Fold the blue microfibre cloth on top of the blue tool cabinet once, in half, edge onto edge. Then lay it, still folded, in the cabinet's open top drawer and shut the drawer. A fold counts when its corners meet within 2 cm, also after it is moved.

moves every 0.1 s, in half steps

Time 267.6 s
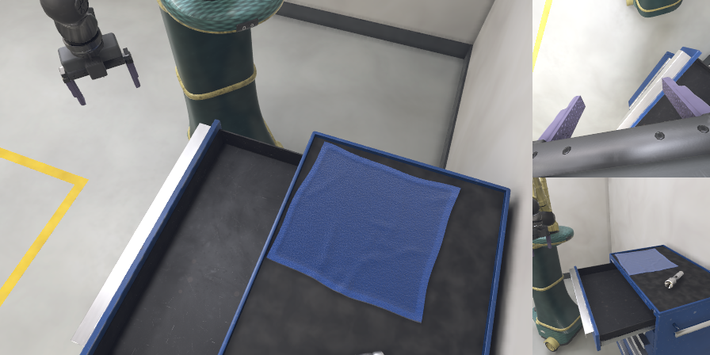C559 R406678414500600500592500538110e430568468

R500500500500500500460
R512500498500502500460
R529500494500504500460
R555500488500508498500
R578502483500512498500
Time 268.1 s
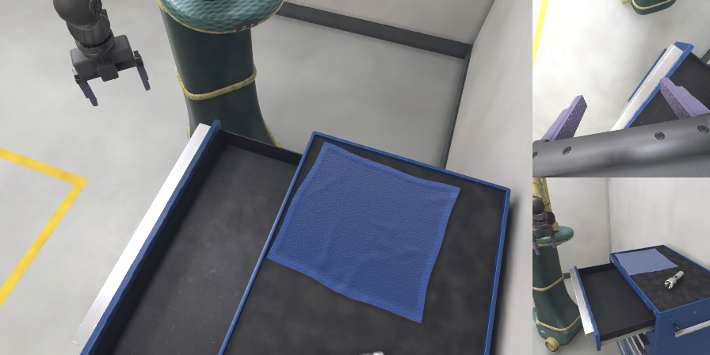C559 R414678412501600500594499534093e433568468

R592502481498514498460
R602502478497514496460
R606502477499514496462
R606502477499516496500
R606504477497516496500
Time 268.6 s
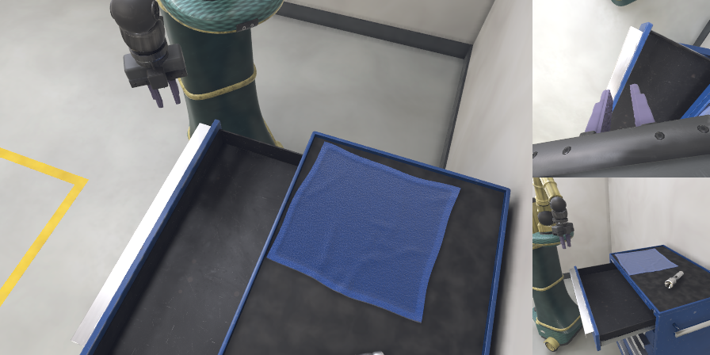C559 R439679406503600499598498522026e444567465

R606502477497516496500
R606502477499516496500
R606502477500516498500
R606502477498514498500
R606502477497514496500
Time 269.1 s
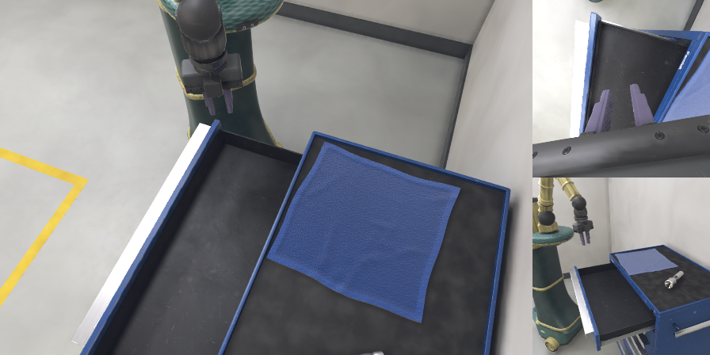C559 R470679399505600497600496506026e457568460

R606502477499516496500
R604504477499516496500
R604504477497516496500
R606502477497516496500
R606502477497516496500
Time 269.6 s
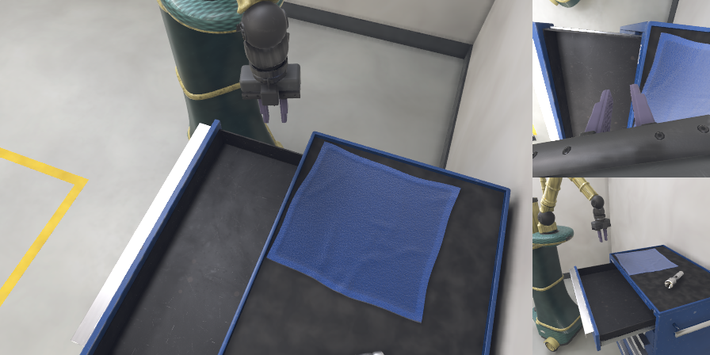C559 R499680393507600495599493491026e471573454

R604502477497514496500
R604502477499514496500
R606502477499516496500
R606502477498516498500
R604502477498516498500
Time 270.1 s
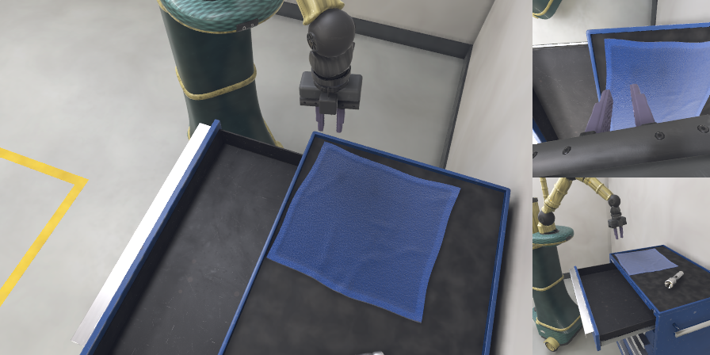C559 R524681387508599493597491479026e487581450

R606502477497516496500
R606504475497516496500
R606504477497514496500
R606502477497514496500
R602502478497516496500
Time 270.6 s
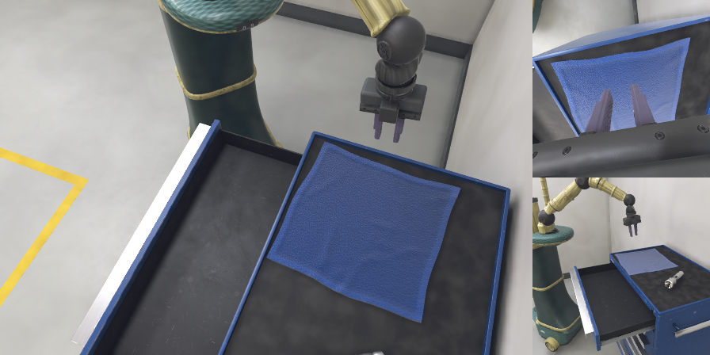C559 R555682380509599490592488464026e505594446

R602502478499516496500
R588502480499512496500
R570502482498510498500
R543500490498506498500
hold
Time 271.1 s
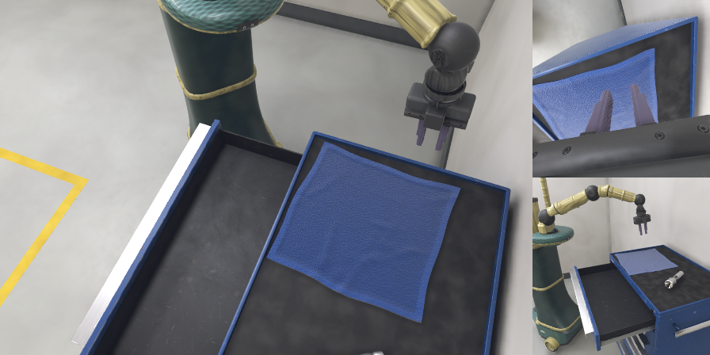C559 R574683376510599488588486455026e518613443

R502498500
hold
hold
R504504497496498501500
R507510495492494503500
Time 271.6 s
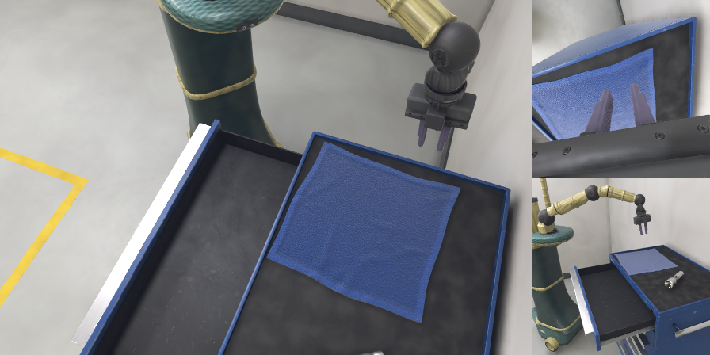C559 R574683376510599487589485457026e518613443

R513518492487490508500
R518526487481488511500
R522530485477484511500
R524534485473482512500
R526534484473482512500
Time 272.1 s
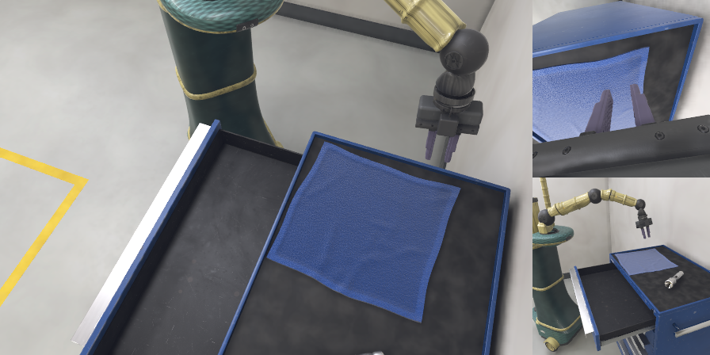C559 R580691372503595469595488472026e525618446

R526536482473482512500
R524536481473482512500
R524534483473482512500
R522530487475482512500
R521530489479486511500
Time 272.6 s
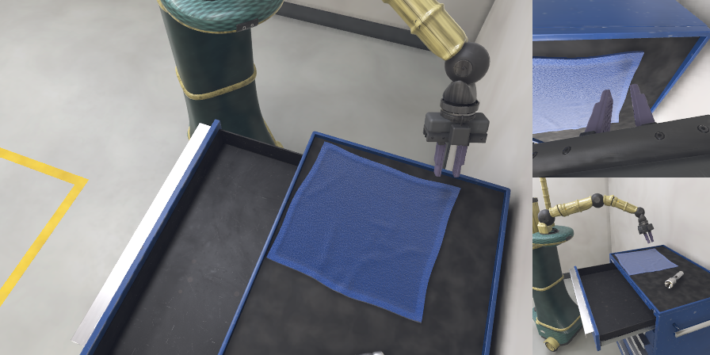C559 R586700368500586448599494490026e533627452

R517528490481488509500
R514532488483488506500
R513534490487490506500
R509536493491494505500
R506538497492496503500
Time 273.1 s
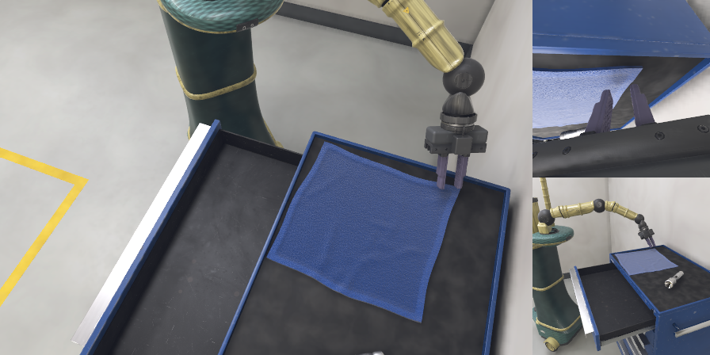C559 R589709365499579438600500499026e537636454

R504536497
R502524500
hold
R498502500
hold
hold
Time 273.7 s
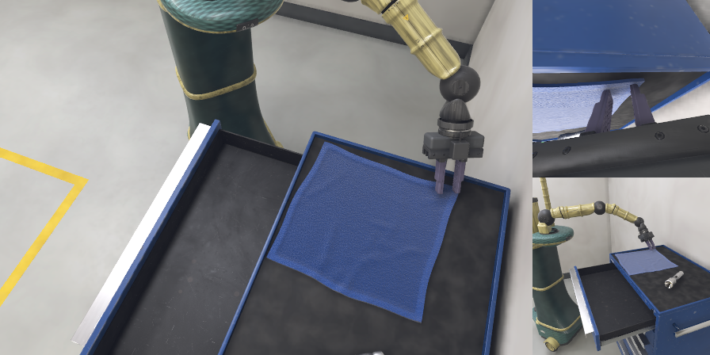C559 R590713365500578437600499500026e538640455

R498504500
R498506500
hold
R498506500
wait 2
R496506501500500502494
R494506501
R492506501502500500494
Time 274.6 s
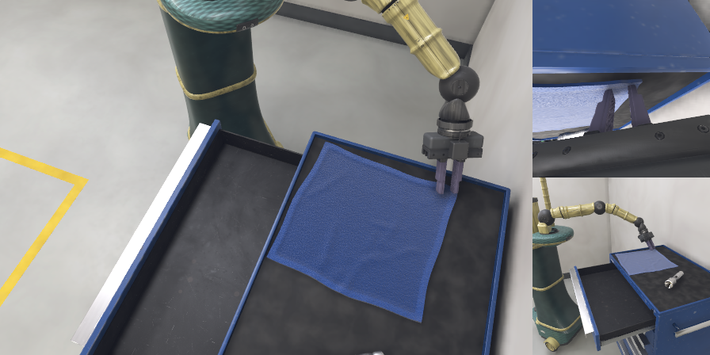C559 R589713365500577436600500500014e538640455

R490506501502500500500
R490506501502500500495
R486506502
R490506503500500502497
R498506502
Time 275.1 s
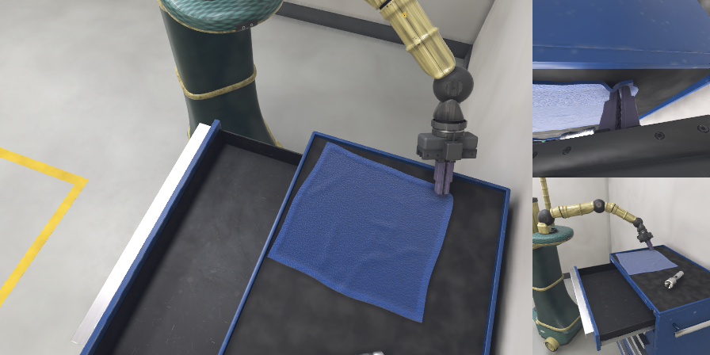C559 R587713365500577436600500500003e538637455

R503506504502500500497
R503506504502500500500
hold
hold
R496506499
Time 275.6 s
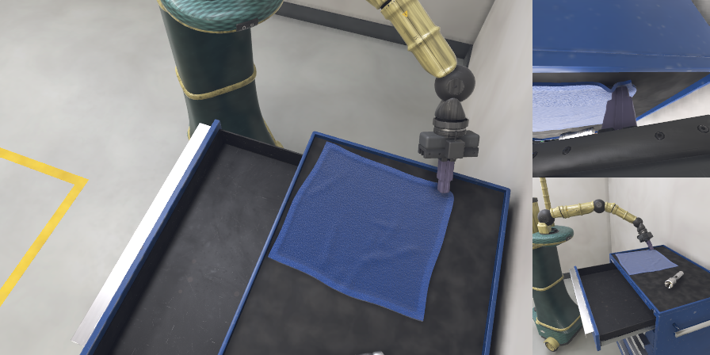C559 R588713366500577436600500500000e538637456

R495504497
R495490497
R496472501
R496458503
R497458505
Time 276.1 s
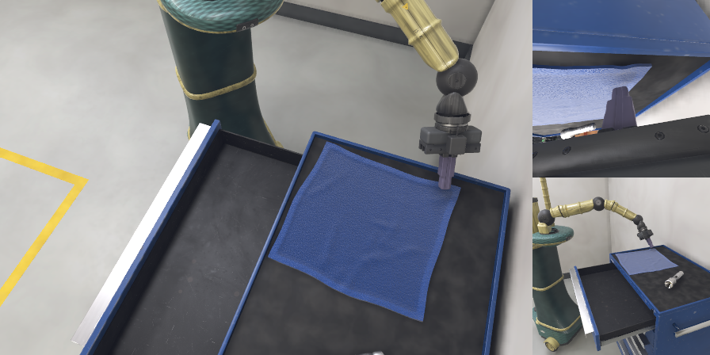C559 R587707365500577437600500500000e537633456

R498474502
hold
R500498500
hold
hold
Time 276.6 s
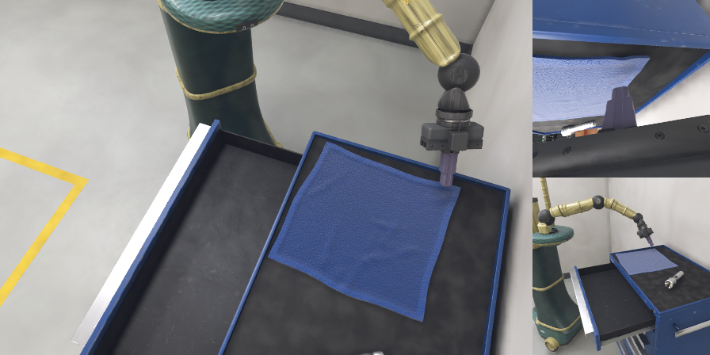C559 R586705365500578437600500500000e537630456

hold
hold
R501498504
hold
R500498502
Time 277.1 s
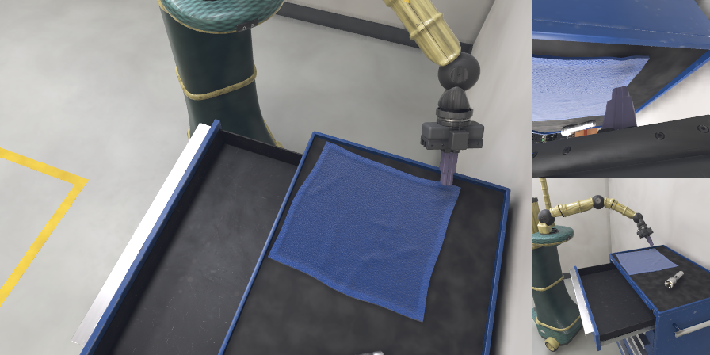C559 R587705366500578437600500500000e537630456

hold
hold
R507510495498500500536
R517520492
R517530490498500500500
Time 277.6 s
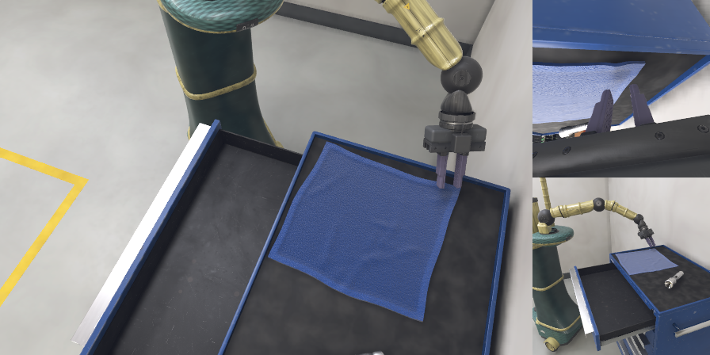C559 R589708365500577436600500500035e538635456

R513530492
R503528495
R500526498
R500516498
hold
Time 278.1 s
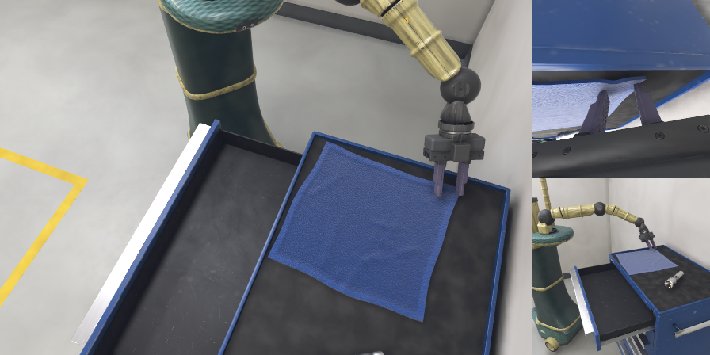C559 R590713364500576436600500500036e538642454

hold
R496506501500500500494
R494506501
R490506501502500500494
R488506502
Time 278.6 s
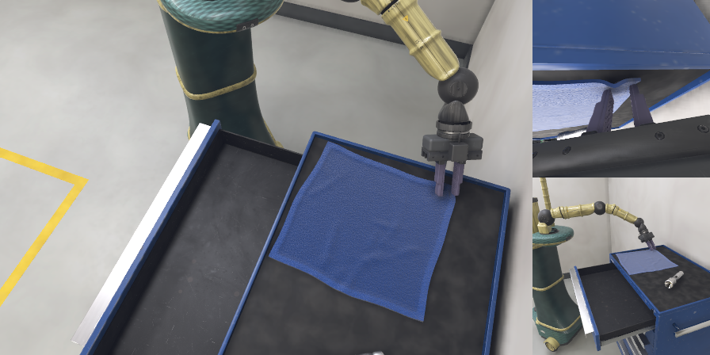C559 R589713364500576435600500500024e538640455

R488506500500500500494
R488504500
R490506501502500502494
hold
R496506501502502502496
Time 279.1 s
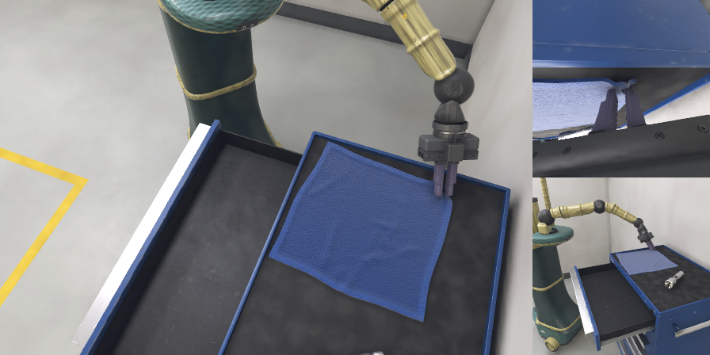C559 R587713364500576436600500500007e538638455

hold
R496506501500500500497
hold
R498506500
R502506500
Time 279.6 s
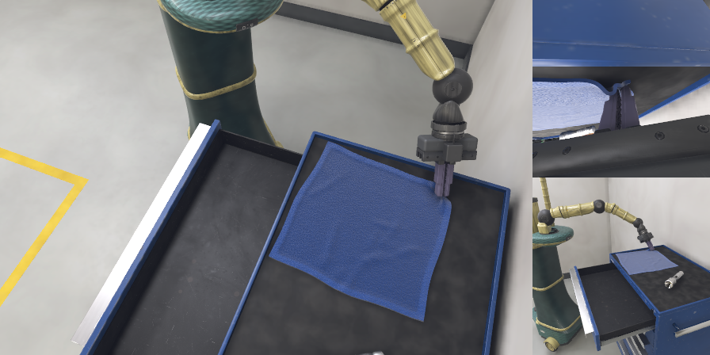C559 R586713363500576435600500500003e538638455

hold
R499492504500500500490e496484499
R491472507499500496500
R477444511499500494500
R462420517497500492500
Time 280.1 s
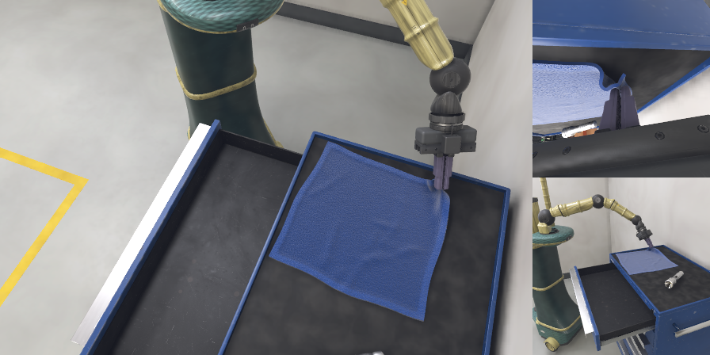C559 R584705365502576435600497500003e537629457

R447414526497500490500
R436422531497502490500
R428434536497500492500
R421448539497500492500
R413464540497502492500
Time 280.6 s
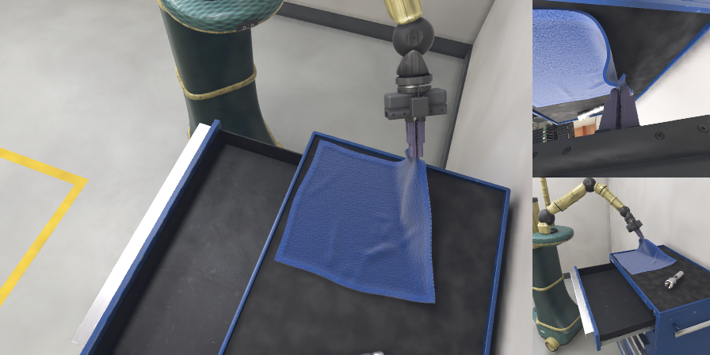C559 R565687374509573432599488500003e531601470

R407480543495502491500
R407498545495500491500
R409514545497500492500
R415532540497502492500
R420546537497502490500
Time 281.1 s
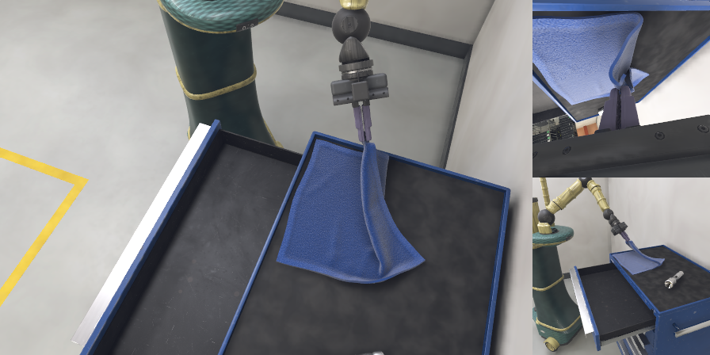C559 R541691385514569429598480500003e533595484

R438546531497500492500
R455538522497500494500
R473524512
R488512502
hold
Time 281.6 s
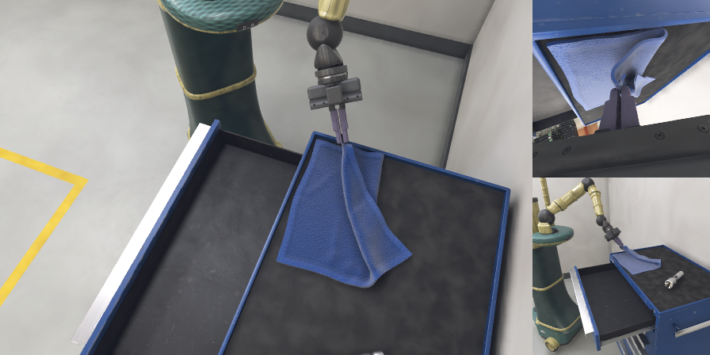C559 R533698390516567428597477501003e538601486

hold
hold
R500500500
hold
R496502503499498496500
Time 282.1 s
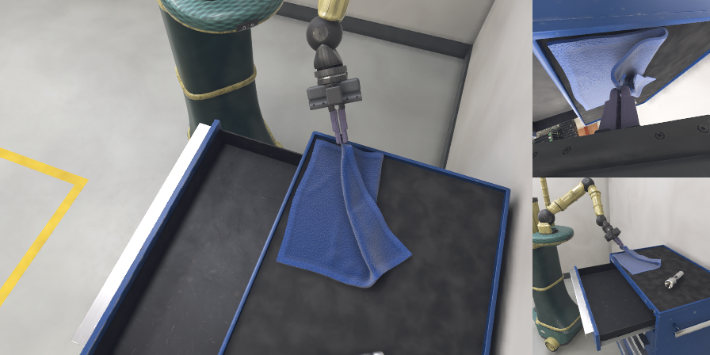C559 R533698390517567428597477501003e538601485

R487514510497496490500e514524498
R476528515494492485500
R470538518492490483500
R468544519491490481500
R472542516494492483500
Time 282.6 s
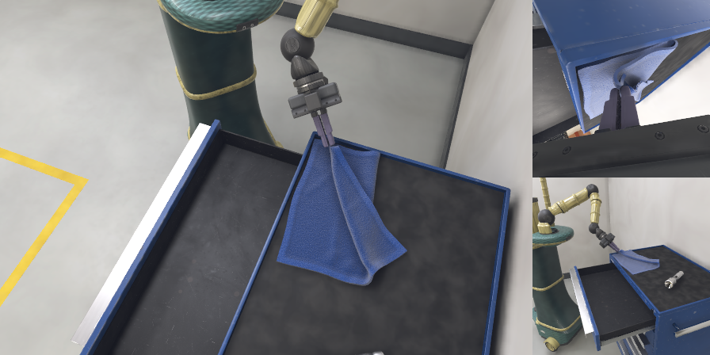C559 R527705393529560426593465509003e542613480

R478536513496494488500
R489520508497496494500
R496506503
hold
hold
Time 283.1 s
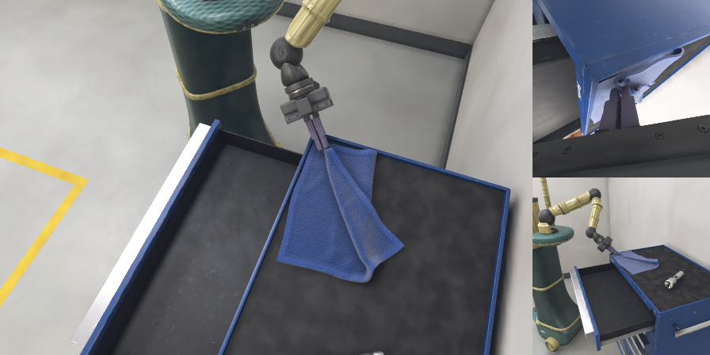C559 R524710395534557425591461512003e544620475

hold
hold
hold
R504500497
hold
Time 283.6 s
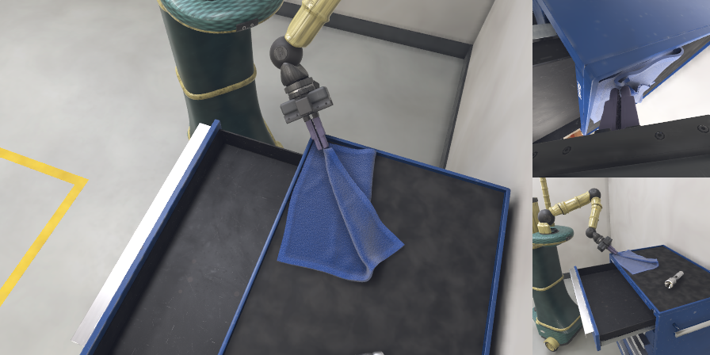C559 R524710395535557425591461512003e543620476

R502500500
hold
R500500500500500498523
R498500500
R498500500500500500500
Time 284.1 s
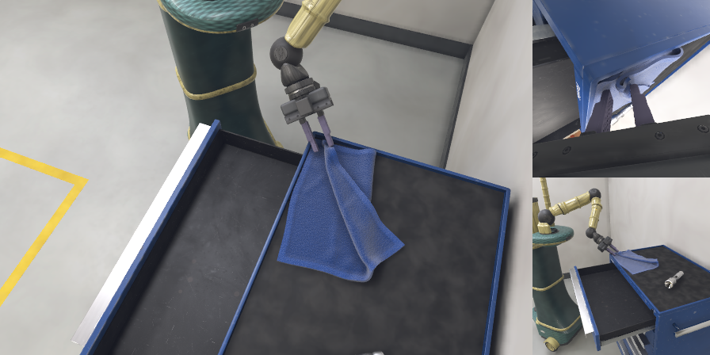C559 R524710395535556425591460512026e543620475

hold
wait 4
R498498500
R496500501
hold
hold
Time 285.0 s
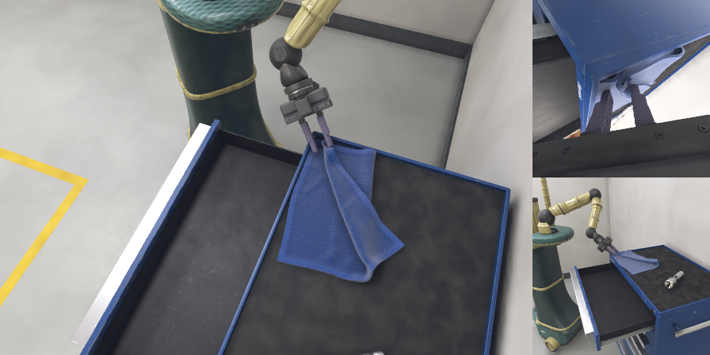C559 R524711394535557425591460512026e543620475

hold
R500498502
hold
R498496498
R494478499e495482505
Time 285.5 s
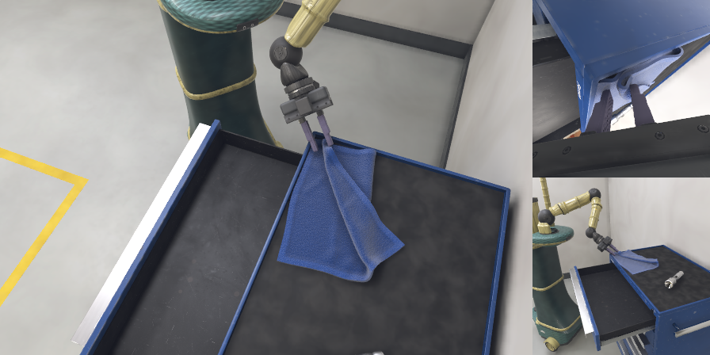C559 R524710395535557425591460512026e543619475

R494460497502498502500e487462508
R503446481503494506500
R515438462506490511500
R530450439506484517500
R542466425509480519500e460456471
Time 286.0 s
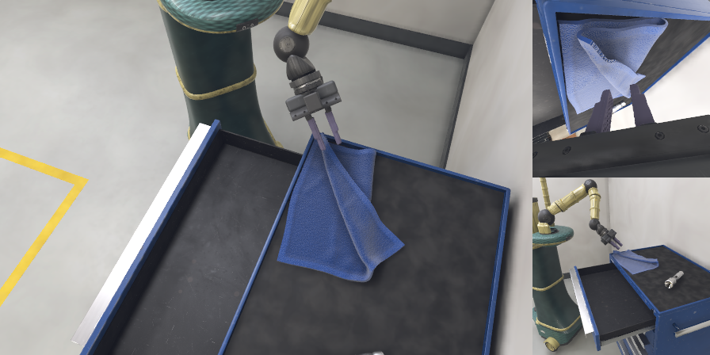C559 R528697385536563431593468519026e536605475

R549478418509480521500e462472459
R547482419509480521500e459478449
R542486425509482519500e458486445
R537492432509482519500e451488440
R538494436506482517500e460502443
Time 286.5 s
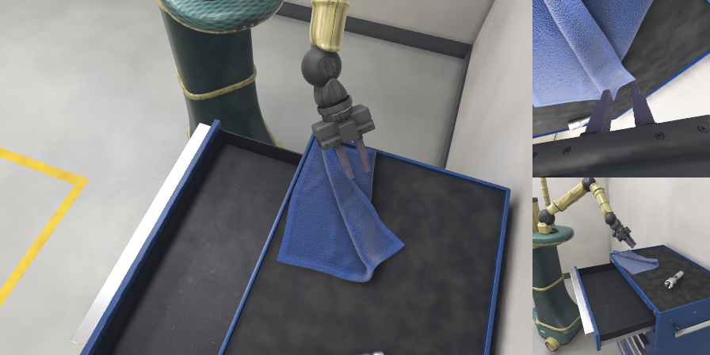C559 R539693364534575443593483533026e524600461

R535496434506484517500e490532457
R534500437506484517500e515558466
R536502436506484517500e519570463
R535504433509482519500e511584452
R529502435508484517500
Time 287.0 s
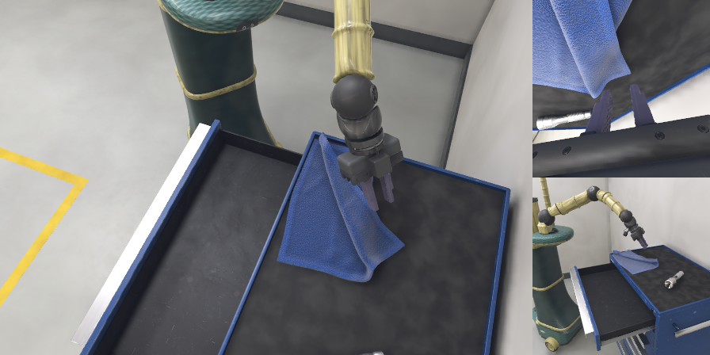C559 R547693348530583452589494545026e525615449

R528504444506486515500
R527504460504490512500
R516500482
hold
hold
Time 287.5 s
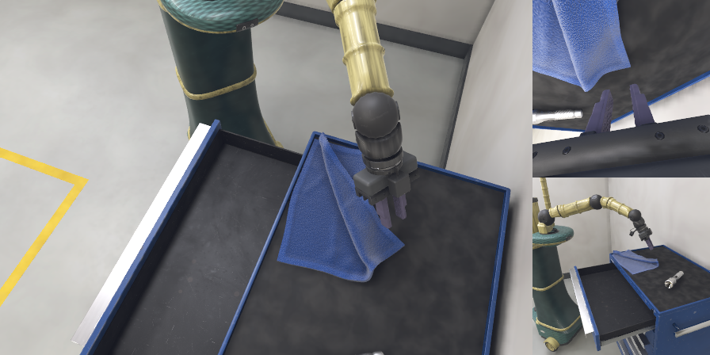C559 R552694340525587457586500551026e523627441

hold
hold
hold
R494500501
hold
hold
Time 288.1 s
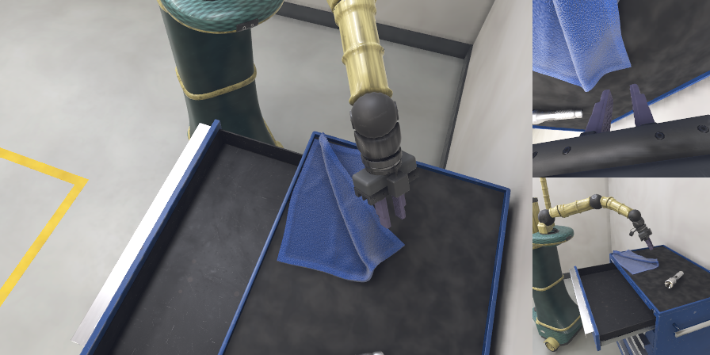C559 R552694340526587457586500551026e523627441

hold
R505518491498498498504
R507538481495496497500
R509552477495496497500
R511552478495498497500
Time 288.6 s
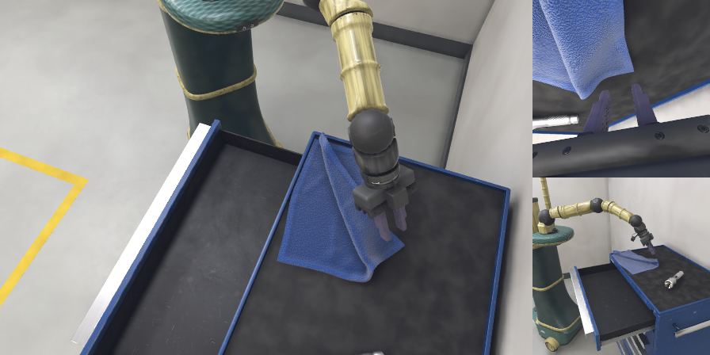C559 R553701336528585456585500553030e522633438

R508550487496498499500
R505542493496498499500
R501540496
R497536494
R497520496
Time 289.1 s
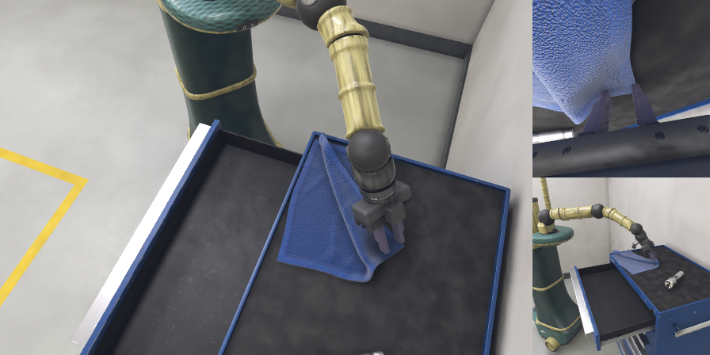C559 R555713334529584454584500554030e521642435

hold
hold
hold
hold
R498504500500500500494
hold
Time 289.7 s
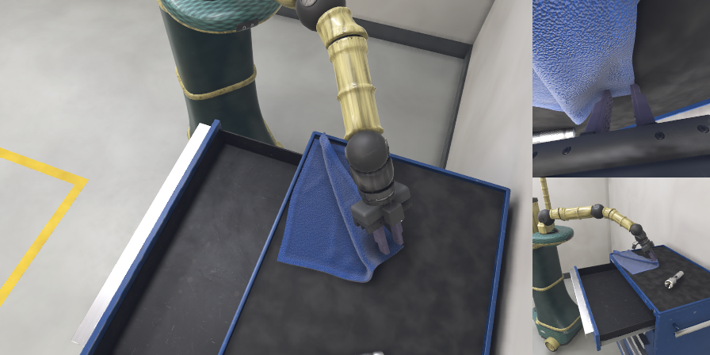C559 R554713334530583453584500554024e521642435

R496504499502500500494
R494504497502500500494
R492504497500500502494
R490502499500500502494
R494504499502500500495
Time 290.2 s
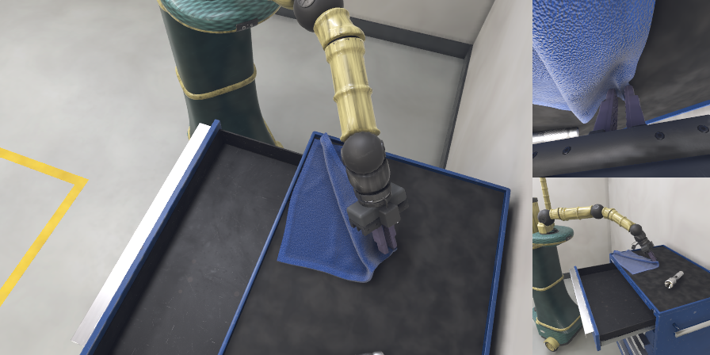C559 R552713333529584454584500554012e520642434

R500504498502500500496
hold
R502504502500500500497
hold
hold
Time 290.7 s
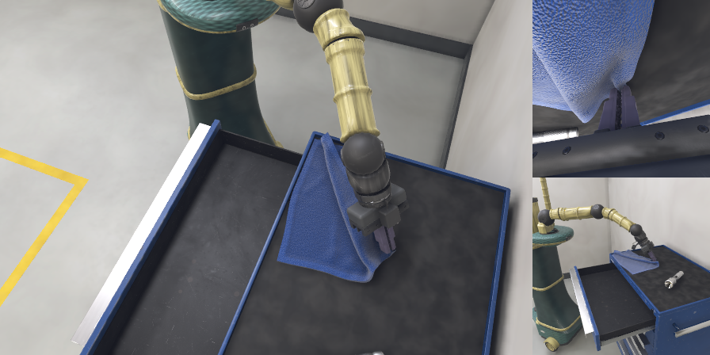C559 R552713333530584454584500554004e519642434

hold
R498500502
R492486501501506496500
R484464500501514492500
R472438500502524486500
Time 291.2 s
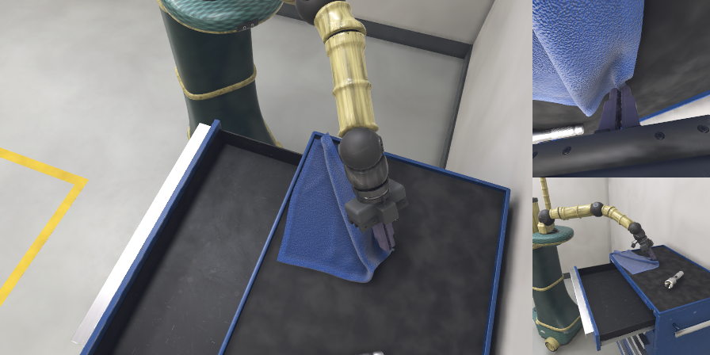C559 R551708333530583452587496548004e520639435

R461426497504528483500
R445428494503532481500
R430432494503534479500
R421444495503534479500e473430506
R414458494503534479500e468440500
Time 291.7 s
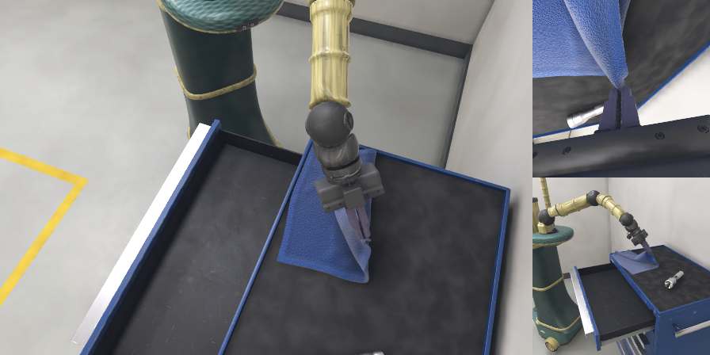C559 R533691331530578445595478520003e517621438

R408474495503534479500
R408490495503534479500
R410508494503534479500
R412524494503534479500
R421540495503534479500
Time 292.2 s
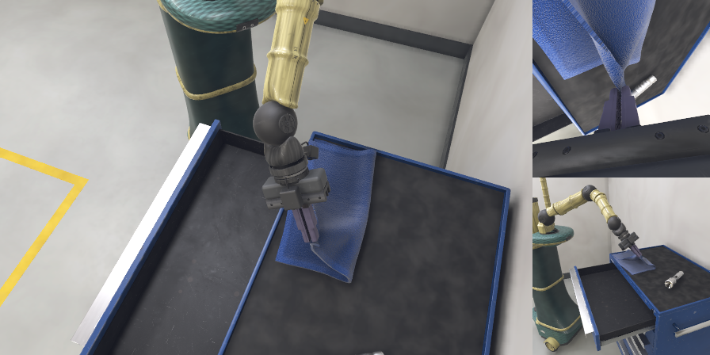C559 R509693330526574439591459489003e508612435

R433548495503530481500
R451546497502524486500
R467536498501518490500
R482518502501510494500
R494504501
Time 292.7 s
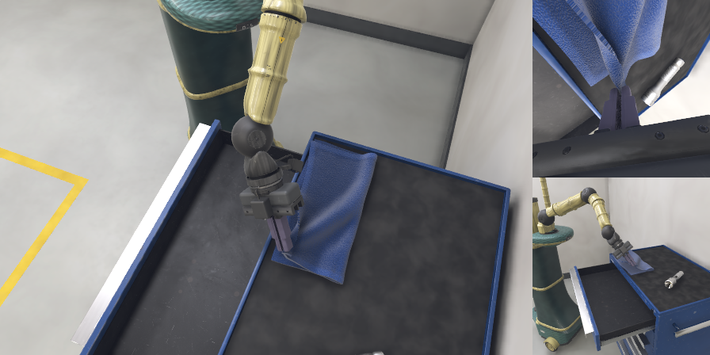C559 R499702330523573436583450474003e503615431

R502500500
R504500499
hold
hold
hold
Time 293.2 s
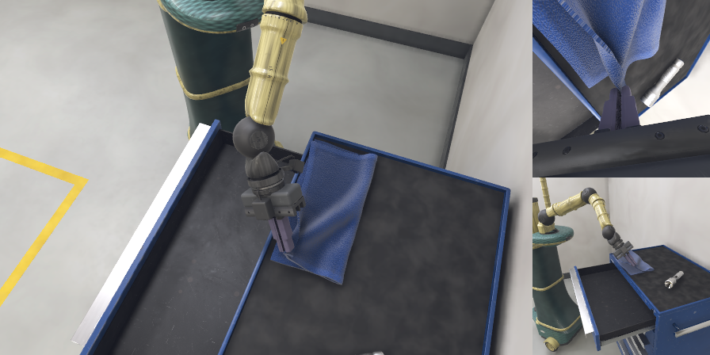C559 R500702329523573436583450474003e503615431

R492516501498502500500
R484532502
R478540503498502500500e505530489
R480536501498500500500
R490522501498500500500
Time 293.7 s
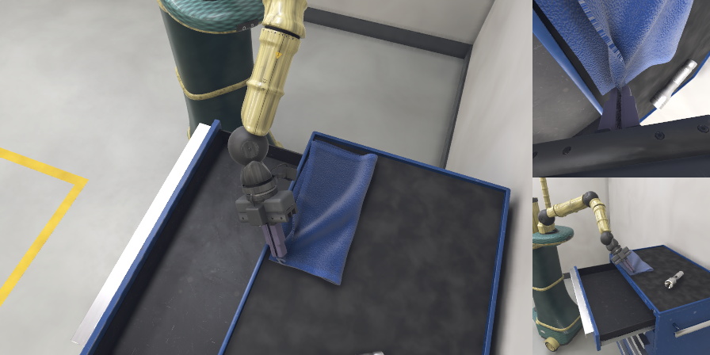C559 R496710330523572434583450474003e504621429

hold
hold
hold
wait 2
R504500501
hold
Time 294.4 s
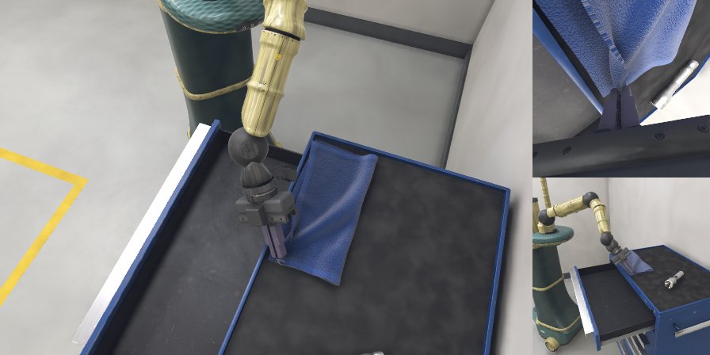C559 R496710330522572434583450474003e504621428

hold
R498498502
hold
hold
R498500498
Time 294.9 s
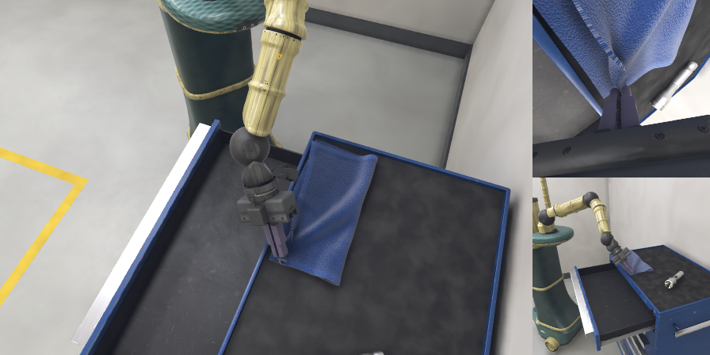C559 R496710330523572434583450474003e504621429

hold
hold
R500500500500500500522
hold
hold
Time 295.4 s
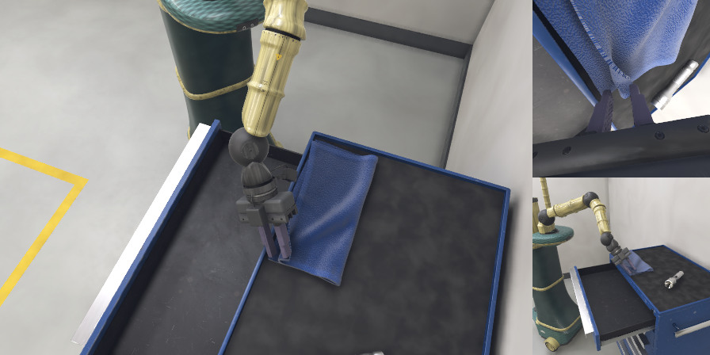C559 R496710330522572434583450474024e504622429

R502498502
hold
hold
R500500500
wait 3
Re485490496
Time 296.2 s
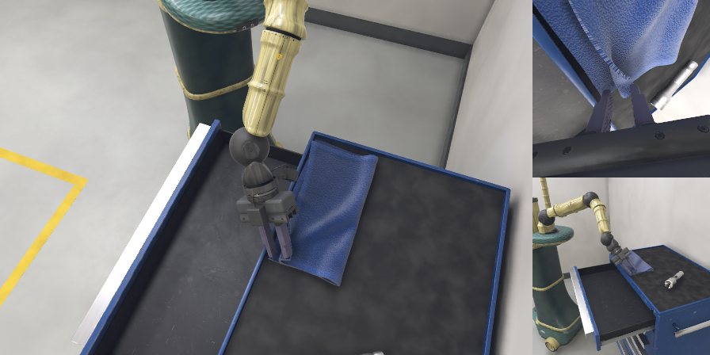C559 R496710330522572434583450474025e504621429

Re466478491
Re456472488
R498496502e456474488
Re456478490
R504502499e456482490
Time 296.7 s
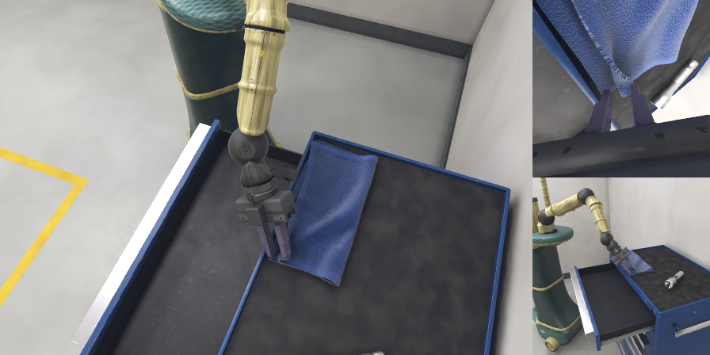C559 R496710330522572434583450474025e494615426

R500500500e456484490
Re458486492
R500498500e460490491
Re463492493
R496500503503500508500e463490493
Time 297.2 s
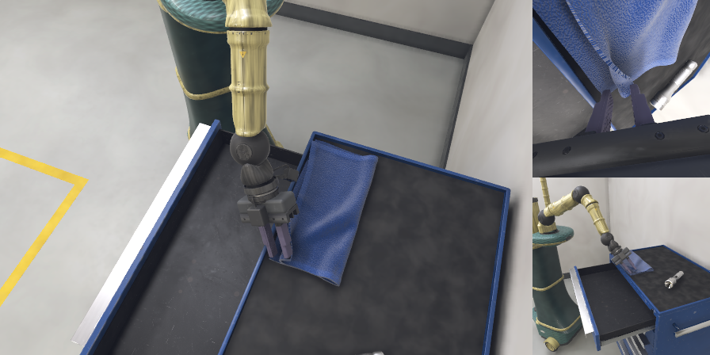C559 R496710329522572434583450474025e483612424

R489500506510498527500e451488493
R478494505514500544500e444492492
R465492507516500554500e463500493
R462490517519500550500
R468476519516500540500
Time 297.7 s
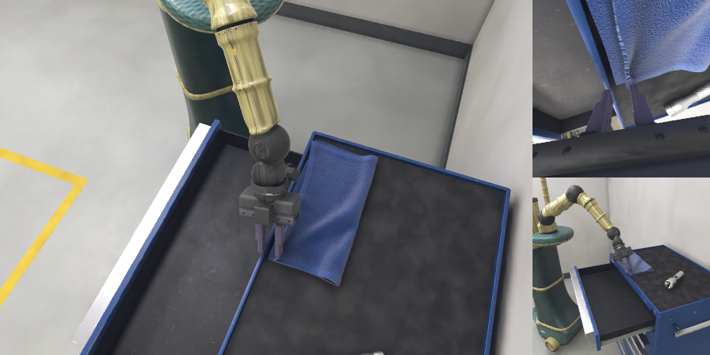C559 R490709332494583444595487470025e474611422

R486458514512502525500
R516442510512502511500
R545440506518502499500
R569452504525504492500
R574468506527504490500
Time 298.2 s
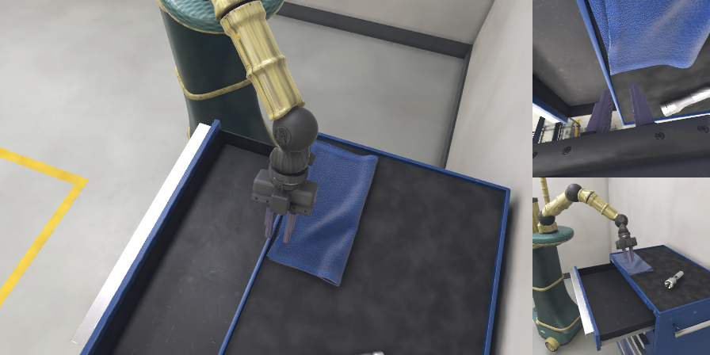C559 R495697334485588456595500469025e474610423

R566480507525504490500
R545488504519504493500
R520494501
hold
hold
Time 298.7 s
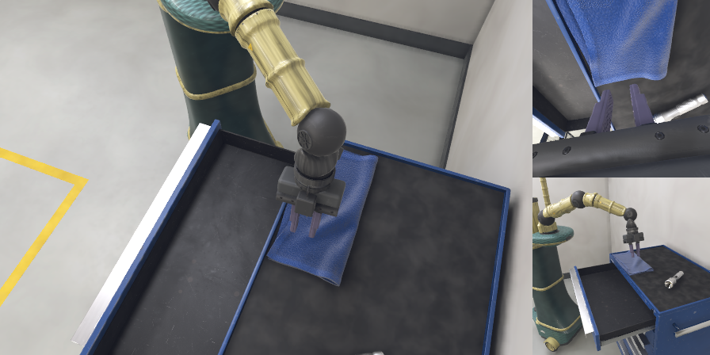C559 R507693335490595471594500466025e478618420

R501514490496500501509
R501530480494502503500
R504544473490504503500
R506550471488504504500
R505546477490502503500
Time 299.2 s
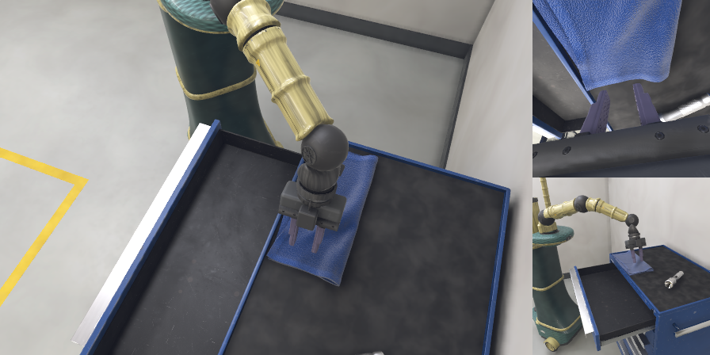C559 R508701330487593465593500464034e482626418

R502540484494502503500
R501536490496502501500
R497534494496502501500
R499532496
R504532497
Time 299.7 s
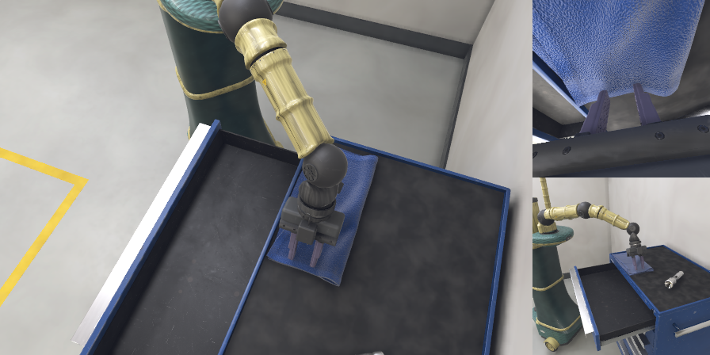C559 R507712327485591462593500463034e485634417

R504518499
hold
hold
hold
R500504502500500500494
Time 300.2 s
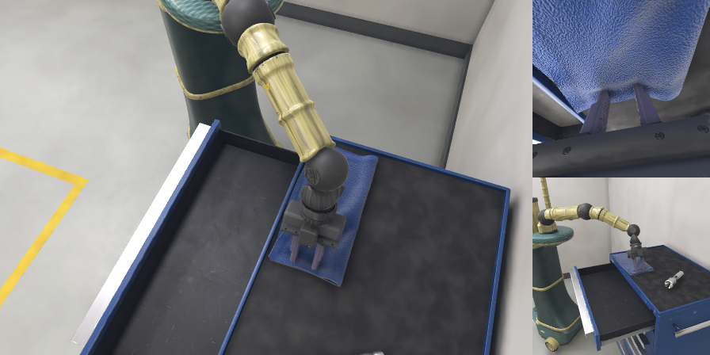C559 R508713327485591462593500463034e485636417

hold
R498506502502500500494
R498506500502500500494
R498504500502500500494
R498504500500500500494
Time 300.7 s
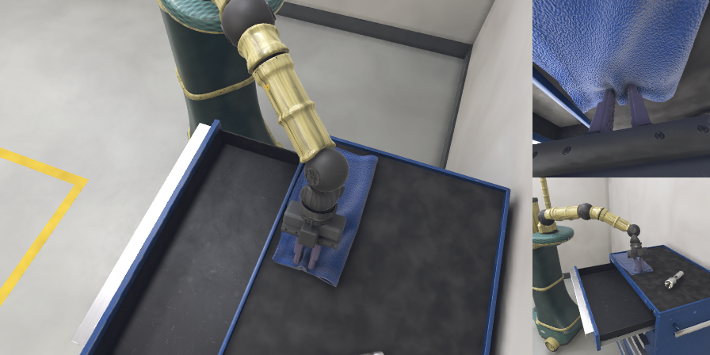C559 R508713326485591462593500463020e485636417

R499504504500500500494e492502497
R498506502502500500494
R496506499502500500495
R496504499500500500496
hold
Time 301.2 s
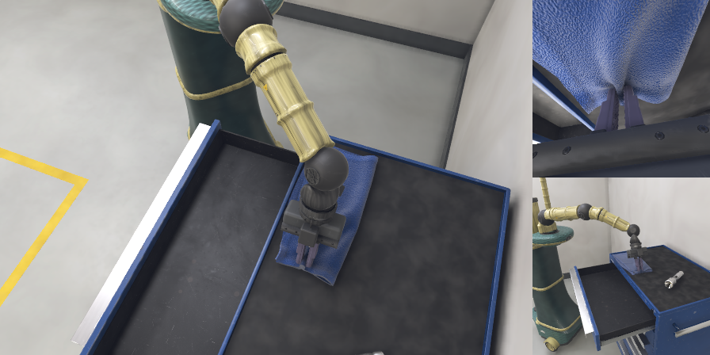C559 R508713327485591462593500463010e484636416

hold
R498506500502500502497
hold
R500504502
R500504502500500500500
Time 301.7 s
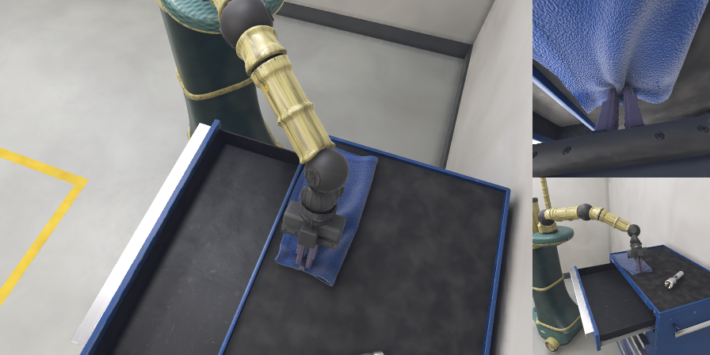C559 R508713327485591462593500463009e484636416

R500504502
hold
R505502503500500500495
R505484507
R506462511
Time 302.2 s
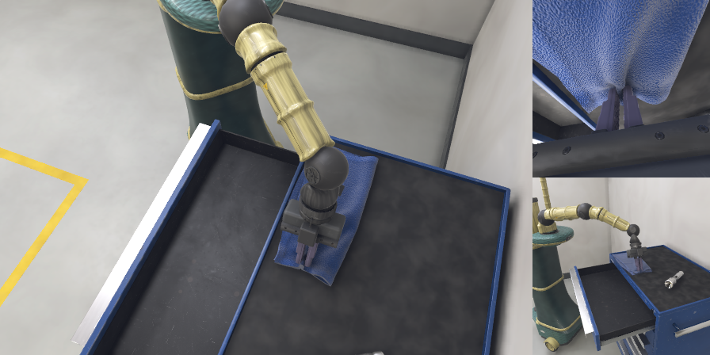C559 R508712327485591462593500463008e484634417

R506440517
R507430523
R510428527498500500500
R513426533496500503500
R514418544492500503500
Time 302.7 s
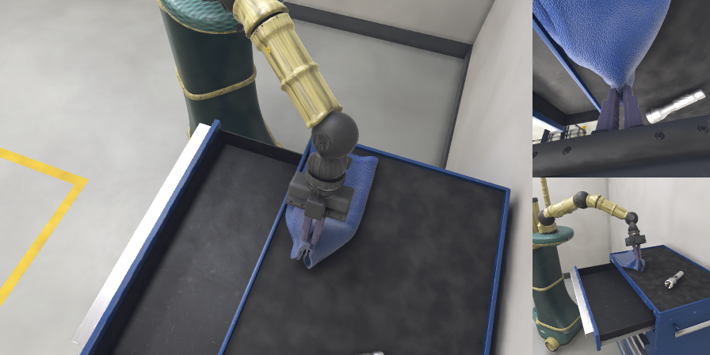C559 R511695333484590460593500463008e484617422

R518410554490500503500
R520408560492500503500e501410550
R522408559494500503500e501420550
R522408557494502503500e502428554
R522408559494502503500
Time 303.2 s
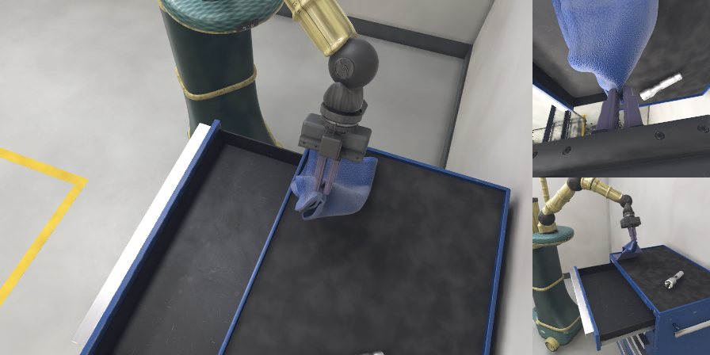C559 R516673346482587454593500463008e484594436

R523406563496500503500
R518406560496500503500
R518408556496502503500
R518410554496502503500
R514408559
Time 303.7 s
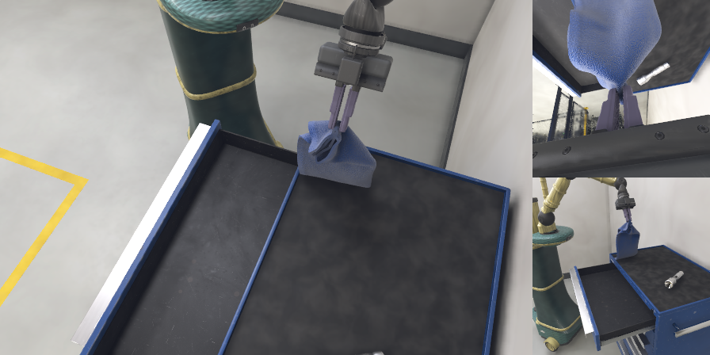C559 R522649362480584450593500462008e485579451

R501412563496500501500
R471432565e464448562
R440452563498502502500
R413476555
R400494550500500500500
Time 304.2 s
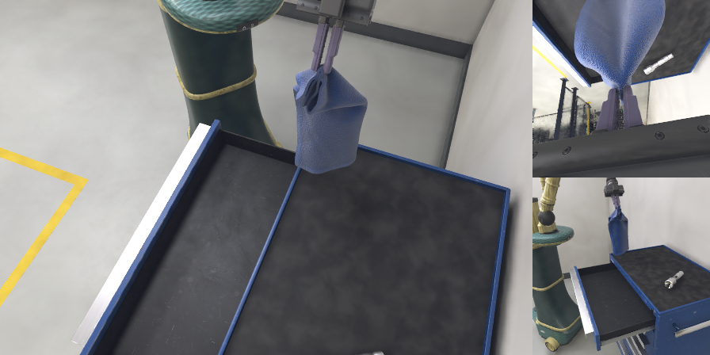C559 R512630380478583448592500462008e475565469

R399504544
R403510542
R409522539
R416534536
R433552527
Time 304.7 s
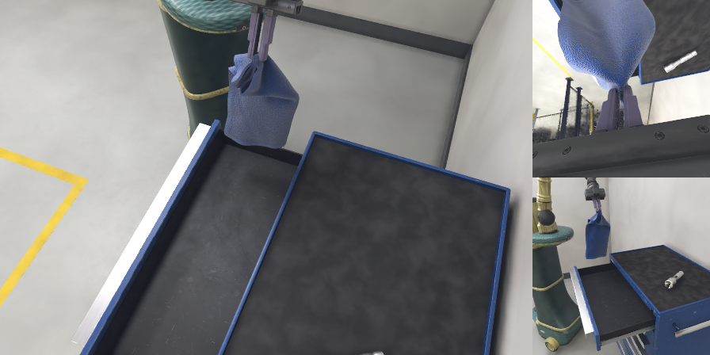C559 R486635391479583448593500462008e464558486

R452566519
R471578510
R481582507
R488584504
R490584497
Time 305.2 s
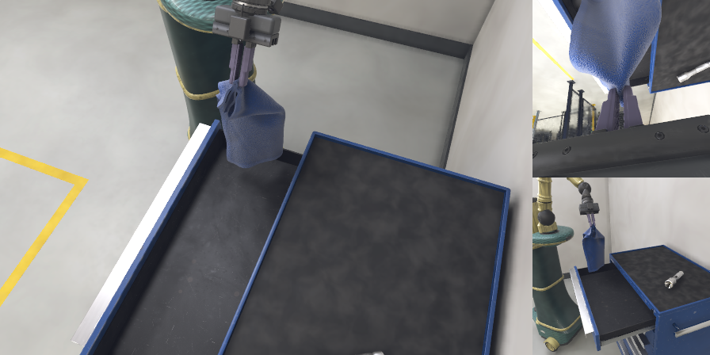C559 R478656394479583448593500462008e465559481

R485574482
R483564466
R479554452e501528433
R476548443
R473542437
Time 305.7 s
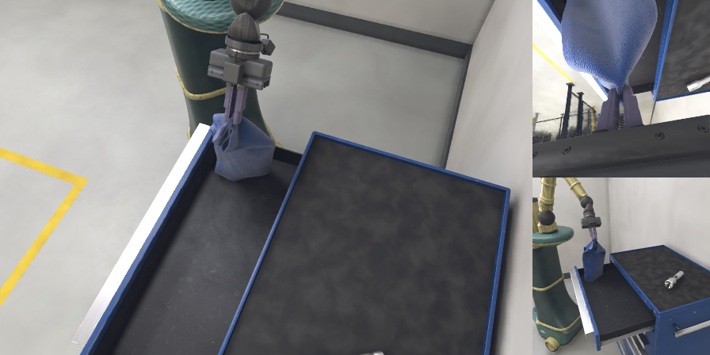C559 R473673384478583448592500462008e467566464

R475542437
R475546439500500498500
R475552439502500498500
R473558439
R473562439502500500500
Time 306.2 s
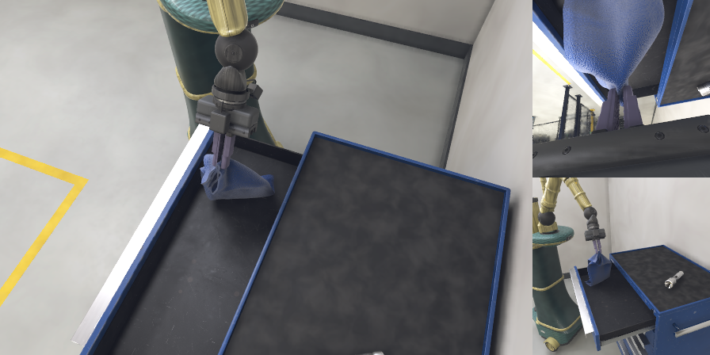C559 R466687367479584450592500462008e466578447

R476564441504500497500
R475566437504500497500
R473568433504500497500
R473568435
R473564439502500500500e464576446
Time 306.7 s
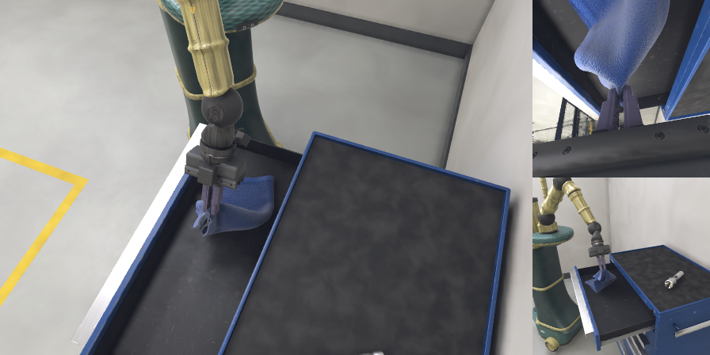C559 R460703352480586453592500462008e461596430

R478562444504500499500
R478562446504500497500
R481560448502500498500
R481560452502500498500
R483560452504500497500
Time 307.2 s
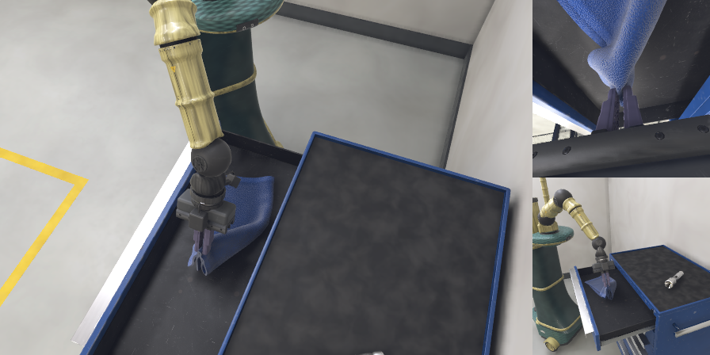C559 R454722336482588456592500462008e452617418

R482556456
R482548460502500500500
R485538464
R487530465
R487526467
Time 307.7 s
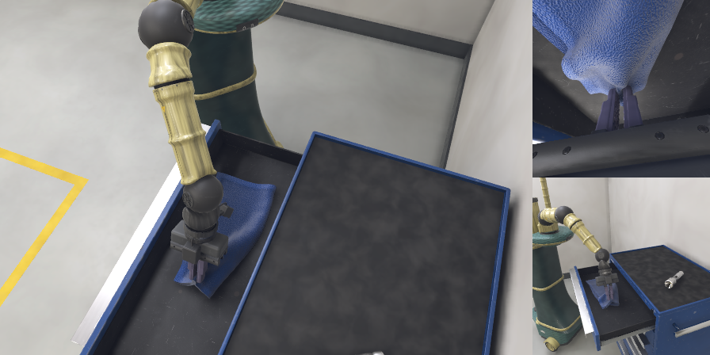C559 R449734326482589458592500462008e447637413

R488522471
R492512483
R497502492500500500500
hold
R500500502
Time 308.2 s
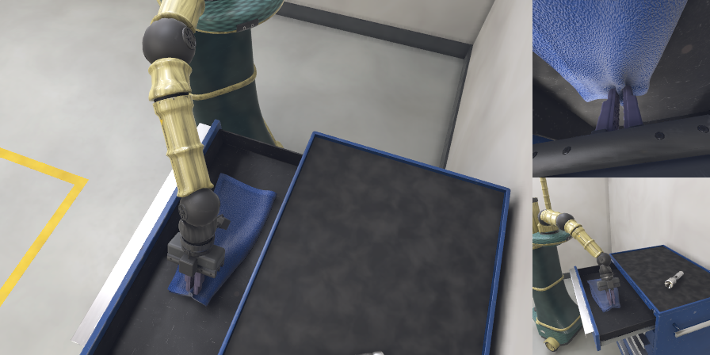C559 R448737321482589458592500462008e447644412

hold
hold
R502500500
R504500499
hold
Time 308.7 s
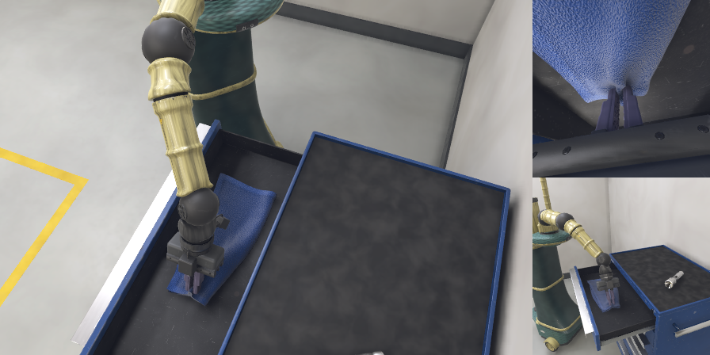C559 R447737322482589458592500462008e447644412

hold
R500500500500500498530
hold
R498500500500500500500
R498500500
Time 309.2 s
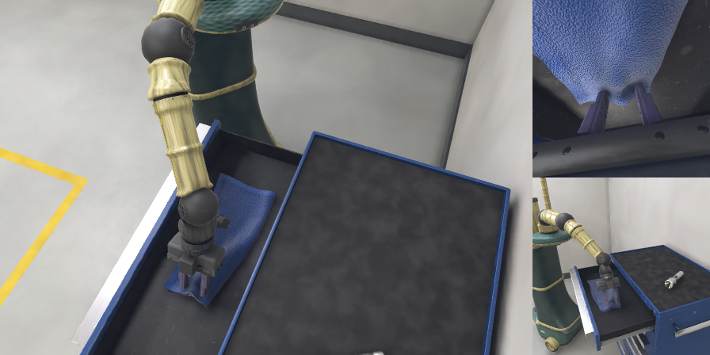C559 R448737322483589458593500462038e447644412

R498500500
hold
hold
hold
R503478508
R504456516500498500500
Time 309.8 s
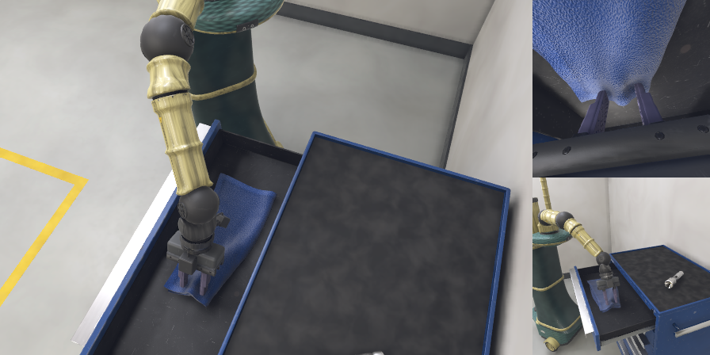C559 R448735322483589458593500462038e446642412

R504430530504486501500e474422516
R501422548509472505500e453414525
R494432555515452506500e438424531
R486454559521438507500e426448533
R482468557521432509500e422470531
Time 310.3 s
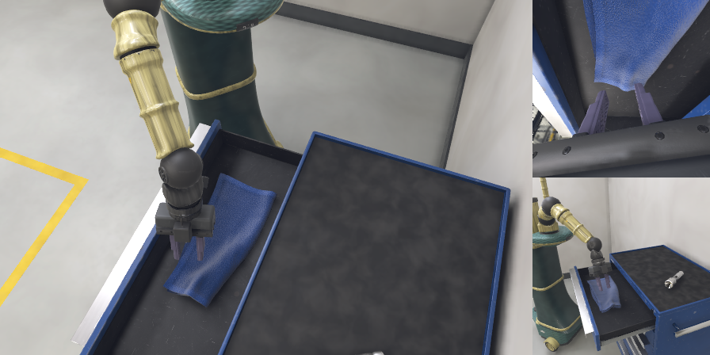C559 R447719336493593464600507500038e434623419

R482474559521430509500e425486529
R484476559523430509500e433494527
R484476557523430509500e445498524
R484478557523430509500e455498522
R484478557521430509500e462498519
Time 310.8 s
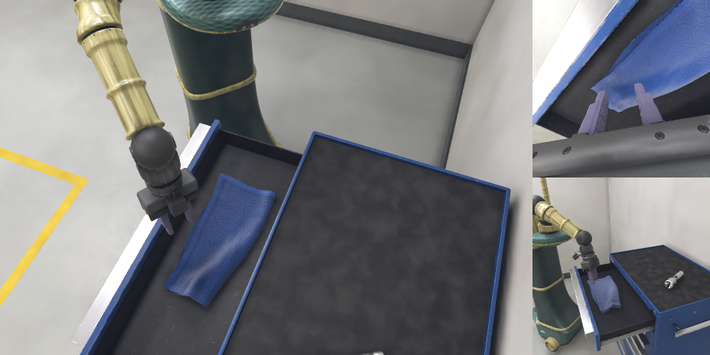C559 R442713351503599483578509561038e418620426

R486478557521432509500e470498516
R485480555521434509500
R488482544517446508500
R491486534513458506500
R493492521508476503500
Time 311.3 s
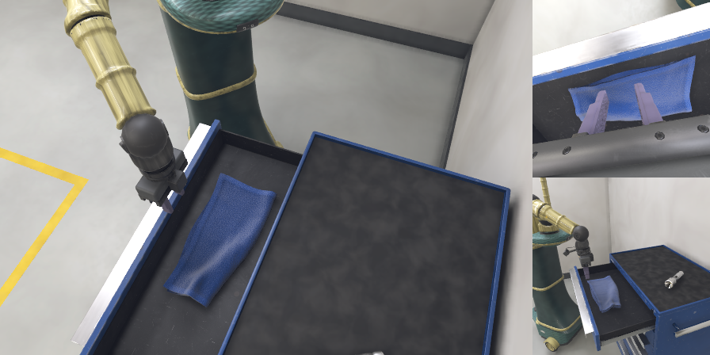C559 R439708362501600499541501591038e413618430

hold
R500500500
R504502499
R500500502500500500462
R485498506
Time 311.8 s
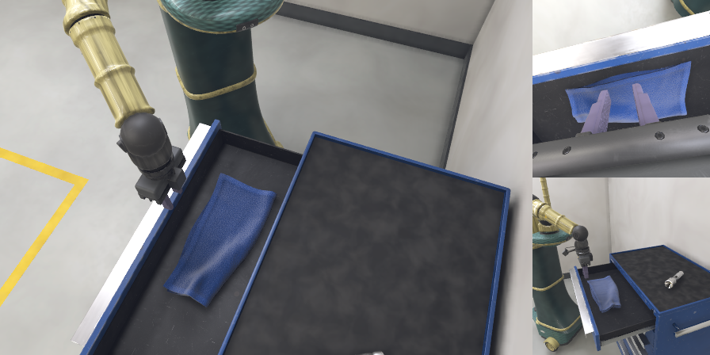C559 R438708363500600500538500593021e412618430

R467500513498500498500
R448500521
R435498527497502496500
R431498528499500496500e447500540
R431500528499500496500
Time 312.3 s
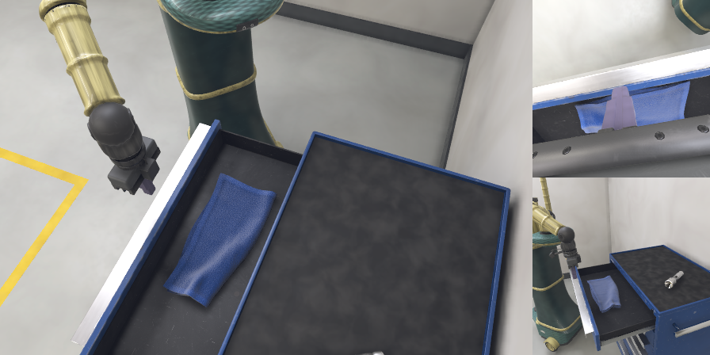C559 R425708369503600499538500593000e402617437

R443500522499500496500
R456500518
R478498513498500498500
R493498505
R498500498
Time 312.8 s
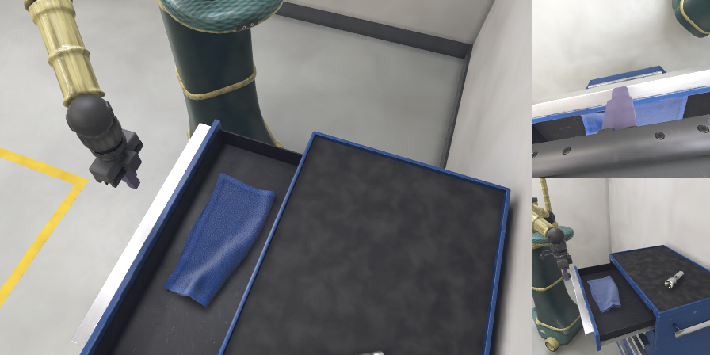C559 R416708373505600497538501593000e396617443

hold
R496500503
R489500512499500492500
R481506521496500486500
R472526532491500481500
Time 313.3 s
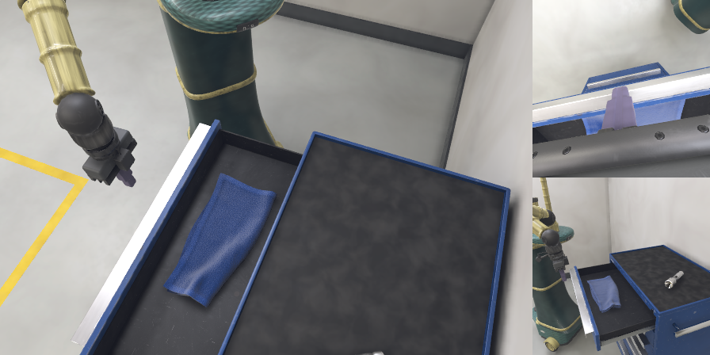C559 R413709375511599495538500592000e392618446

R476550530491500481500
R488570516494500487500e462554517
R503576504e481556497
R512570498
R519554493
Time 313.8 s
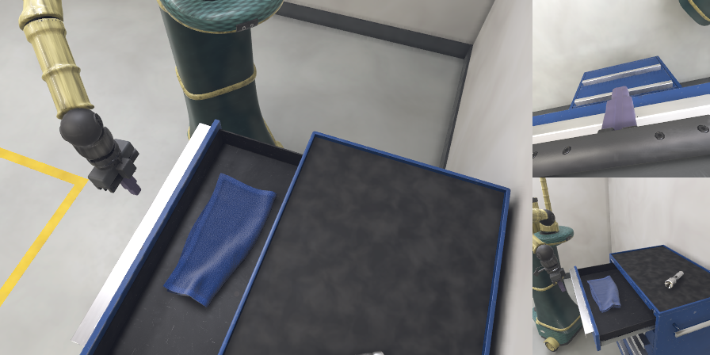C559 R412727378519598492538500592000e384630449

R531532488500500500500
R538512483
R542502484
R548500481
R556498478
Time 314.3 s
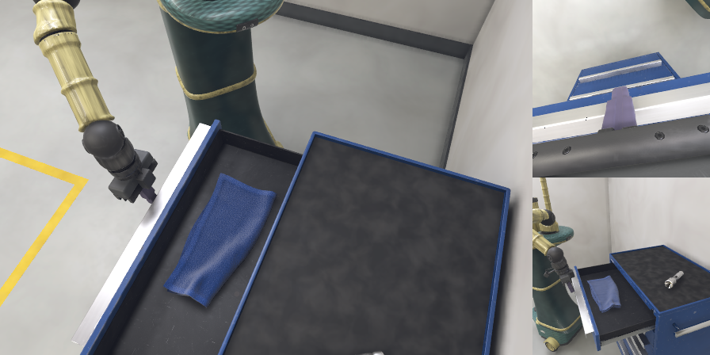C559 R422730374519598492538500592000e390632442

R567498473
R584498466e543506460
R590498463
R590498463
R588498466
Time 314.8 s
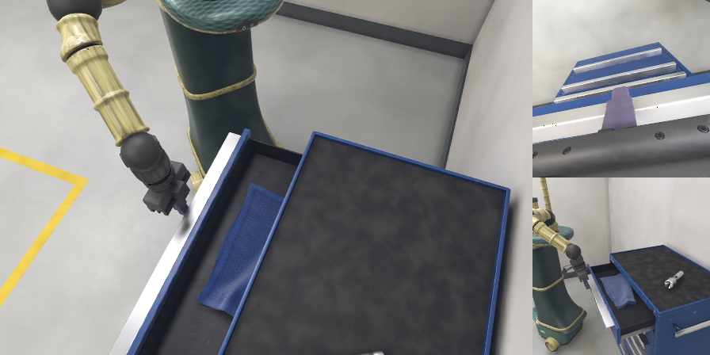C559 R443730365519598492538500592000e402633431

R590498465
R590498465
R590498465
R588498466e560522465
R582498468
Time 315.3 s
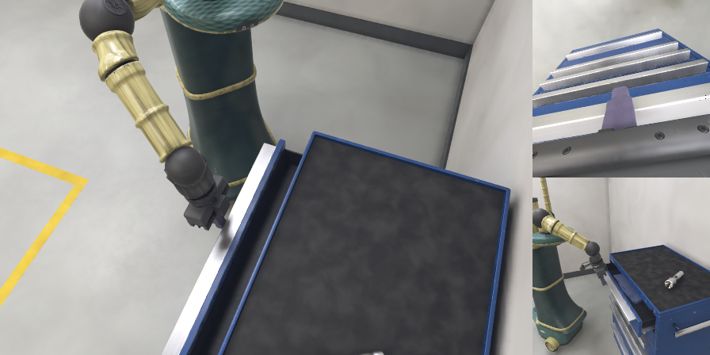C559 R465730356519598492538500592000e418636421

R573498474
R560498480
R548498483
R540498484
R537498487
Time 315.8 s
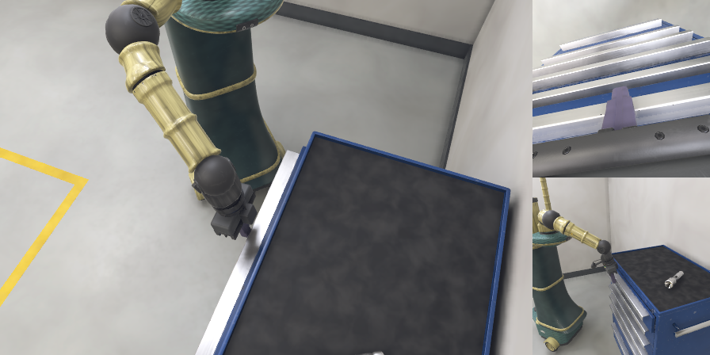C559 R478730351519598492538500592000e430639416

R523498493
hold
R498500500
hold
hold
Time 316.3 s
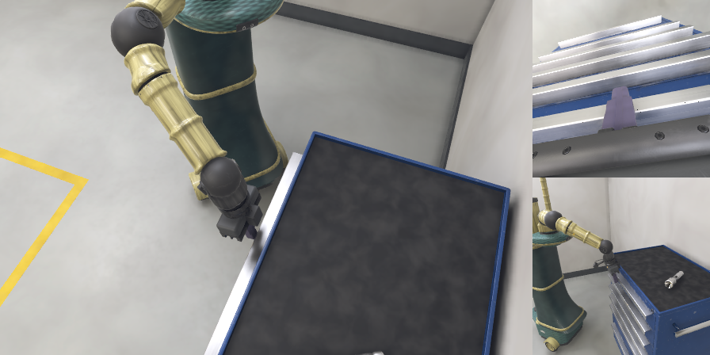C559 R481730350519598492538500592000e433640415

R500498500
hold
R498498498
hold
R500498500
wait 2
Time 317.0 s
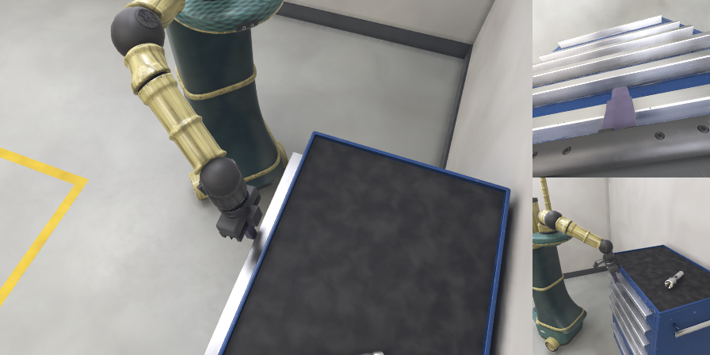C559 R481730350519598492538500592000e433640415

R479496509500500500540
R456490518500500500540
R437474529500500500540
R433458538500500500540e432458534
R441434541500500500540
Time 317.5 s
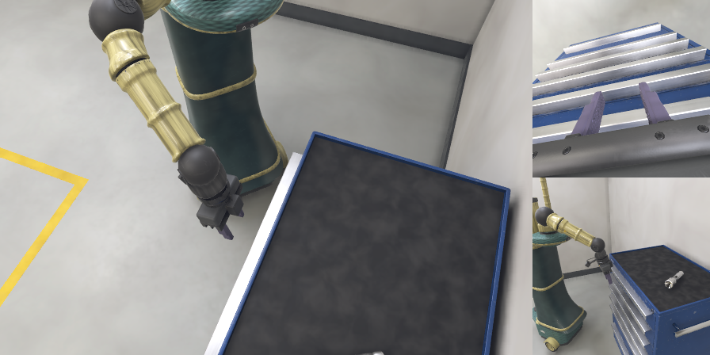C559 R471726354519598492538500592050e422633420

R457416542500500500540
R471408540502500500531
R479412535
R484430527
R489450520e483470525
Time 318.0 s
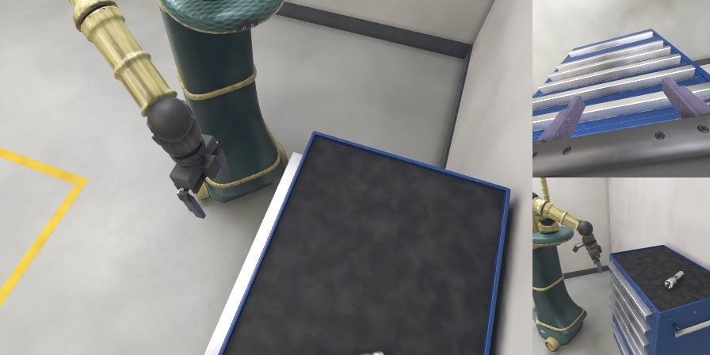C559 R461703365519598492538500592110e413615431

R495476511
R498492502
hold
hold
hold
hold
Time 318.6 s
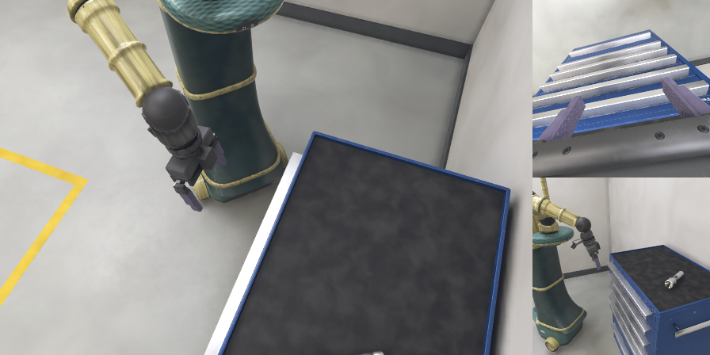C559 R460700366519598492538500592110e411613433

hold
R500502500
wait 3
R500498502
hold
hold
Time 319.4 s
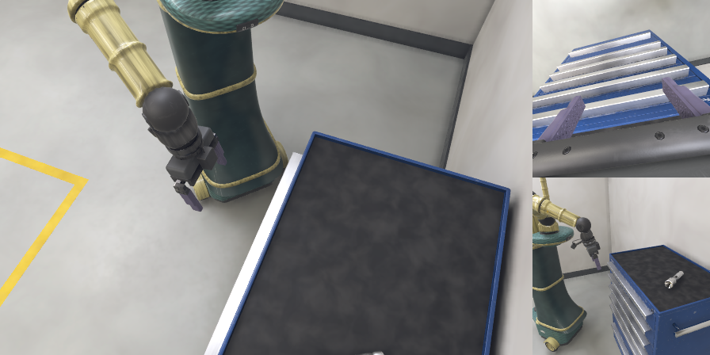C559 R460700366519598492538500592110e411613433

hold
hold
R500500500
hold
hold
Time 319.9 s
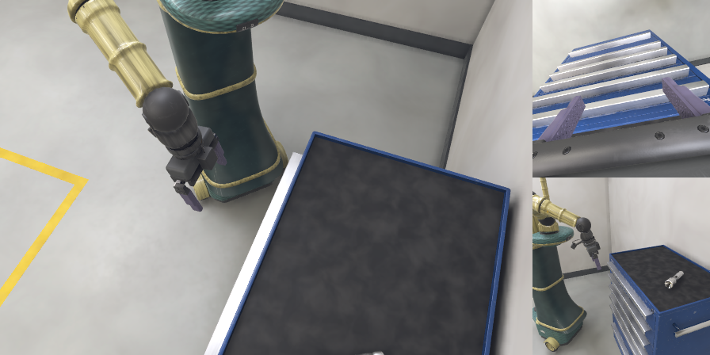C559 R460700366519598492538500592110e411614433

hold
hold
hold
hold
hold
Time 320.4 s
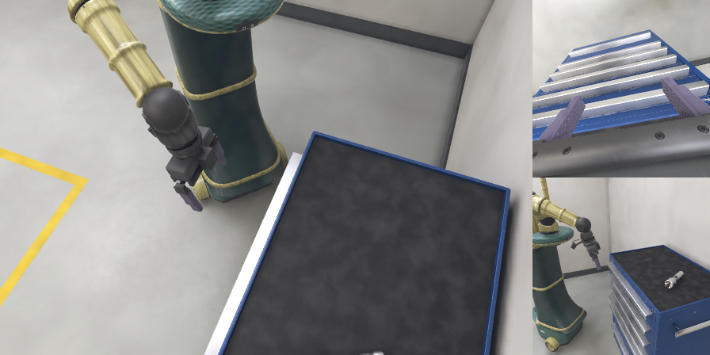C559 R460700366519598492538500592110e411614433

done
